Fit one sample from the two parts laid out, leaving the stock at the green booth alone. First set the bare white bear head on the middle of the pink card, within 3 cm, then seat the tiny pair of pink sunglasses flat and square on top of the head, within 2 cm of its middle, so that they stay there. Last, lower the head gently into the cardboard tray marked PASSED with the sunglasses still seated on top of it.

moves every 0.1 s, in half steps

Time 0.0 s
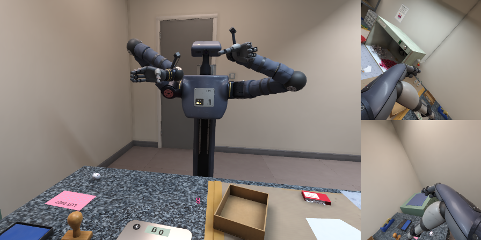C512 R464500464480534408405470509096t515488623i521606624m504606625r487607622l472604602e438457541 L551474440433519429428507569096t515512623i521394624m504394625r487393622l472396602e635502477

hold
R500504500 L500504500
R500516500e500516500 L500514500e500516500
R500530500e500532503 L500530500e500530500
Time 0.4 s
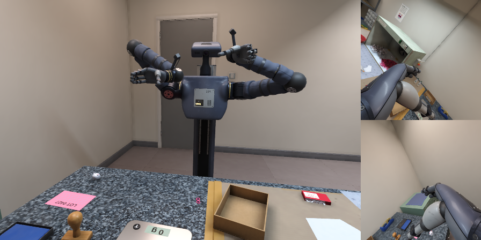C512 R464503464480534408405470509096t515488623i521606624m504606625r487607622l472604602e438458541 L551477440433519429428507569096t515512623i521394624m504394625r487393622l472396602e635504477

R500542500e500542500 L500542500e500542500
R500550500e500544494 L500550500e502548499
R500550500e500544494 L500550500e502546499
R500544500e500542497 L500546500e500544500
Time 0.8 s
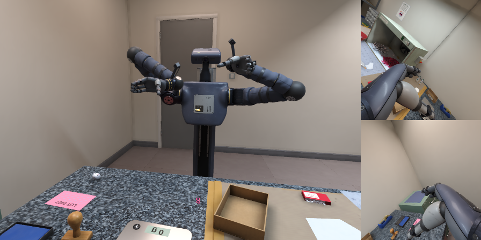C512 R464513464480534408405470509096t515488623i521606624m504606625r487607622l472604602e438468540 L551487440433519429428507569096t515512623i521394624m504394625r487393622l472396602e635514477

R500540500e500540500 L500540500e500540500
R500538500e500540500 L500538500e500540500
R500538500e500540500 L500538500e500540500
R500540500e500540500 L500540500e500540500
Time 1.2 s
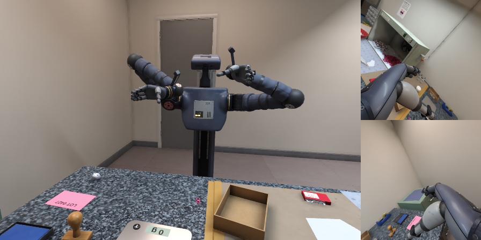C512 R464522464480534408405470509096t515488623i521606624m504606625r487607622l472604602e438477540 L551496440433519429428507569096t515512623i521394624m504394625r487393622l472396602e635523477

R500538500e500540503 L500540500e500540500
R500538500e500540503 L501538502e500538500
R500530500e498538507 L501530502e497534500
R500518500e498528510 L500518500e497524500
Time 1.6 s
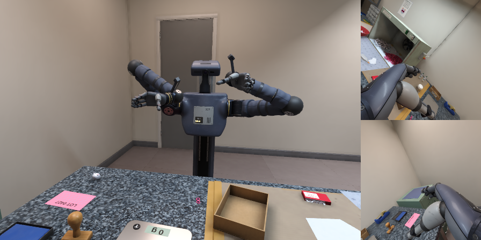C512 R464529464480534408405470509096t515488623i521606624m504606625r487607622l472604602e438485541 L551504440433519429428507569096t515512623i521394624m504394625r487393622l472396602e635531477

R500506503
hold
hold
hold
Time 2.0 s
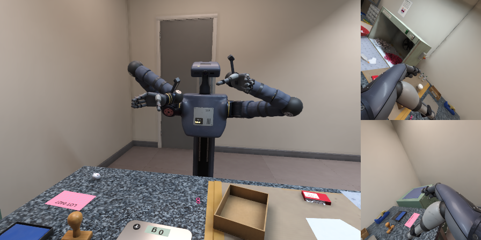C512 R464530464480534408405470509096t515488623i521606624m504606625r487607622l472604602e438487542 L551504440433519429428507569096t515512623i521394624m504394625r487393622l472396602e635532477

hold
Rm500499500
R500500500i498500500m500488501r500494501l500499500
Ri496500500m500457488r500467498l502482507
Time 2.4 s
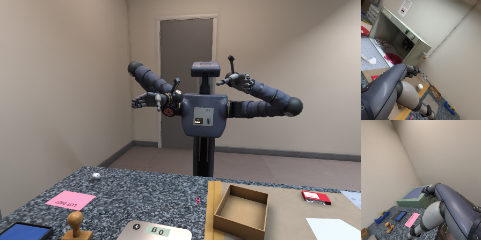C512 R464530464480534408405470509096t515488623i520606624m504599626r487603622l472603603e438487541 L551504440433519429428507569096t515512623i521394624m504394625r487393622l472396602e635532477

Ri495500500m502442464r502438474l505451500
Rm502456454r502444453l507437474
Ri498500500m502480465r503469452l505456455
Rl503484459
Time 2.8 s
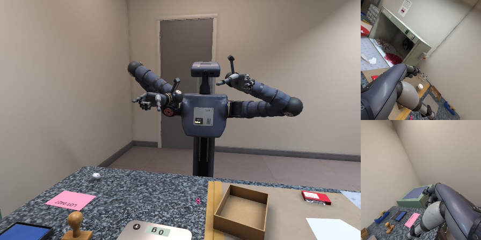C512 R464530464480534408405470509072t515488623i516604624m506545580r490540575l478538573e438487541 L551504440433519429428507569096t515512623i521394624m504394625r487393622l472396602e635532477

Rm500498493
Rm500499495l501500496
R496506495502500499500t500507501i500493501r500501496l500500497
R484518488505502496500t500512501i500489501l500500498
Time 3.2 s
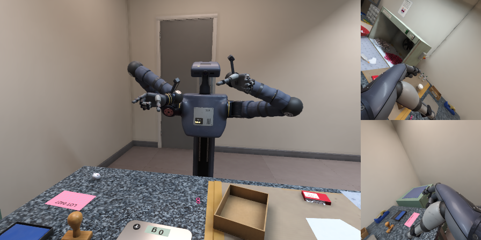C512 R463530464481535408405470509069t515489623i516604624m506543574r490540569l479539562e437487541 L551504440433519429428507569096t515512623i521394624m504394625r487393622l472396602e635532477

R471534475506506492500t500513501i500488501
R457548463509508489500t500513500i500487500
R449556457511508488500t500513500i500486500
R445560455511510485500t500513500i500487500
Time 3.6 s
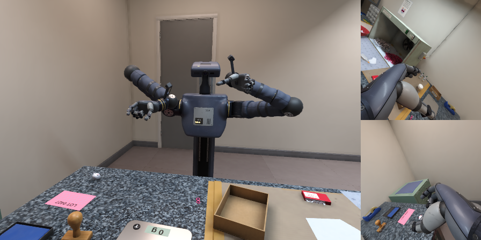C512 R453542455478543413403478513040t515508624i516584625m506543574r490541567l478539560e433493537 L551504440433519429428507569096t515512623i521394624m504394625r487393622l472396602e635532477

R445562455512510484500t500505500i500496500r500500499
R445562455514510485500i500498500e466556476
R445562455512510487500t500503500i500498500e458574476
R444562454511510485500e463574479
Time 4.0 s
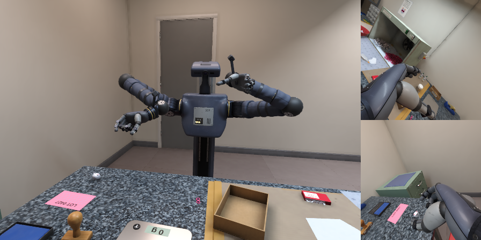C512 R441556445477554419403487519033t515513624i516579625m506543574r490540566l478539560e426505532 L551504440433519429428507569096t515512623i521394624m504394625r487393622l472396602e635532477

R444562454511510485500t500501500i500499500e473564481
R445560455511510485500t500504500i500494500m500500499r500500499l501500499e486550481
R448560455512508487500t500501500i500499500m500501500r501500500e489550481
R451562455512508487500t500506500i500495500m500500499r500500499e493550477
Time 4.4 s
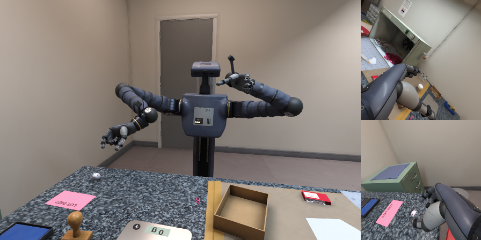C512 R429570435478564426403496525029t515516624i516576625m506544574r490540566l479539559e422518528 L551504440433519429428507569096t515512623i521394624m504394625r487393622l472396602e635532477

R456560459509508489500t500499500i500502500m500500501r500500501l500500501
R468552467505504493500t500499500
R481548472502502496500
R489546475i499501500
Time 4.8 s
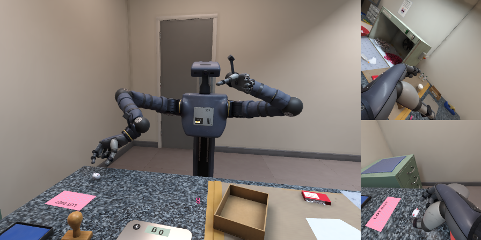C512 R423581429479568429404500528029t515516624i516577625m506543574r490540567l479539560e423525522 L551504440433519429428507569096t515512623i521394624m504394625r487393622l472396602e635532477

R492542478502500499500
R493536482
R496524490
R499510496
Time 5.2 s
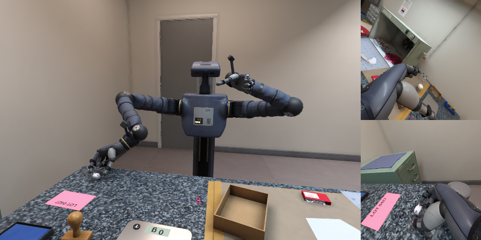C512 R421590425479568430404500528030t515516624i515577625m506543574r490540567l479539560e425529518 L551504440433519429428507569096t515512623i521394624m504394625r487393622l472396602e635532477

hold
hold
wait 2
R499508498t500505500i500495500
R496516498
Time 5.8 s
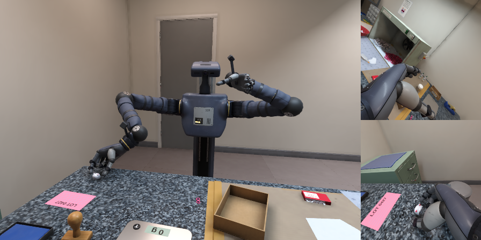C512 R421591424480568430404500528027t515518624i515575625m506543574r490540567l479539560e425530518 L551504440433519429428507569096t515512623i521394624m504394625r487393622l472396602e635532477

R496518498t500505500i500495500
R496514498t500504500i500495500
R499508498t500504500i500495500
Rt500504500i500495500
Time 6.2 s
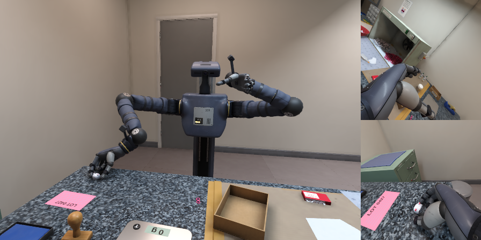C512 R420593424479568430404500528020t515522624i515570625m506543574r490540567l479539560e425532517 L551504440433519429428507569096t515512623i521394624m504394625r487393622l472396602e635532477

Rt500504500i500495500
Rt500504500i500495500
Rt500505500i500495500
Rt500501500i500498500
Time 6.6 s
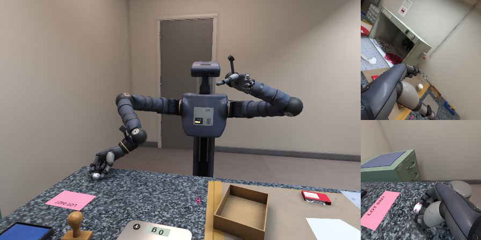C512 R420593424479568430404500528014t515526625i515566626m506543574r490540567l479539560e425532517 L551504440433519429428507569096t515512623i521394624m504394625r487393622l472396602e635532477

Rt500505498i501494498m500500499r500500498l500500499
Rt500509497i501490497m500500497r500500497l501500497
R499496498t501512497i502489497
R499478496500498500500i501490497m500500497r500500497l501501497
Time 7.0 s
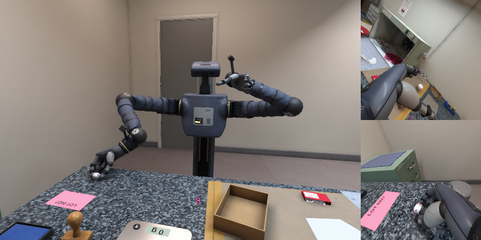C512 R420593424480568430404500528012t515527624i516565625m506543572r490540564l479539557e425532517 L551504440433519429428507569096t515512623i521394624m504394625r487393622l472396602e635532477

R498460491500494500500m500500497r500500497l501500497
R493462474500484500500m500500497r500500497
R488476452500474500500m500500497r500500497l500500498
R484490439500468500500
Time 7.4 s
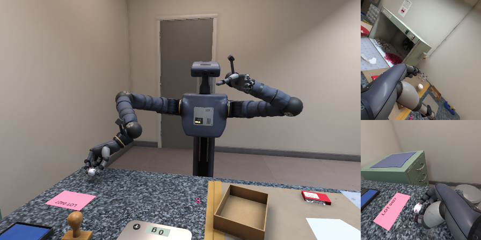C512 R419586416490568428401500514012t515527624i515564625m506544568r490540560l479539554e425529519 L551504440433519429428507569096t515512623i521394624m504394625r487393622l472396602e635532477

R483498438500466500500m500500497r500501497l500500498e503502497
R483498438498464501500
R486498438498464501500m500500497r500501497l500501498
R487502442500468500500
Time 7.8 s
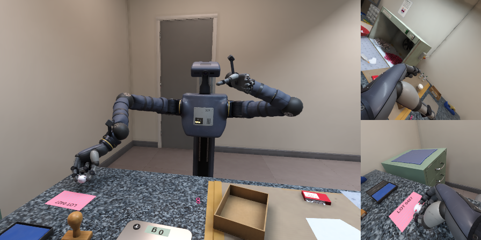C512 R416585404507568427400500491012t515527624i515564625m506544565r490541558l479539553e426531517 L551504440433519429428507569096t515512623i521394624m504394625r487393622l472396602e635532477

R487508448500472500500
R491518463500478500500m500501498r499501499l500501499
R496528477499486498500
R498532489
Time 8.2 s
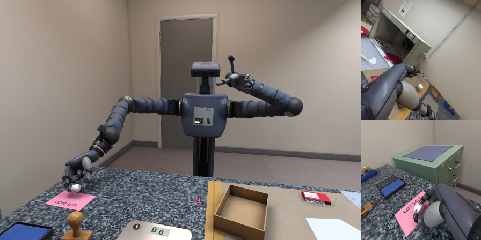C512 R415590395519568429403501474013t515527624i515564625m506544563r490542556l478541551e428536513 L551504440433519429428507569096t515512623i521394624m504394625r487393622l472396602e635532477

R499528496500498500500
R502516499
hold
hold
hold
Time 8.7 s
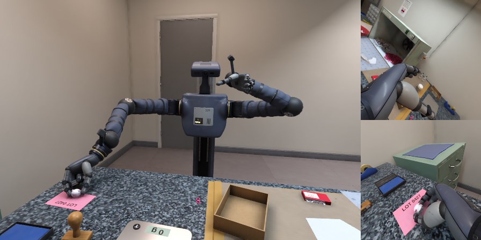C512 R415593395520568430404500473013t515527624i515564625m506545563r490542556l478541551e429538512 L551504440433519429428507569096t515512623i521394624m504394625r487393622l472396602e635532477

Rt502510498i501493499r500501499l500501500
Rt501500501i500505502m500500502r500501500
Rt500485503i499519503m500500504r500500502l500500501
Rt499470501i499531500m500499508r500499504
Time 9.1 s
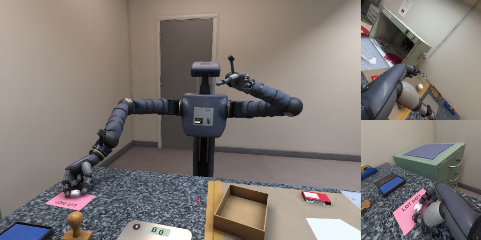C512 R415593395520568430404500473026t515519626i514577628m506544565r490542557l478542552e429538512 L551504440433519429428507569096t515512623i521394624m504394625r487393622l472396602e635532477

Rt499465498i500534496m500500506r501497507l501497505
Rt500476497m500500506r500498507l501497505
Rt500486497m500500505l501498506
Rr500501503
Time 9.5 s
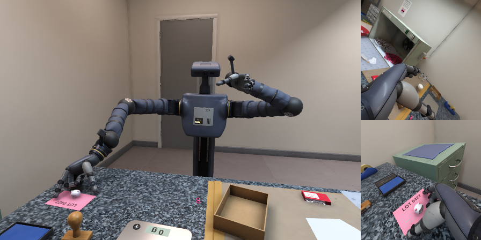C512 R415593395520568430404500473069t515490624i515605624m506544572r490540564l479539557e429538512 L551504440433519429428507569096t515512623i521394624m504394625r487393622l472396602e635532477

Rr500500502l500501503
hold
Rl500500501
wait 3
R500478500t500511502i500487502
R503456500t500516501i500481497
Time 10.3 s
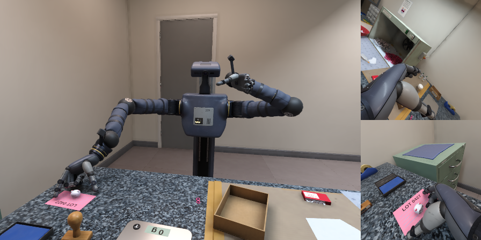C512 R415591395520568430404500473069t515490623i515603624m506544574r490540566l478539560e429538513 L551504440433520429428507569096t515512623i521394624m504394625r487393622l472396602e635532477

R516444500501500502500t500515499i500484495
R534446500504498502500t500510494i501486485
R563464496505498503500t500510488i501489486
R587486493508498503500t501511485i502489490e530472479
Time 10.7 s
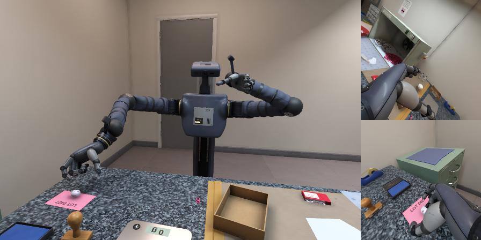C512 R422581395519570431404500473038t515508619i516579611m506544574r490540566l478539560e430531513 L551504440433519429428507569096t515512623i521394624m504394625r487393622l472396602e635532477

R598498491510496502500t501511487i501490496 L500500500
R600500493511496504500t502512493i501494499
R600502493511498504500t501510498i501495500
R600500493511498504500t500505499i500496500
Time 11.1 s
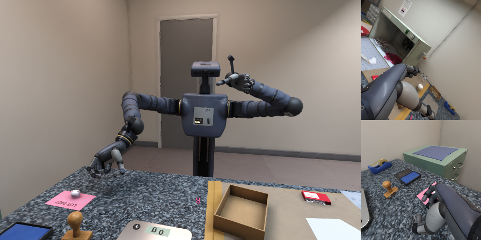C512 R444581393519576438404500471019t517522607i517570608m506544574r490540566l478539560e439527506 L551504440433519429428507569096t515512623i521394624m504394625r487393622l472396602e635532477

R600500493511496504500t500501500i500499500
R600502493511496504500t499498499i500497499m500500499r500500499l501500499
R598502494510496502500t500502500i500498500m500500499r500501500l501500500
R598502494510498502500t500504500m500499500
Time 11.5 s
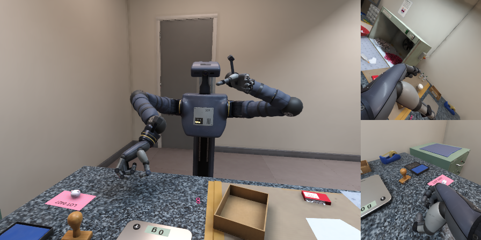C512 R466581392519581444405500468017t516523606i517567607m506544574r490540566l479539559e451526499 L551504440433519429428507569096t515512623i521394624m504394625r487393622l472396602e635532477

R598500494511498504500t501504500m500500501
R600500493511496504500t500501499i500498499
R600500493511496504500t501502499i501496499m500501498r500500498l500501498
R600502493510496502500t500499500i500499500m500501500r500499500l500500499
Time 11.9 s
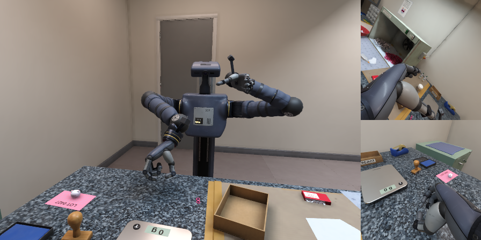C512 R485582391517585451406500466012t517527606i517565607m506543574r490541566l479539560e467528493 L551504440433519429428507569096t515512623i521394624m504394625r487393622l472396602e635532477

R600502493508496503500t501501501i500501501l500500501
R597502493510498505500t500500501m500500501r500500501l500500501e591538482
R587508493508498503500e585550485
R570522495507498502500i500501500e576548492
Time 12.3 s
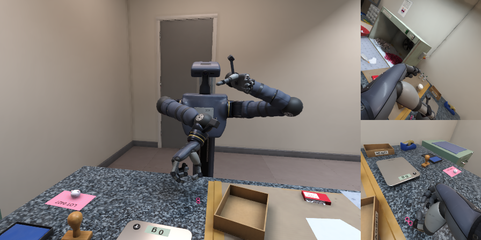C512 R507582389516589458407500464012t518528607i518565608m506544574r490540566l479539560e486535489 L551504440433519429428507569096t515512623i521394624m504394625r487393622l472396602e635532477

R543536497e550544494
R520548499501500502500e523544502
R504546499e509540498
R500540500e499532498
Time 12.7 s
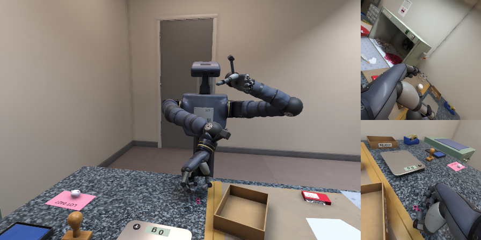C512 R515592389515591461407500464012t517528607i518566608m506544574r490540566l479539560e493544489 L551504440433519429428507569096t515512623i521394624m504394625r487393622l472396602e635532477

R500528500e500522500
R500518500e497514503
R500514500e500512500
R499514498e503514500
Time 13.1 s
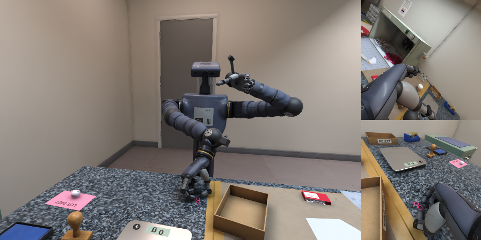C512 R515597389515591461407500463012t517528607i518566608m506544574r490540566l479539560e493548489 L551504440433519429428507569096t515512623i521394624m504394625r487393622l472396602e635533477

R500508500e503510500
hold
hold
R500504500
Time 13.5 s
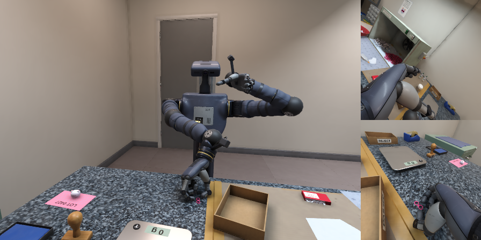C512 R515598389515591460407500464012t518528606i518566608m506544574r490540566l479539560e493549489 L551504440433519429428507569096t515512623i521394624m504394625r487393622l472396602e635532477

Rt500504500i500496500
R500502500t500505500i500495500
Ri500495500
Ri500495500
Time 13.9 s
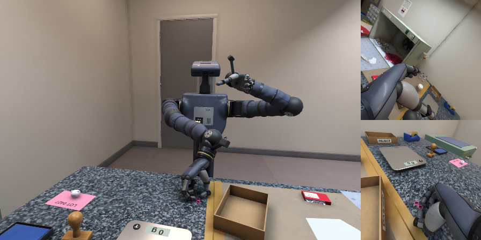C512 R515598389515591460407500464006t518532606i518562608m506544574r490540566l479539560e493549489 L551504440433519429428507569096t515512623i521394624m504394625r487393622l472396602e635532477

R500500500i500495500
Rt499501500i500495500
Rt500502500i501495500
Rt500503500i501495500
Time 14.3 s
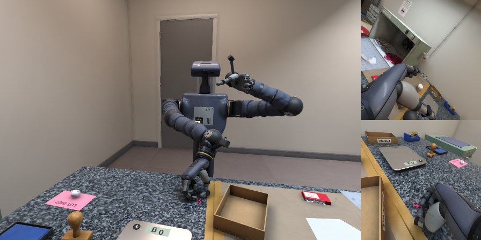C512 R515598389515591461407500464002t518534606i518557608m506544574r490540566l479539560e493549489 L551504440433519429428507569096t515512623i521394624m504394625r487393622l472396602e635532477

Rt500502500i500499500
Rt500501499i500498499r500500499
Rt500502498i500498498m500500497r500500497l500500497
Rt500501499i500499499
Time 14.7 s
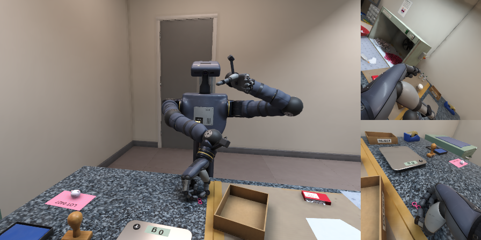C512 R515598389515591461407500464000t518534606i519555608m506544573r490540565l479539559e493549489 L551504440433519429428507569096t515512623i521394624m504394625r487393622l472396602e635532477

Rt500502499i500498499m500500497r500500497
R500500500i500498500m500500497r500500497l500501498
Rr500501498
Rt500504501i500497501m500500504r500500504l500499503
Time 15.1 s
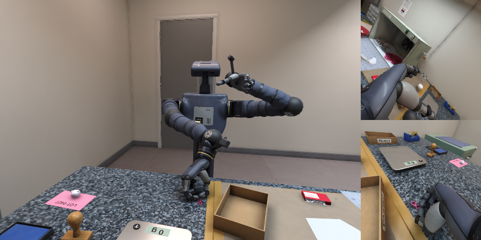C512 R515598389515591461407500464000t518536605i519553607m506544569r490540561l478540556e493549489 L551504440433519429428507569096t515512623i521394624m504394625r487393622l472396602e635532477

hold
Rt500504501
Rt500494500i499510500
Rt499489500i498515500
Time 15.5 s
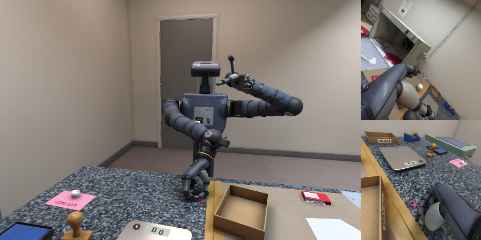C512 R515598389515591461407500463000t518539606i519552608m507544574r490540566l478539559e493549489 L551504440433519429428507569096t515512623i521394624m504394625r487393622l472396602e635532477

Rt499489500
Rt500491501i499508500
Rt500494501i500504500
hold
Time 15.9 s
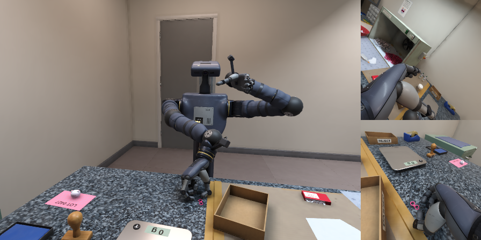C512 R515598389515591461407500464013t518527606i517567608m507544574r490540566l478539559e493549489 L551504440433519429428507569096t515512623i521394624m504394625r487393622l472396602e635532477

Ri499500500
Rt499502499i500497499m500500499r500500499
Rt500504499i501496499m500500497r500500497l501501498
Rl501501497
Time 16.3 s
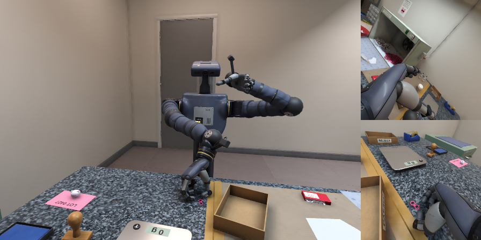C512 R515598389515591461407500463011t518528605i518565607m507544572r490540564l479539558e493549489 L551504440433519429428507569096t515512623i521394624m504394625r487393622l472396602e635532477

Rt500500501i500501501m500499500r500500499l501500500
R500494500t499499501m500500503r500500502l500500502
R500472500l500500502
R502456499500498500500
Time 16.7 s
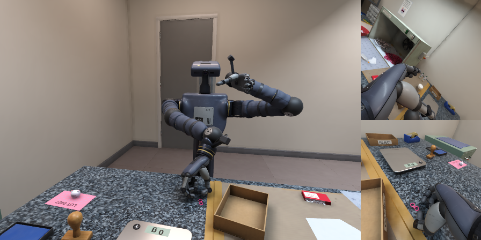C512 R515594389515591461407500463012t517528606i518566608m507544574r490540566l479539559e493548489 L551504440433519429428507569096t515512623i521394624m504394625r487393622l472396602e635532477

R503462492500490500500
R505480488500486500500
R504512489500490500500 L500500500
R503532495500494500500
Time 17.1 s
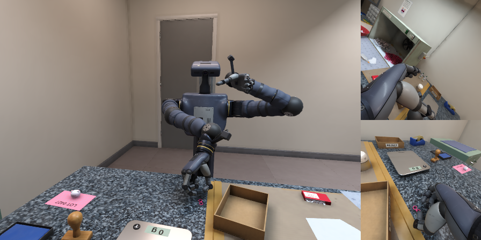C512 R516592387518591462410500457012t517528606i518566608m507544575r490540566l479539559e493546489 L551504440433519429428507569096t515512623i521394624m504394625r487393622l472396602e635532477

R502532499
R500520500499500498500
R500516500
R500514500
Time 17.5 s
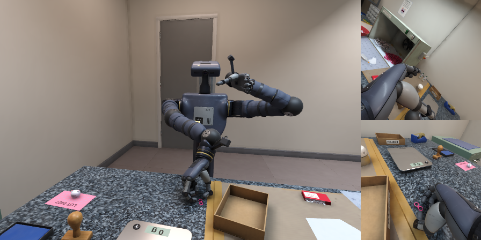C512 R516598387519590462410500456012t517528606i518566608m507544575r490540566l479539559e493549489 L551504440433519429428507569096t515512623i521394624m504394625r487393622l472396602e635532477

R500508500
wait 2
R500502500t500505500i500495500
hold
R500500500i500495500
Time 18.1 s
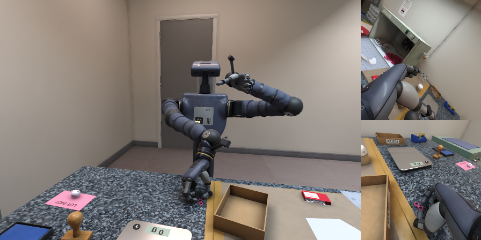C512 R516598387519590462410500456008t517531606i518563608m507544575r490540566l479539559e493549489 L551504440433519429428507569096t515512623i521394624m504394625r487393622l472396602e635532477

Rt500502500i500495500
Ri500495500
Rt500501500i500495500
Rt500503500i500495500
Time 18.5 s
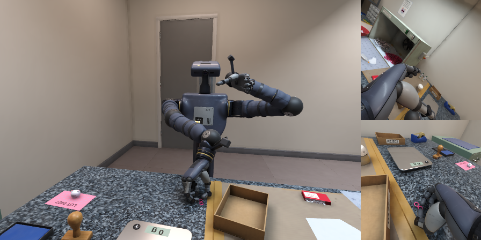C512 R516598387519590462410500456003t517533606i518558608m507544575r490540566l479539559e494549489 L551504440433519429428507569096t515512623i521394624m504394625r487393622l472396602e635532477

Rt500502500i500497500
Rt501501499i501498498m500500499
Rt501503498i501497497m500500497r500500497l500500497
hold
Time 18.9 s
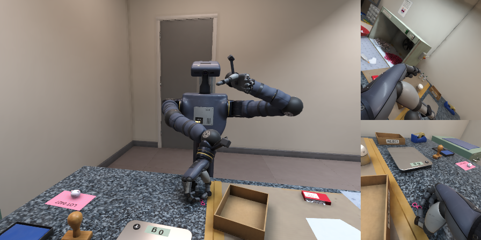C512 R516598387519590462410500456002t518533606i519556608m507544574r490540566l479539559e494549489 L551504440433519429428507569096t515512623i521394624m504394625r487393622l472396602e635532477

Rt500504499i500496499m500500497r500500497
Ri500498500m500500497r500500497l501501498
Rt500501501i500499502m500500503r500500503l500500503
Rt500503501i500499501
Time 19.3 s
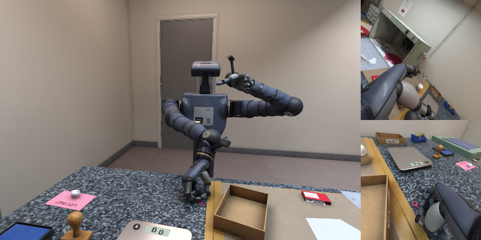C512 R516598387519590462410500456000t518537605i519552606m507544571r490540562l479540556e494549489 L551504440433519429428507569096t515512623i521394624m504394625r487393622l472396602e635532477

Ri500499501
Rt500501501
Rt500498500i500501500
Rt500495500i499506501
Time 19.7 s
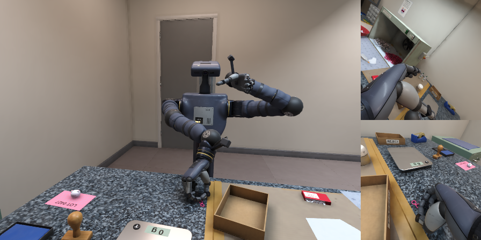C512 R516598387519590462410500456000t518538607i519552607m507544574r490540566l478539559e494549489 L551504440433519429428507569096t515512623i521394624m504394625r487393622l472396602e635532477

Rt499491501i498511501
Rt499491501i498513500
Rt500492501
Rt500494501
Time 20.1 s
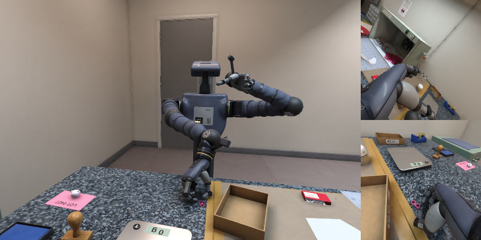C512 R516598387519590462410500456010t517530607i518565608m507544574r490540566l478539559e493549489 L551504440433519429428507569096t515512623i521394624m504394625r487393622l472396602e635532477

Rt500496500
hold
Rt499498499
hold
Rt499500500
hold
Rt500501500
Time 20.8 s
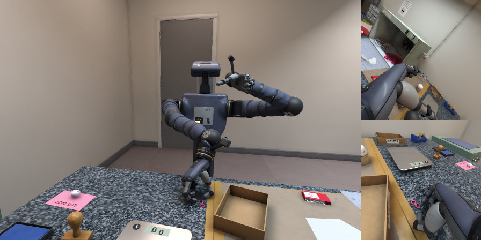C512 R516598387519590462410500456014t517526606i517566607m507544574r490540566l478539559e494549489 L551504440433519429428507569096t515512623i521394624m504394625r487393622l472396602e635532477

R500494500
R500476500t500501500
R499460498500498500500
R499456496500490500500
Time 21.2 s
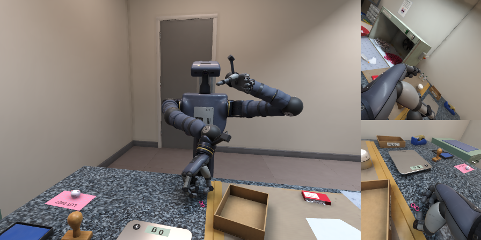C512 R516592386520591462411500454013t517527606i517566607m507544574r490540566l478539559e493547489 L551504440433519429428507569096t515512623i521394624m504394625r487393622l472396602e635532477

R501468492500484500500
R501498489500482500500
R501522489500484500500
R500530494
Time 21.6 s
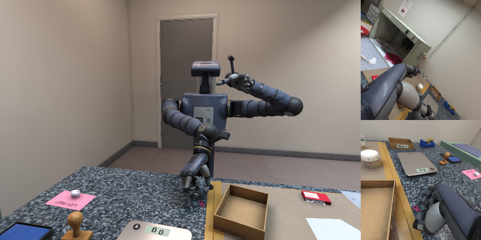C512 R517592384524591465417500444013t517527606i517566607m507544574r490540566l478539559e490546488 L551504440433519429428507569096t515512623i521394624m504394625r487393622l472396602e635532477

R500528500
R500522500
R500516500500498500500
R500514500
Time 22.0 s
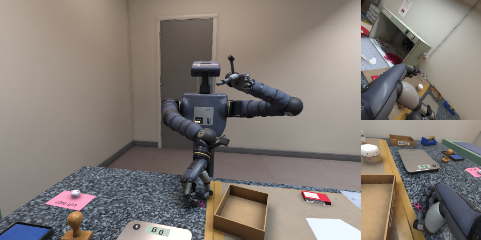C512 R517597384524591465418500443013t517527606i517566607m507544574r490540566l478539559e491549489 L551504440433519429428507569096t515512623i521394624m504394625r487393622l472396602e635532477

R500512500
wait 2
R500502500t500500501
hold
Rt500504501i500495501
Rt500505500
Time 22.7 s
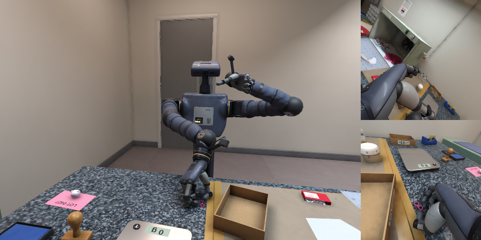C512 R517598385524591465418500443012t517528606i517566608m507544574r490540566l478539559e490550489 L551504440433519429428507569096t515512623i521394624m504394625r487393622l472396602e635532477

Ri501495500
Ri501494500
hold
Rt500501500i500495500
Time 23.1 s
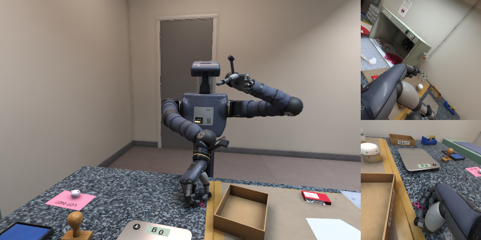C512 R517598384524591465418500443004t518533606i519559608m507544574r490540566l478539559e490550489 L551504440433519429428507569096t515512623i521394624m504394625r487393622l472396602e635532477

Rt500502500i500495500
Rt500503500i500497500
Rt500500499i500498499m500500499
Rt501503498i501497498m500500497r500500497l501500498
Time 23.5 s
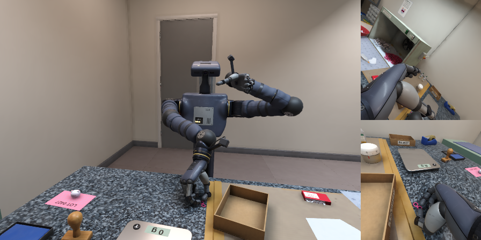C512 R517598384524591465418500443002t518533607i518556608m507544574r490540566l478539559e490550489 L551504440433519429428507569096t515512623i521394624m504394625r487393622l472396602e635532477

hold
Rt500504498i501496498m500500497l501500497
Rm500500497r500500497
Rm500500497l500500498
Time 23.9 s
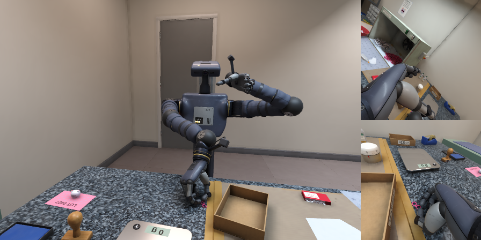C512 R517598384524591465418500443000t518535605i519554606m507544570r490540562l479539556e491550489 L551504440433519429428507569096t515512623i521394624m504394625r487393622l472396602e635532477

Rt500502500i500497500m500500497r500500497l500500498
R500496500m500500497r500501497l500500498
R500490500t500502500m500500497l500501498
R498484501t500502500i500498500
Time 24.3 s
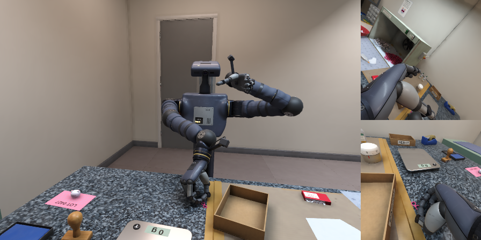C512 R517598384524591465418500443000t518537605i519551606m507544567r491541559l479540554e491549489 L551504440433519429428507569096t515512623i521394624m504394625r487393622l472396602e635532477

R491482502t500503499m500500498r499501499l500501499
R483484504500502500500i500498499r499501499l500501499
R469486503t500503499i500497499
R469488503500502500500r500501499
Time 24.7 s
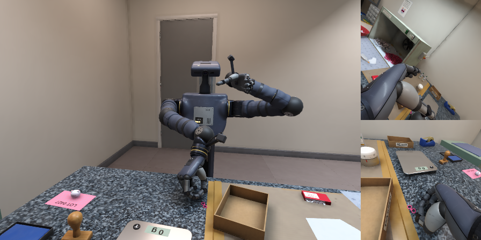C512 R513594385524591465417500444000t518538605i519550607m507544565r490542558l478541553e485547488 L551504440433519429428507569096t515512623i521394624m504394625r487393622l472396602e635532477

R481492503
Rt500502500i500499499
Rm500500501r500500501l500499501
Rm500500502r500499502l501499501
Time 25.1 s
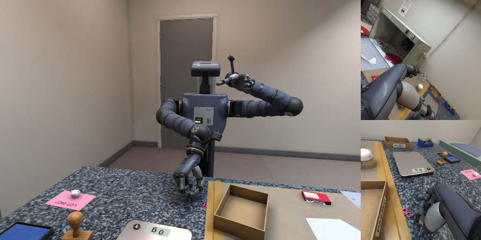C512 R511593385524591465417500444000t518539606i519550607m507544565r490542558l478541553e483547488 L551504440433519429428507569096t515512623i521394624m504394625r487393622l472396602e635532477

R506500498499500498500t500499500i500503500r500499502l501499502
R514502495496502498500t500493501i499510501m499500504r500498503l501499504
R522502492495502497500t500490501i498514500r500499506l500499503
R523502490493500495500t500490502i498512501r500499506
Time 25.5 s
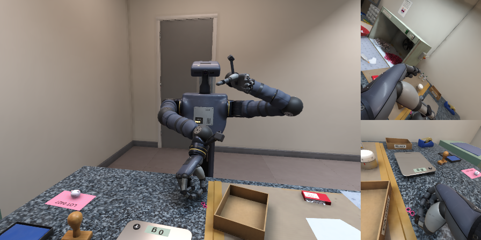C512 R513593385524590463416500445000t518535606i519556608m506544568r490541561l479540556e486547488 L551504440433519429428507569096t515512623i521394624m504394625r487393622l472396602e635532477

R523502490493502495500t500495500i499507500m500500502l500500502
R519502491495502497500m500500502
R516506494496500498500m500500505l500500502
R510512496496500498500
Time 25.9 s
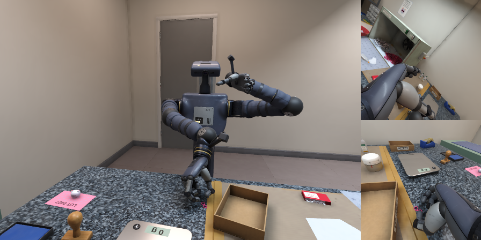C512 R518594382527587459416500446012t518528606i517566608m506544572r490540566l478539558e490548488 L551504440433519429428507569096t515512623i521394624m504394625r487393622l472396602e635532477

R504514499m500500502
R502512499m500500501
R500510500
R500510500
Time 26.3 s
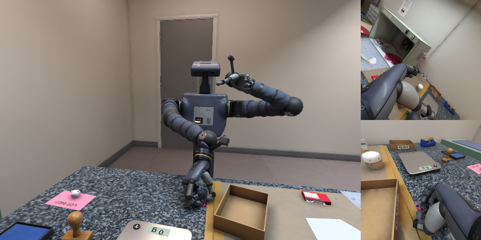C512 R519597382527586458416500446012t518528606i517566608m506544574r490540566l478539559e491550489 L551504440433519429428507569096t515512623i521394624m504394625r487393622l472396602e635532477

R499508498
R500506500
hold
hold
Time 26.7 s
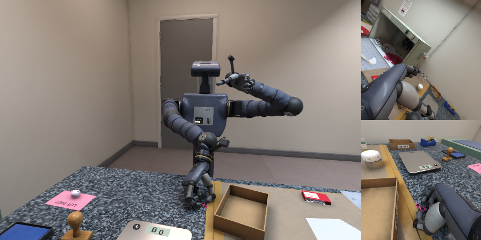C512 R519598382527586458416500446012t518528606i518566608m506544574r490540566l478539559e492551489 L551504440433519429428507569096t515512623i521394624m504394625r487393622l472396602e635532477

Rt499499500
hold
Rt499504500i500496500
Ri500495500
hold
Ri501495500
Rt500502500i501495500
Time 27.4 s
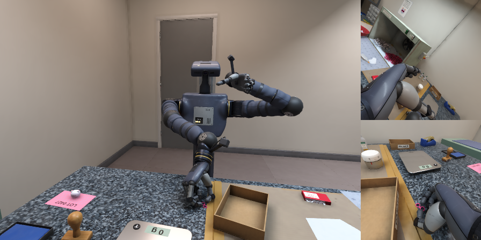C512 R519598382527586458416500446006t518532606i518562608m506544574r490540566l478539559e492551489 L551504440433519429428507569096t515512623i521394624m504394625r487393622l472396602e635532477

Ri501495500
Rt500503500i500495500
Rt500503500i500495500
Rt500502500i500498500
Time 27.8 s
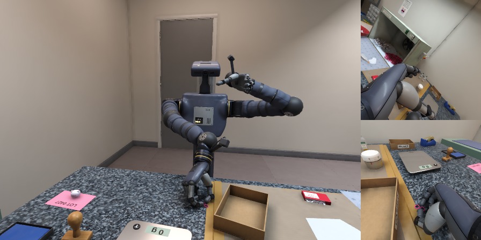C512 R519598382527586458416500446002t518533606i519557608m506544574r490540566l478539559e492551489 L551504440433519429428507569096t515512623i521394624m504394625r487393622l472396602e635532477

Rt500501499i500498499m500500499
R500504500t500503498i501497497m500500497r500500497l501500498
hold
Rt500504498i501495498m500500497r500500497l501501497
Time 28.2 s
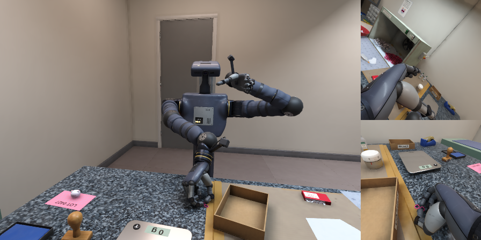C512 R519598382527586458416500446001t518534606i519557608m506544572r490540564l479539558e492551489 L551504440433519429428507569096t515512623i521394624m504394625r487393622l472396602e635532477

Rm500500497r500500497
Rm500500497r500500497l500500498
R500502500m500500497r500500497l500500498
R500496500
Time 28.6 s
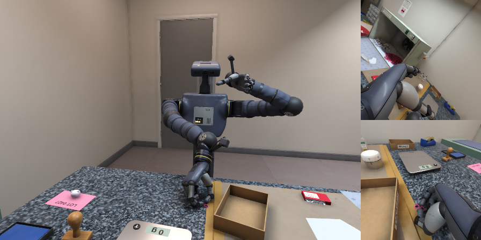C512 R519598382527586458416500446001t518534606i519556608m506544568r490540561l479540555e491551489 L551504440433519429428507569096t515512623i521394624m504394625r487393622l472396602e635532477

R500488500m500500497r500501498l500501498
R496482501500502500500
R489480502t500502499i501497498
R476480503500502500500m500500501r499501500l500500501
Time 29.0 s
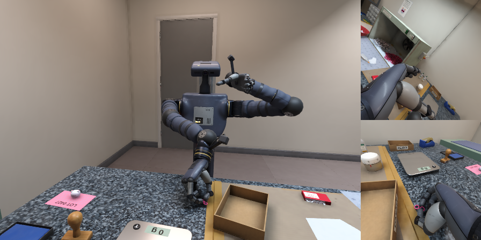C512 R518595382527587458415500447001t518534606i519556609m506544566r490541559l478541553e490549488 L551504440433519429428507569096t515512623i521394624m504394625r487393622l472396602e635532477

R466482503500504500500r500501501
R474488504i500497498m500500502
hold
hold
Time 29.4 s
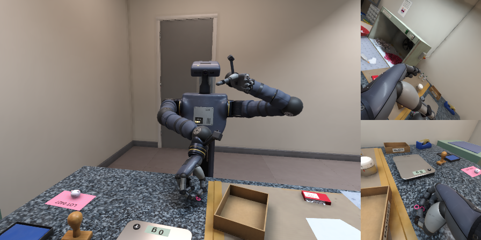C512 R513592383526587457415500448001t518534607i519556608m506544567r490542560l478541554e484547488 L551504440433519429428507569096t515512623i521394624m504394625r487393622l472396602e635532477

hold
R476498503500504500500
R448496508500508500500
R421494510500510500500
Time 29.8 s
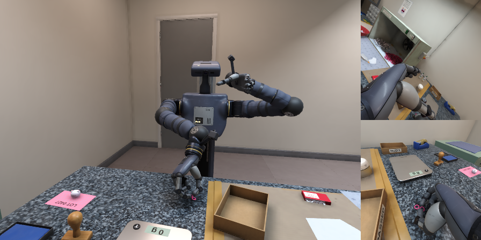C512 R507592383524587456413500451001t518534607i519556608m506544568r490542560l478541554e480547489 L551504440433519429428507569096t515512623i521394624m504394625r487393622l472396602e635532477

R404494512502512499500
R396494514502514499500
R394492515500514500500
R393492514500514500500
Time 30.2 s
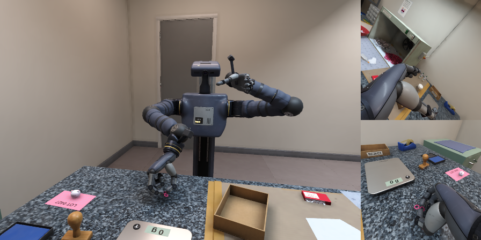C512 R485590386520587454409500460001t518534607i519556608m506544568r490542560l478541554e464545492 L551504440433519429428507569096t515512623i521394624m504394625r487393622l472396602e635532477

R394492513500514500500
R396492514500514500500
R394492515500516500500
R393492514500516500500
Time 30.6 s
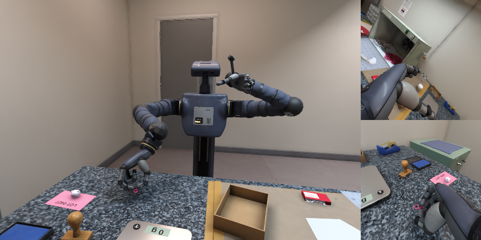C512 R464589389516586452405500469001t518534607i519556608m506544568r490542560l478541554e452544496 L551504440433519429428507569096t515512623i521394624m504394625r487393622l472396602e635532477

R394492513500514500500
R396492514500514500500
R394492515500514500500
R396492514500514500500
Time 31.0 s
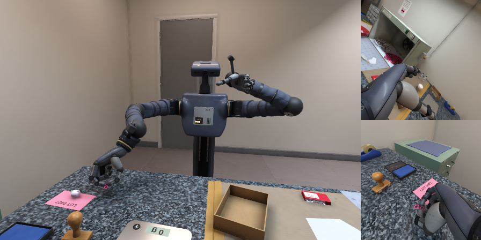C512 R441587392511587451402500479001t518534607i519556608m506544568r490542560l478541554e443543500 L551504440433519429428507569096t515512623i521394624m504394625r487393622l472396602e635532477

R396492514501514502500
R407496512501514502500
R423502509500512500500
R453516507
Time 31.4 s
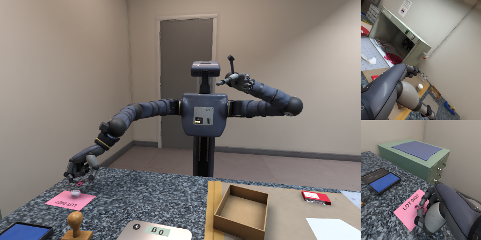C512 R417586394505587451400500491001t518534607i519556608m506544568r490542560l478541554e441544502 L551504440433519429428507569096t515512623i521394624m504394625r487393622l472396602e635532477

R479526503498502501500
R493518501
hold
hold
hold
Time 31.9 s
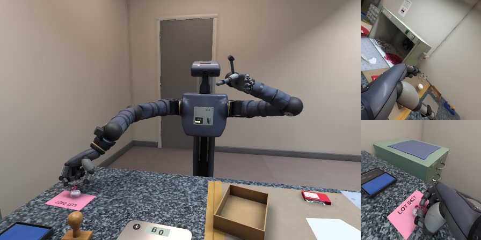C512 R414590395504587450400500491001t518534607i519556608m506544568r490542560l478541554e441546502 L551504440433519429428507569096t515512623i521394624m504394625r487393622l472396602e635532477

hold
R502504496
R502508493
R503510495
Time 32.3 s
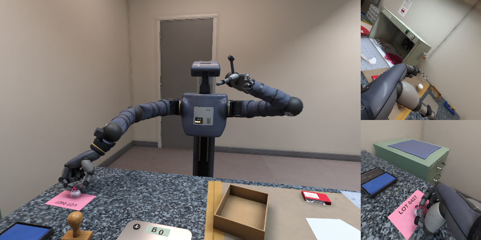C512 R414591394504587450400500491001t518534607i519556608m506544568r490542560l478541554e442546501 L551504440433519429428507569096t515512623i521394624m504394625r487393622l472396602e635532477

R502508499
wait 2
R500500500
hold
Ri500498499
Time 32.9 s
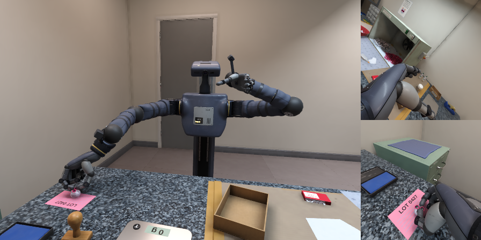C512 R414592394504587450400500491001t518534607i519556608m506544568r490542560l478541554e442547501 L551504440433519429428507569096t515512623i521394624m504394625r487393622l472396602e635532477

Rt500501500i500499500
Rt500499500i500501500
Rt500497500i500502500
Rt500496500i500504500
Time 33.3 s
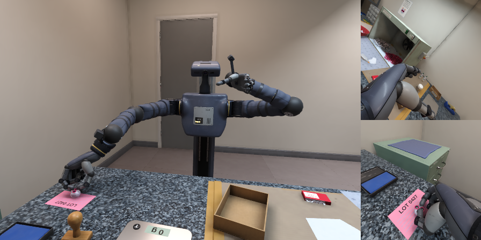C512 R414592394504587450400500491003t518533607i519557608m506544568r490542560l478541554e442547501 L551504440433519429428507569096t515512623i521394624m504394625r487393622l472396602e635532477

Ri499507500m500500502r500500502l500500502
Rt500499500m500500505
Rm500500505
R500498500m500500504r500500502l500500502
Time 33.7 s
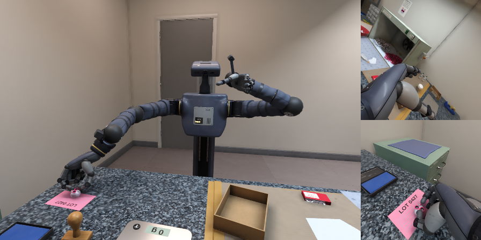C512 R414592394504587450400500491009t518530607i518564608m506544572r490542562l478541556e442547501 L551504440433519429428507569096t515512623i521394624m504394625r487393622l472396602e635532477

R500482500
R500466500r499500502
R501462502m500500501r499500502l500500501
R501468502
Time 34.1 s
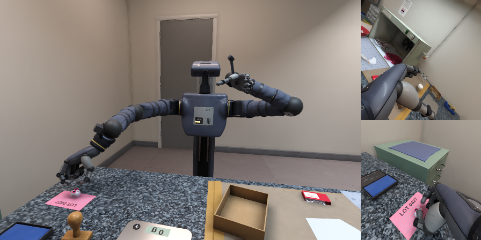C512 R414586394504586450400500491009t518530607i518564608m506543574r490541564l478541558e442544501 L551504440433519429428507569096t515512623i521394624m504394625r487393622l472396602e635532477

R500482500
Rr500499501l501499501
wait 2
Rt500499501i500501502
Rt500493509i498509511
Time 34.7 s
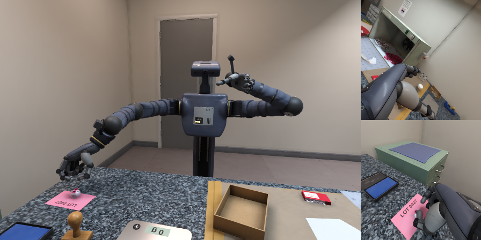C512 R414584394504587450400500491010t518529607i518565610m506543574r490540565l479540559e442543501 L551504440433519429428507569096t515512623i521394624m504394625r487393622l472396602e635532477

Rt501480517i497524517
Rt501466516i498533513r500500501
Rt499467508i499527505
Rt497477499i501517498l500499501
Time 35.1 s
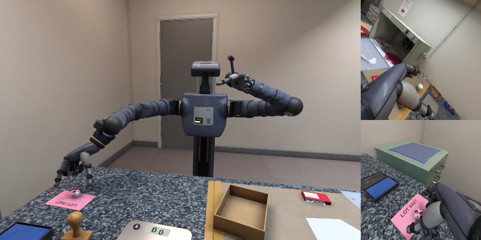C512 R414584394504587450400500491063t518494625i515601625m506543574r490540566l479540559e442543501 L551504440433519429428507569096t515512623i521394624m504394625r487393622l472396602e635532477

Rt497490497
hold
hold
hold
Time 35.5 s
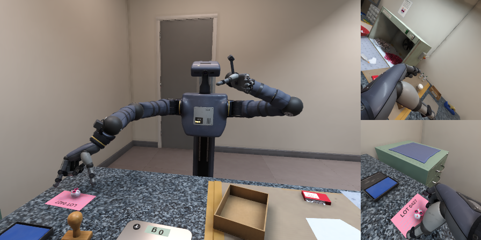C512 R414584394504587450400500491069t516488623i516601625m506543574r490540566l478539560e442543501 L551504440433519429428507569096t515512623i521394624m504394625r487393622l472396602e635532477

Rt499502501i499500500
R498500501497500500500t499516502i499492500
R498502501496500498500t500518502i500489500
R500504503493500498500t500514501i500490500
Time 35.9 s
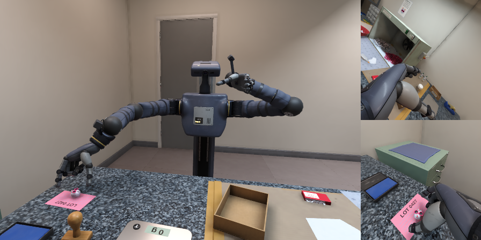C512 R414584394505585448400500491049t515503625i515591626m506543574r490540566l478539560e441543502 L551504440433519429428507569096t515512623i521394624m504394625r487393622l472396602e635532477

R501504502492500499500t500509500i500490500
R500504503490500501500t500510500i500489500
R500506503489500499500t500510500i500490500
R498508504487500498500t500502500i500499500r500500499l501500499
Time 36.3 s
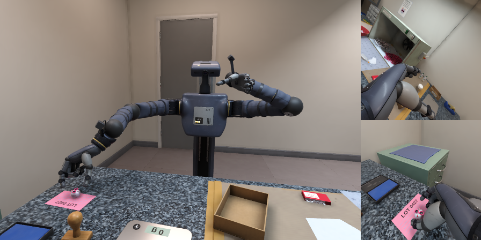C512 R414585394505581441400500492033t515514625i515580626m506543574r490540566l478539560e437544505 L551504440433519429428507569096t515512623i521394624m504394625r487393622l472396602e635532477

R500506503487500498500t500506499i500495499m500500498r500500498l501501498
R503506503489500499500t500501500i500497500m499500500r501500500l501500500
R503508503492500499500t500502500i500497500m500500501r500500501
R501512502492500499500t500502500i500496500m500500501r500500501l500500501
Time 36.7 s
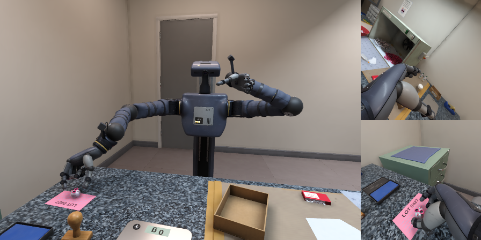C512 R415587394505576435400500492030t515516625i515577626m506543574r490540566l479539560e433546508 L551504440433519429428507569096t515512623i521394624m504394625r487393622l472396602e635532477

R500516500t500501500i500500499
R498516501497500500500i500501500
R500516500i500502500
R500512500
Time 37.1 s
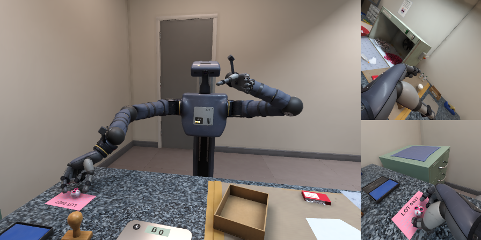C512 R415590394506574434400500492029t515517625i515577625m506543574r490540566l479539560e432548509 L551504440433519429428507569096t515512623i521394624m504394625r487393622l472396602e635532477

R500508500
hold
R500502500
hold
hold
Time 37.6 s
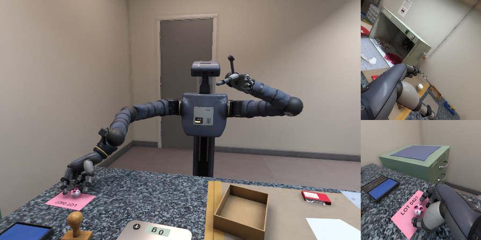C512 R415591394506575434400500492029t515517625i515577625m506543574r490540566l479539560e432548509 L551504440433519429428507569096t515512623i521394624m504394625r487393622l472396602e635532477

R501506502500502500500t500505500i500496500
R501510502t500506500
R501508502i500495500
Rt500505499i500496500
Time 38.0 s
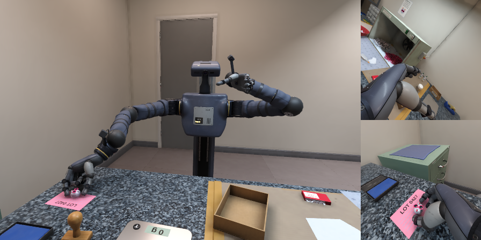C512 R415593395505574433400500492022t515522625i515574625m506543574r490540566l479539560e432549508 L551504440433519429428507569096t515512623i521394624m504394625r487393622l472396602e635532477

Rt500505499i500496500
R500500500t500504500i500496500
Rt500503500i500496500
Rt500503500i500496500
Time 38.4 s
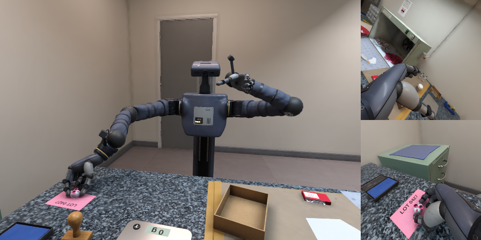C512 R415593395505575434400500493014t515527624i515569625m506543574r490540566l479539560e432549508 L551504440433519429428507569096t515512623i521394624m504394625r487393622l472396602e635532477

Rt500504500i500496500
Ri500495500
Rt500503499i500496499
Rt501508497i501491497m500500497r500500497l500500498
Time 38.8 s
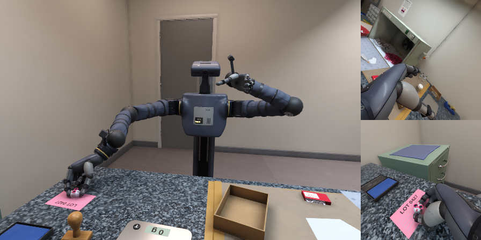C512 R415593395505575433400500492013t515527624i515567626m506543574r490540566l479539560e432549508 L551504440433519429428507569096t515512623i521394624m504394625r487393622l472396602e635532477

R500498500t501514495i502486495l501500497
R500484500503500500500t501515496i502486496m500500497r500500497
R501468502506500500500m500500497r500500497l501501497
R508458501504496502500m500500497r500500497
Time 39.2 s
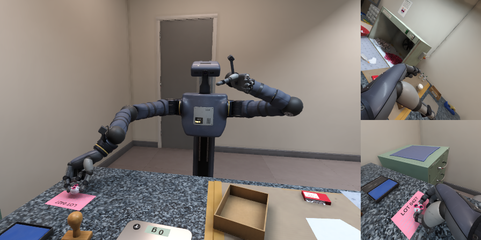C512 R415588395505576435400500492011t515529624i516566625m506544570r490540562l479540556e433547508 L551504440433519429428507569096t515512623i521394624m504394625r487393622l472396602e635532477

R517458501502494499500m500500497r500500497l500500498
R525474502500492500500m500500497r500500497l500500498
R528490502500490500500
R520500501500492500500m500500497r500501497l500501498
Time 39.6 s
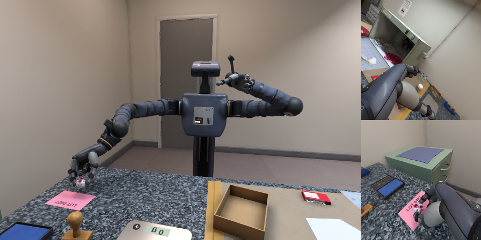C512 R420584395509576436401500486011t515529624i516566625m506544567r490540559l479540554e431544509 L551504440433519429428507569096t515512623i521394624m504394625r487393622l472396602e635532477

hold
Rm500500497l500501498
hold
R504500502m500501498r500501499l500501499
R518500503500494500500
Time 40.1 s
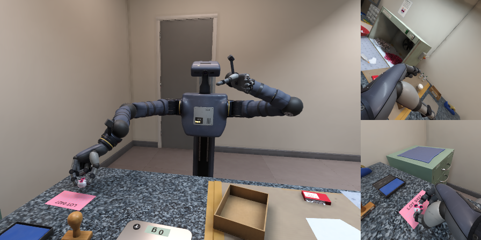C512 R421584395510576436401500485011t515529624i516566625m506544563r490541557l478541551e431544510 L551504440433519429428507569096t515512623i521394624m504394625r487393622l472396602e635532477

R537500503500488500500
R555498505500480500500r499501499
R572498506500474500500
R585500506500472500500
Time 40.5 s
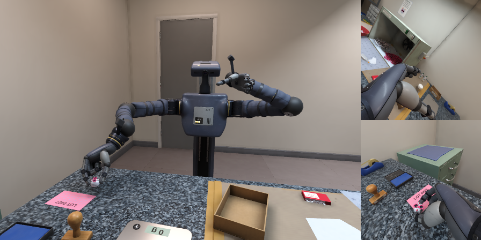C512 R431584396517576438404500474011t515529624i516566625m506545563r490542556l478542551e429544512 L551504440433519429428507569096t515512623i521394624m504394625r487393622l472396602e635532477

R593500506500468500500
R597500508500466500500
R597500508502466499500
R599500507502466499500
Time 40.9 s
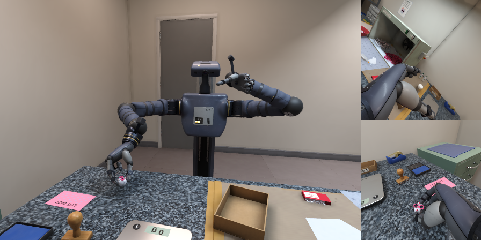C512 R455584398533576445414500449011t515529624i516566625m506545563r490542556l478542551e429544512 L551504440433519429428507569096t515512623i521394624m504394625r487393622l472396602e635532477

R599500507500466500500
R600500506500466500500
R599500507500466500500
R599498507499466498500
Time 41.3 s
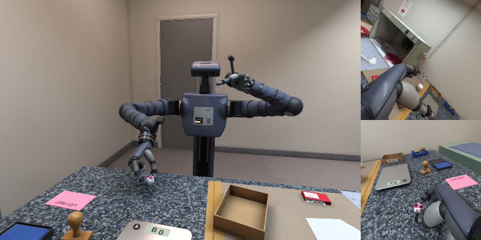C512 R477584400546577455430500429011t515529624i516566625m506545563r490542556l478542551e432544509 L551504440433519429428507569096t515512623i521394624m504394625r487393622l472396602e635532477

R599498507499466498500
R593500506500468500500
R586500505500470500500
R569506503500476500500
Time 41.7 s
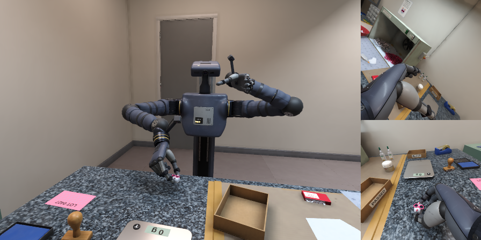C512 R496584402555576466447500415011t515529624i516566625m506545563r490542556l478542551e437545505 L551504440433519429428507569096t515512623i521394624m504394625r487393622l472396602e635532477

R551514504500482500500
R528526502500490500500
R510534502
R501530502500500497500
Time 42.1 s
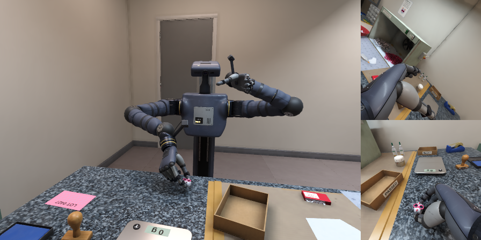C512 R506589402558577472457500410011t515529624i516566625m506545563r490542556l478542551e440548503 L551504440433519429428507569096t515512623i521394624m504394625r487393622l472396602e635532477

R500520500499500496500
R499514498497500497500
R500510500497500497500
R498506501
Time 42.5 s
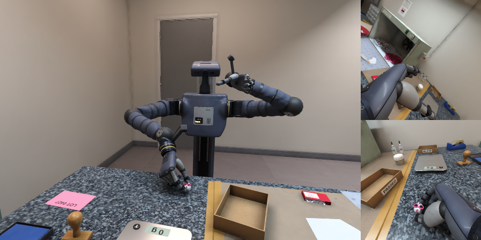C512 R506593402560575472457500410011t515529624i516566625m506545563r490542556l478542551e439550503 L551504440433519429428507569096t515512623i521394624m504394625r487393622l472396602e635532477

hold
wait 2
Rt501507498i501493498
Rt499500500i500499500
Rt500498500i500501500
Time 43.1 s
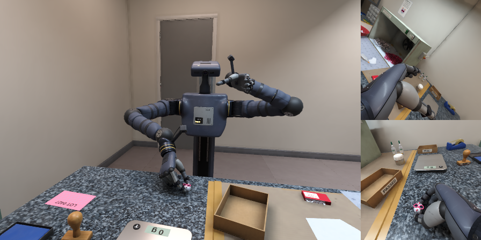C512 R506593402560574471457500410012t515528624i516567625m506545563r490542556l478542551e439551503 L551504440433519429428507569096t515512623i521394624m504394625r487393622l472396602e635532477

Rt500497500i500503500
Rt500497500i500504500
Rt500493500i500506500m500499503r500499502l500499501
Rm500499506r501497503l500500503
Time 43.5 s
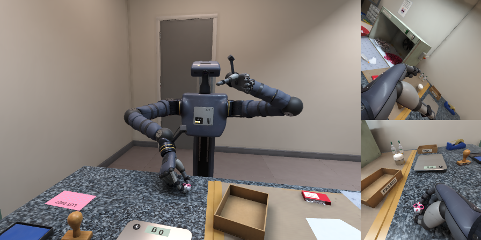C512 R506593402560575471457500410019t515524624i516571625m506544563r490542556l478542551e439551503 L551504440433519429428507569096t515512623i521394624m504394625r487393622l472396602e635532477

Rm500500507r500498506l500499504
Rm500500506r500499504
Rm500500506r500500503l501498505
R500488500r500500502l501498503
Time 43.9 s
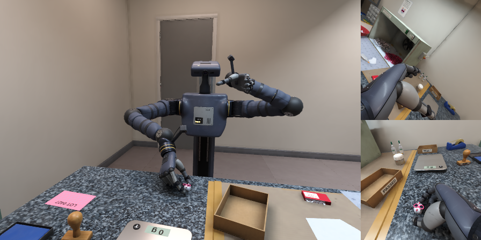C512 R506593402560574471457500410024t515520624i515574625m506544571r490540562l478540556e439551503 L551504440433519429428507569096t515512623i521394624m504394625r487393622l472396602e635532477

R500466500r500500502l501499503
R500454500r500500502l500500502
R500454500r500500502e497470500
R500468500r500500502
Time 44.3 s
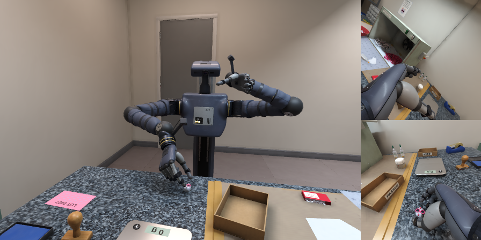C512 R506585402560574471457500410024t515520624i516574625m506544574r490540564l478539559e439546503 L551504440433519429428507569096t515512623i521394624m504394625r487393622l472396602e635532477

hold
R500498500
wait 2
Lm500501500
Li498500500m500515500r500508501l500501501
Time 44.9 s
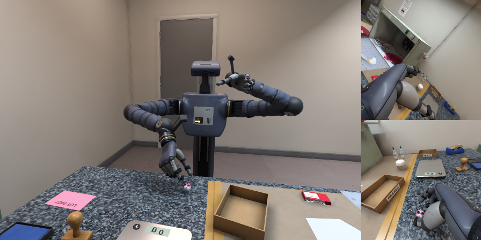C512 R506583402560574471457500410024t515520624i516574625m506544574r490540565l478539559e439545503 L551504440433519429428507569096t515512623i521394624m504394625r487393622l472396602e635532477

Li496500500m500547485r500538496l502520507
Li495500500m501555465r502563471l505552498
Lm502542453r502554450l507563471
Li498500500m502518464r502527451l505542452
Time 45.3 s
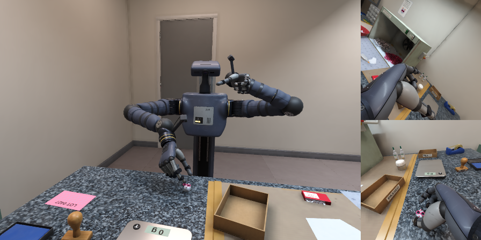C512 R506583402560574471457500410024t515520624i516574625m506544574r490540565l478539559e439545503 L551504440433519429428507569076t515512623i517395624m505446601r488446607l475434607e635532477

Lr501505472
Ll500500482
hold
R495490504 L496506495500504497500t500492501i500508501m500500499r500500499l501499498
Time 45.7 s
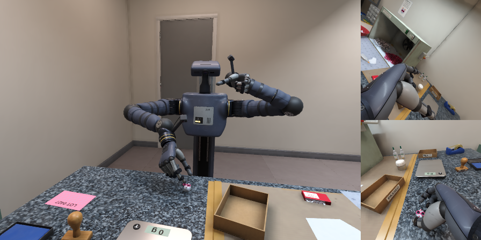C512 R506583402560574471457500410024t515520624i516574625m506544574r490540565l478539559e439545503 L551504440433519429428507569072t515512623i516395624m506456575r490460567l478462561e635532477

R486472512499504498500 L488520489502508493500t500488501i500511501
R467462529497512497500 L480536480504514486500t500487501i500512501
R443464550497520497500 L472548474506522482500t500487500i500513500
R426470564496524495500 L467556468506526479500t500487500i500514500
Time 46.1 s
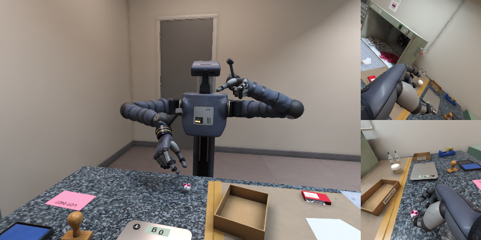C512 R498576408559573465450499414024t515520624i516574625m506544574r490540565l478539559e431542509 L547512436428528437437512577050t515498624i516409625m506456574r490460566l479461560e637536478

R422472568495526494500 L465558466504526478500t500487500i500513500
R422472568496526495500 L464560465504526478500t500496500i500503500r500500499e508522503
R422472568498526494500e447490573 L464560465506526476500t500492500i500506500m500500498r500500498l500500498e507512502
R422472568498526494500 L465558466506526476500t500497500i500503500m500501500r500500499l500501500
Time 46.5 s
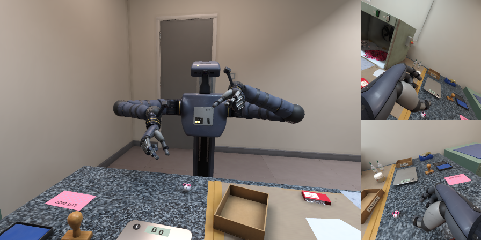C512 R481570423553569451433499426024t515520624i516574625m506544574r490540565l478539559e418541525 L538526429423544453457518588034t515487624i516420625m506456574r490460566l479461559e638541478

R420472570496526495500 L465558466506526476500m500500501r500500501
R423472567496526495500 L463562463507528478500t500499500i500503500m500500501r500500501l500500501
R428474563496526495500 L463560463507528478500t500494499i500507499m500500498r500499499l500499499
R440478553497522497500 L463560466506526476500t500499500i500499500m500500499r500499500l500499500
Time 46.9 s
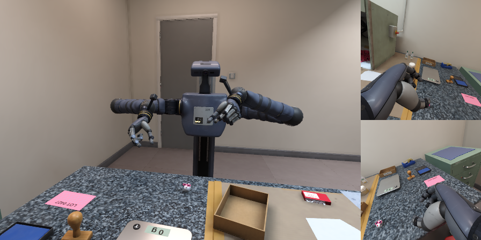C512 R464564437544565439420499441024t515520624i516574625m506544574r490540565l478539559e409541541 L530540422424559472479518596027t515483624i516426625m506457574r490460566l479461560e636544476

R456486538499514496500 L463558466504526478500t500501500m500500501
R476492521500508497500 L461560465504526478500m500500501r500500501
R491498508e500500506 L463560463506526476500e461494483
Re500496503 L463560463506526476500i499500500e457492481
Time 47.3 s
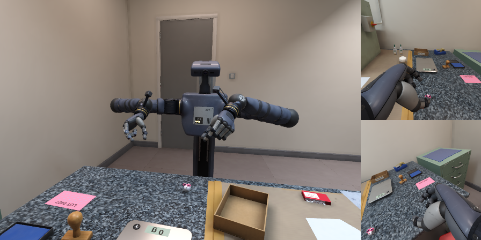C512 R457561442541564435415500447024t515520624i516574625m506544574r490540565l478539559e407541548 L523552416431571488500517599028t515483624i516423625m506457574r490459566l478460560e628545473

L461558465504526478500
L460560466504526478500
L460562466506526476500
L460562466506526476500
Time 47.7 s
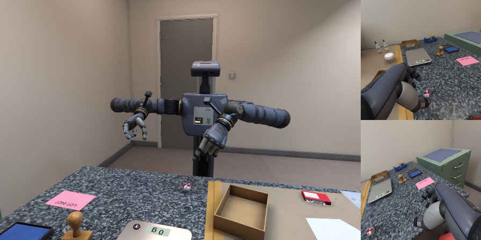C512 R457561442541564435415500447024t515520624i516574625m506544574r490540565l478539559e407541548 L514567407446584506525509597029t515484624i515423625m506457574r490459566l478460560e615545469

L463560466504524478500
L468556472503520482500
L477552480502514487500
L487548488501510492500
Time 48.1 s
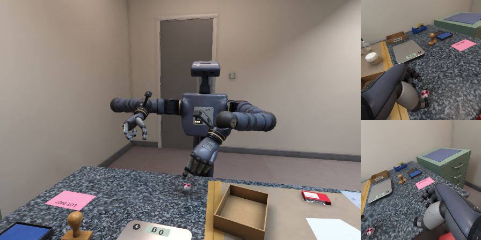C512 R457562442541564435415500447024t515520624i516574625m506544574r490540565l478539559e407541548 L507580402459590517540501592029t515484624i515423625m506457574r490459566l478460560e599549467

L495544494
L500540497499502498500
L502534499e499508498
L500524500e499506498
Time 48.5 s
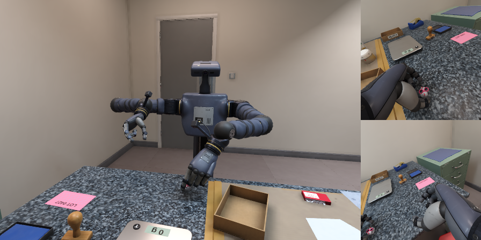C512 R457562442541564435415500447024t515520624i516574625m506544574r490540565l478539559e407541548 L506589401462591518543500590029t515484624i515423625m506457574r490459566l478460560e596552467

L500510500e499502498
hold
hold
hold
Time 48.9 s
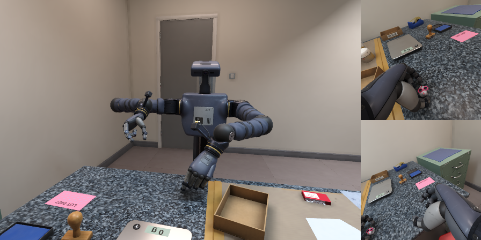C512 R457562442541564435415500447024t515520624i516574625m506544574r490540565l478539559e407541548 L506591401462591518543500590029t515484624i515423625m506457574r490459566l478460560e596553467

L504504502t500495500i500505500
L508508503
L508510503t500495500i500505500
L504506502t500496500i500505500
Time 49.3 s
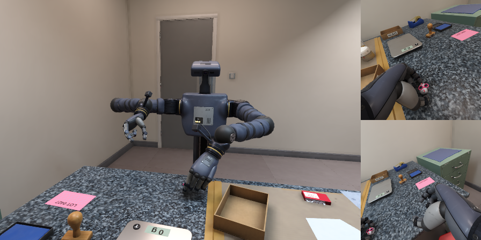C512 R457562442541564435415500447024t515520624i516574625m506544574r490540565l478539559e407541548 L507592401462591518543500590021t515479624i515428625m506457574r490459566l478460560e598553467

Lt500496500i500505500
Lt500496500i500505500
L500500500t500496500i500505500
Lt500496500i500505500
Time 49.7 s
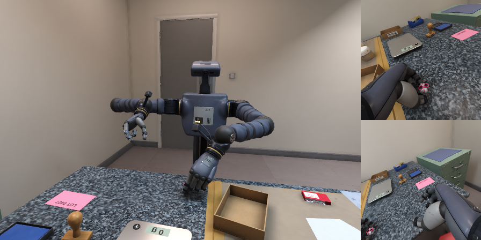C512 R457562442541564435415500447024t515520624i516574625m506544574r490540565l478539559e407541548 L507593401462591518543500590015t515475624i515433625m506457574r490459566l478460560e598554467

Lt499496500i500505500
Lt500498499i501503499
Lt500492498i501509498m500500498r500500498l501500498
Lt501486496i502514495m500500497r500500497
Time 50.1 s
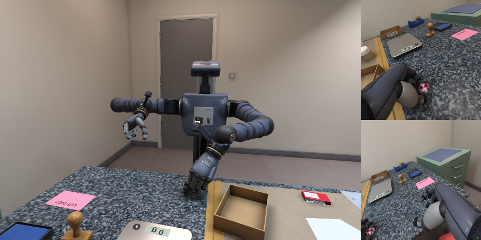C512 R457562442541564435415500447024t515520624i516574625m506544574r490540565l478539559e407541548 L507593401462591518543500590013t515474624i515435625m506457573r490459565l479460559e598554467

L500498500t502484496i502515495m500500497l501500497
L500488500503500503500t501484496m500500497r500500497
L503476500504500507500t502483496i502514496m500500497r500500497l500500498
L503464500504500507500m500500497l500500498
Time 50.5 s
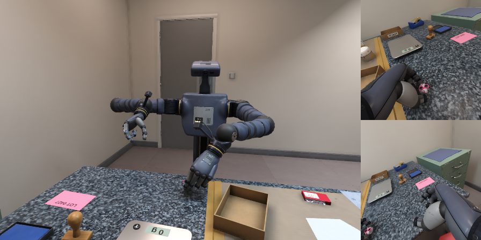C512 R457562442541564435415500447024t515520624i516574625m506544574r490540565l478539559e407541548 L508589401459589519543500590012t515473624i515436625m506457569r490460562l479460556e599553467

L502454499m500500497r500500497l500500498
L508450493501498502500
L515456490500494500500m500500497r500499497l500499498
L522472483500492500500
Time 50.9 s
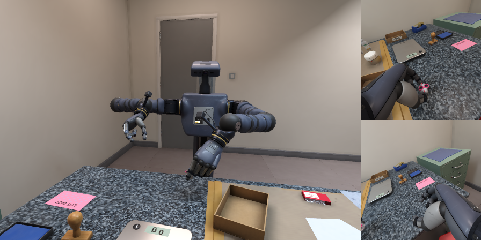C512 R457562442541564435415500447024t515520624i516574625m506544574r490540565l478539559e407541548 L510579400457588519540500592011t515473624i515436625m507456566r490459559l479460554e599549467

L524488482500492500500m500500497r500499498l500499498
L515498487
Lm500499498r500499498l500499498
hold
hold
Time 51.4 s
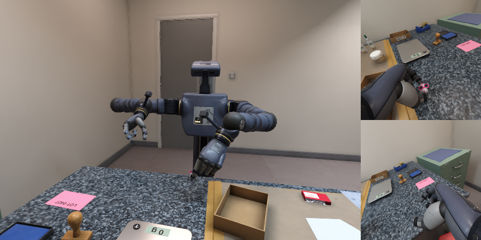C512 R457562442541564435415500447024t515520624i516574625m506544574r490540565l478539559e407541548 L512579397457588518537500593012t515473624i515436625m507456563r490458556l478458551e600548467

L512498489500494500500
L527498479500490500500
L541496467500486500500
L550496459500482500500
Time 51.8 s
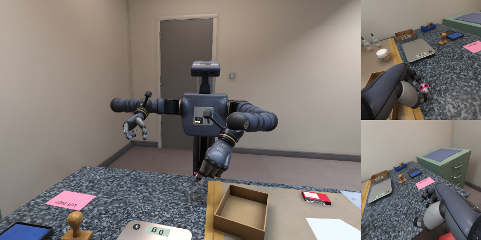C512 R457562442541564435415500447024t515520624i516574625m506544574r490540565l478539559e407541548 L517578393456588515531500595012t515473624i515436625m507455563r490458556l478458551e602548467

L559496452500478500500e518488503
L567496447498476501500
L569496445500476500500
L562496449500478500500
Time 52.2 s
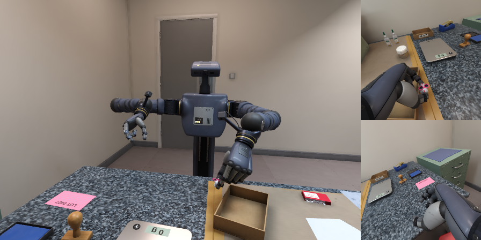C512 R457562442541564435415500447024t515520624i516574625m506544574r490540565l478539559e407541548 L532578381453588507514500599012t515472624i515436625m507455563r490458556l478458551e605546467

L551500458500480500500
L541506467500484500500
L523512480
L509518492499496498500
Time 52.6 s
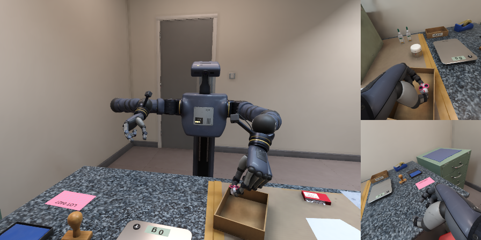C512 R457561442541564435415500447024t515520624i516574625m506544574r490540565l478539559e407541548 L540579374453588502503500600012t515472624i515436625m507455563r490458556l478458551e604546467

L502514499
hold
hold
hold
L500516500
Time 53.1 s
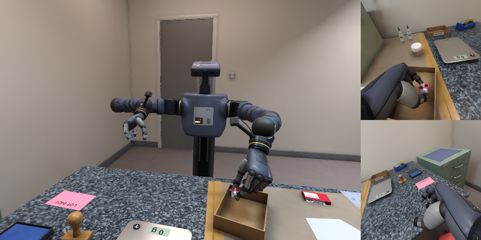C512 R457562442541564435415500447024t515520624i516574625m506544574r490540565l478539559e407541548 L541580374453588501502500600012t515472624i515436625m507455563r490458556l478458551e605547467

L500532500
L500538500
L498534501
L500524503
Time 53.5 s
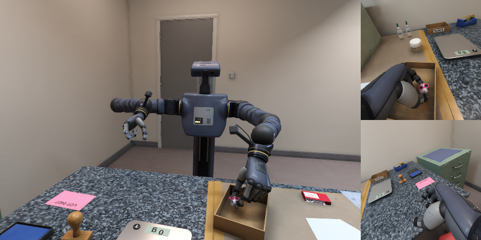C512 R457562442541564435415500447024t515520624i516574625m506544574r490540565l478539559e407541548 L541587374453588501502500600012t515472624i515436625m507455563r490458556l478458551e605551467

L500512500500500497500
L500506500500500494500
L498506501500500494500
L498506501499500496500
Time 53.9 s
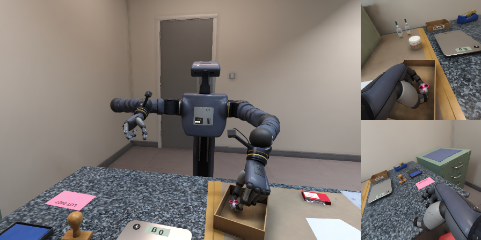C512 R457562442541564435415500447024t515520624i516574625m506544574r490540565l478539559e407541548 L540590374456590501502500600012t515472624i515436625m507455563r490458556l478458551e604551467

L500504500499500496500
L500502500
hold
hold
Lt502488497i502511497r499499500
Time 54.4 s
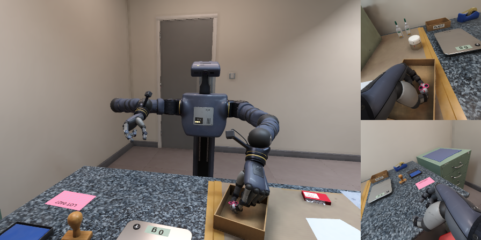C512 R457562442541564435415500447024t515520624i516574625m506544574r490540565l478539559e407541548 L540591374458591501502500600012t515472624i515436625m507455563r490458556l478458551e603551467

Lt501496499i501504499r500499500
Lt500501500i500499500r500501500
Lt500502500i500498500r500501500
Lt500503500i500497500
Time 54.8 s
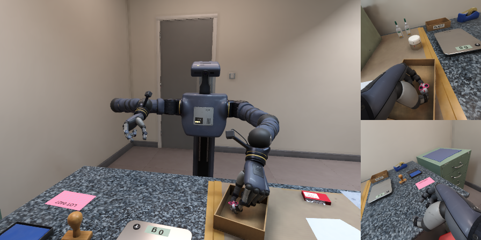C512 R457562442541564435415500447024t515520624i516574625m506544574r490540565l478539559e407541548 L540591374458591501502500600015t516474624i515434625m507455563r490458556l478458551e603551467

Lt500504500i500496500
Lt500506500i500493500m500501505r500500503l500502504
Lm500502507r500501503l500501503
Lm500502507r500501507l501502506
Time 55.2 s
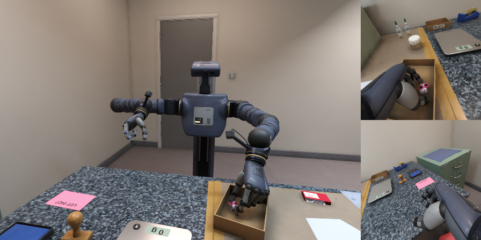C512 R457562442541564435415500447024t515520624i516574625m506544574r490540565l478539559e407541548 L540591374458591501502500600023t515480624i515427625m507457567r490459558l478460554e603551467

Lm500500506l500500503
L500498500m500499505l500500503
L500482500r500500502l500500502
L500462500r500500502e497476497
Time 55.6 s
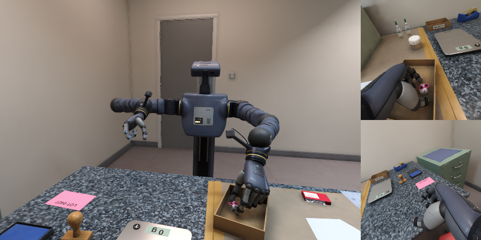C512 R457562442541564435415500447024t515520624i516574625m506544574r490540565l478539559e407541548 L540590374458591501502500600024t515481624i515426625m507457574r490460564l478460558e603551467

L500450500r500500502e499468498
L501448502l501500501
L505448506501500502500r500500501
L512448514500498506500
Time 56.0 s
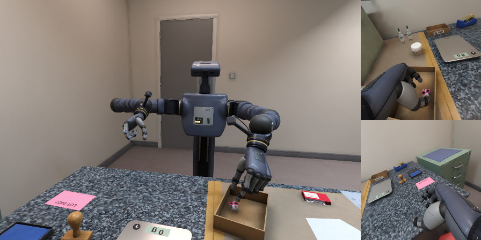C512 R457562442541564435415500447024t515520624i516574625m506544574r490540565l478539559e407541548 L541578374457590501502500600025t515481624i515426625m507457574r490460566l479460559e604545467

L525454529499494514500l500501501
L538462544500492521500
L547468554500490524500
L550474557500490527500e609510537
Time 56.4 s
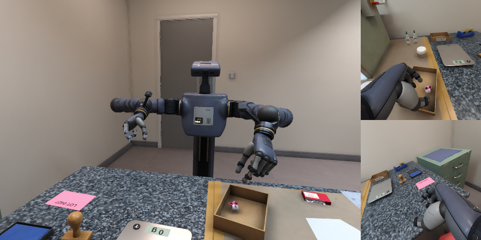C512 R457562442541564435415500447024t515520624i516574625m506544574r490540565l478539559e407541548 L546570381447585498497501600025t516481624i515426625m507457574r490460566l479461560e623545471

L547478557500492527500e598510542
L543480553500492524500e584508541
L533484541500494518500
L520488525501496513500
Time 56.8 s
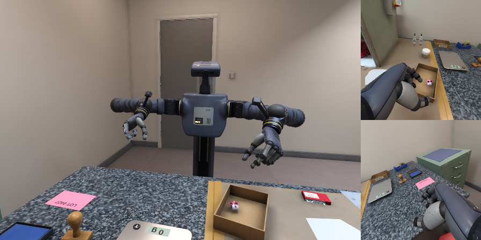C512 R457561442541564435415500447024t515520624i516574625m506544574r490540565l478539559e407541548 L556564394432573492489501599025t516481624i515426625m507457574r490460566l479461560e641546480

L509496513501498507500
L503500503
hold
hold
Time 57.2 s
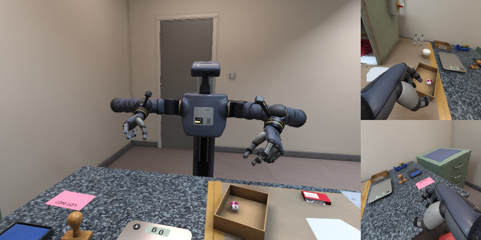C512 R457562442541564435415500447024t515520624i516574625m506544574r490540565l478539559e407541548 L558564395430571491488500599025t516481624i515426625m507457574r490460566l479461560e644547481

hold
hold
hold
hold
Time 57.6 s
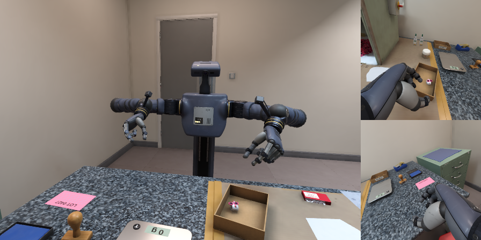C512 R457562442541564435415500447024t515520624i516574625m506544574r490540565l478539559e407541548 L557564395430571492488500599025t516481624i515426625m507457574r490460566l479461560e643547481

hold
hold
hold
hold
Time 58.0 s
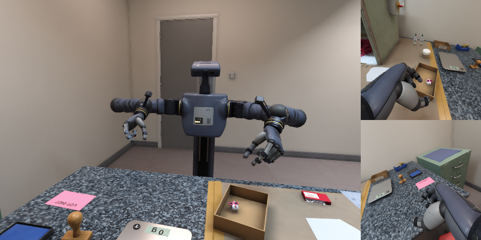C512 R457562442541564435415500447024t515520624i516574625m506544574r490540565l478539559e407541548 L557564395430571492488500599025t516481624i515426625m507457574r490460566l479461560e643547481

done
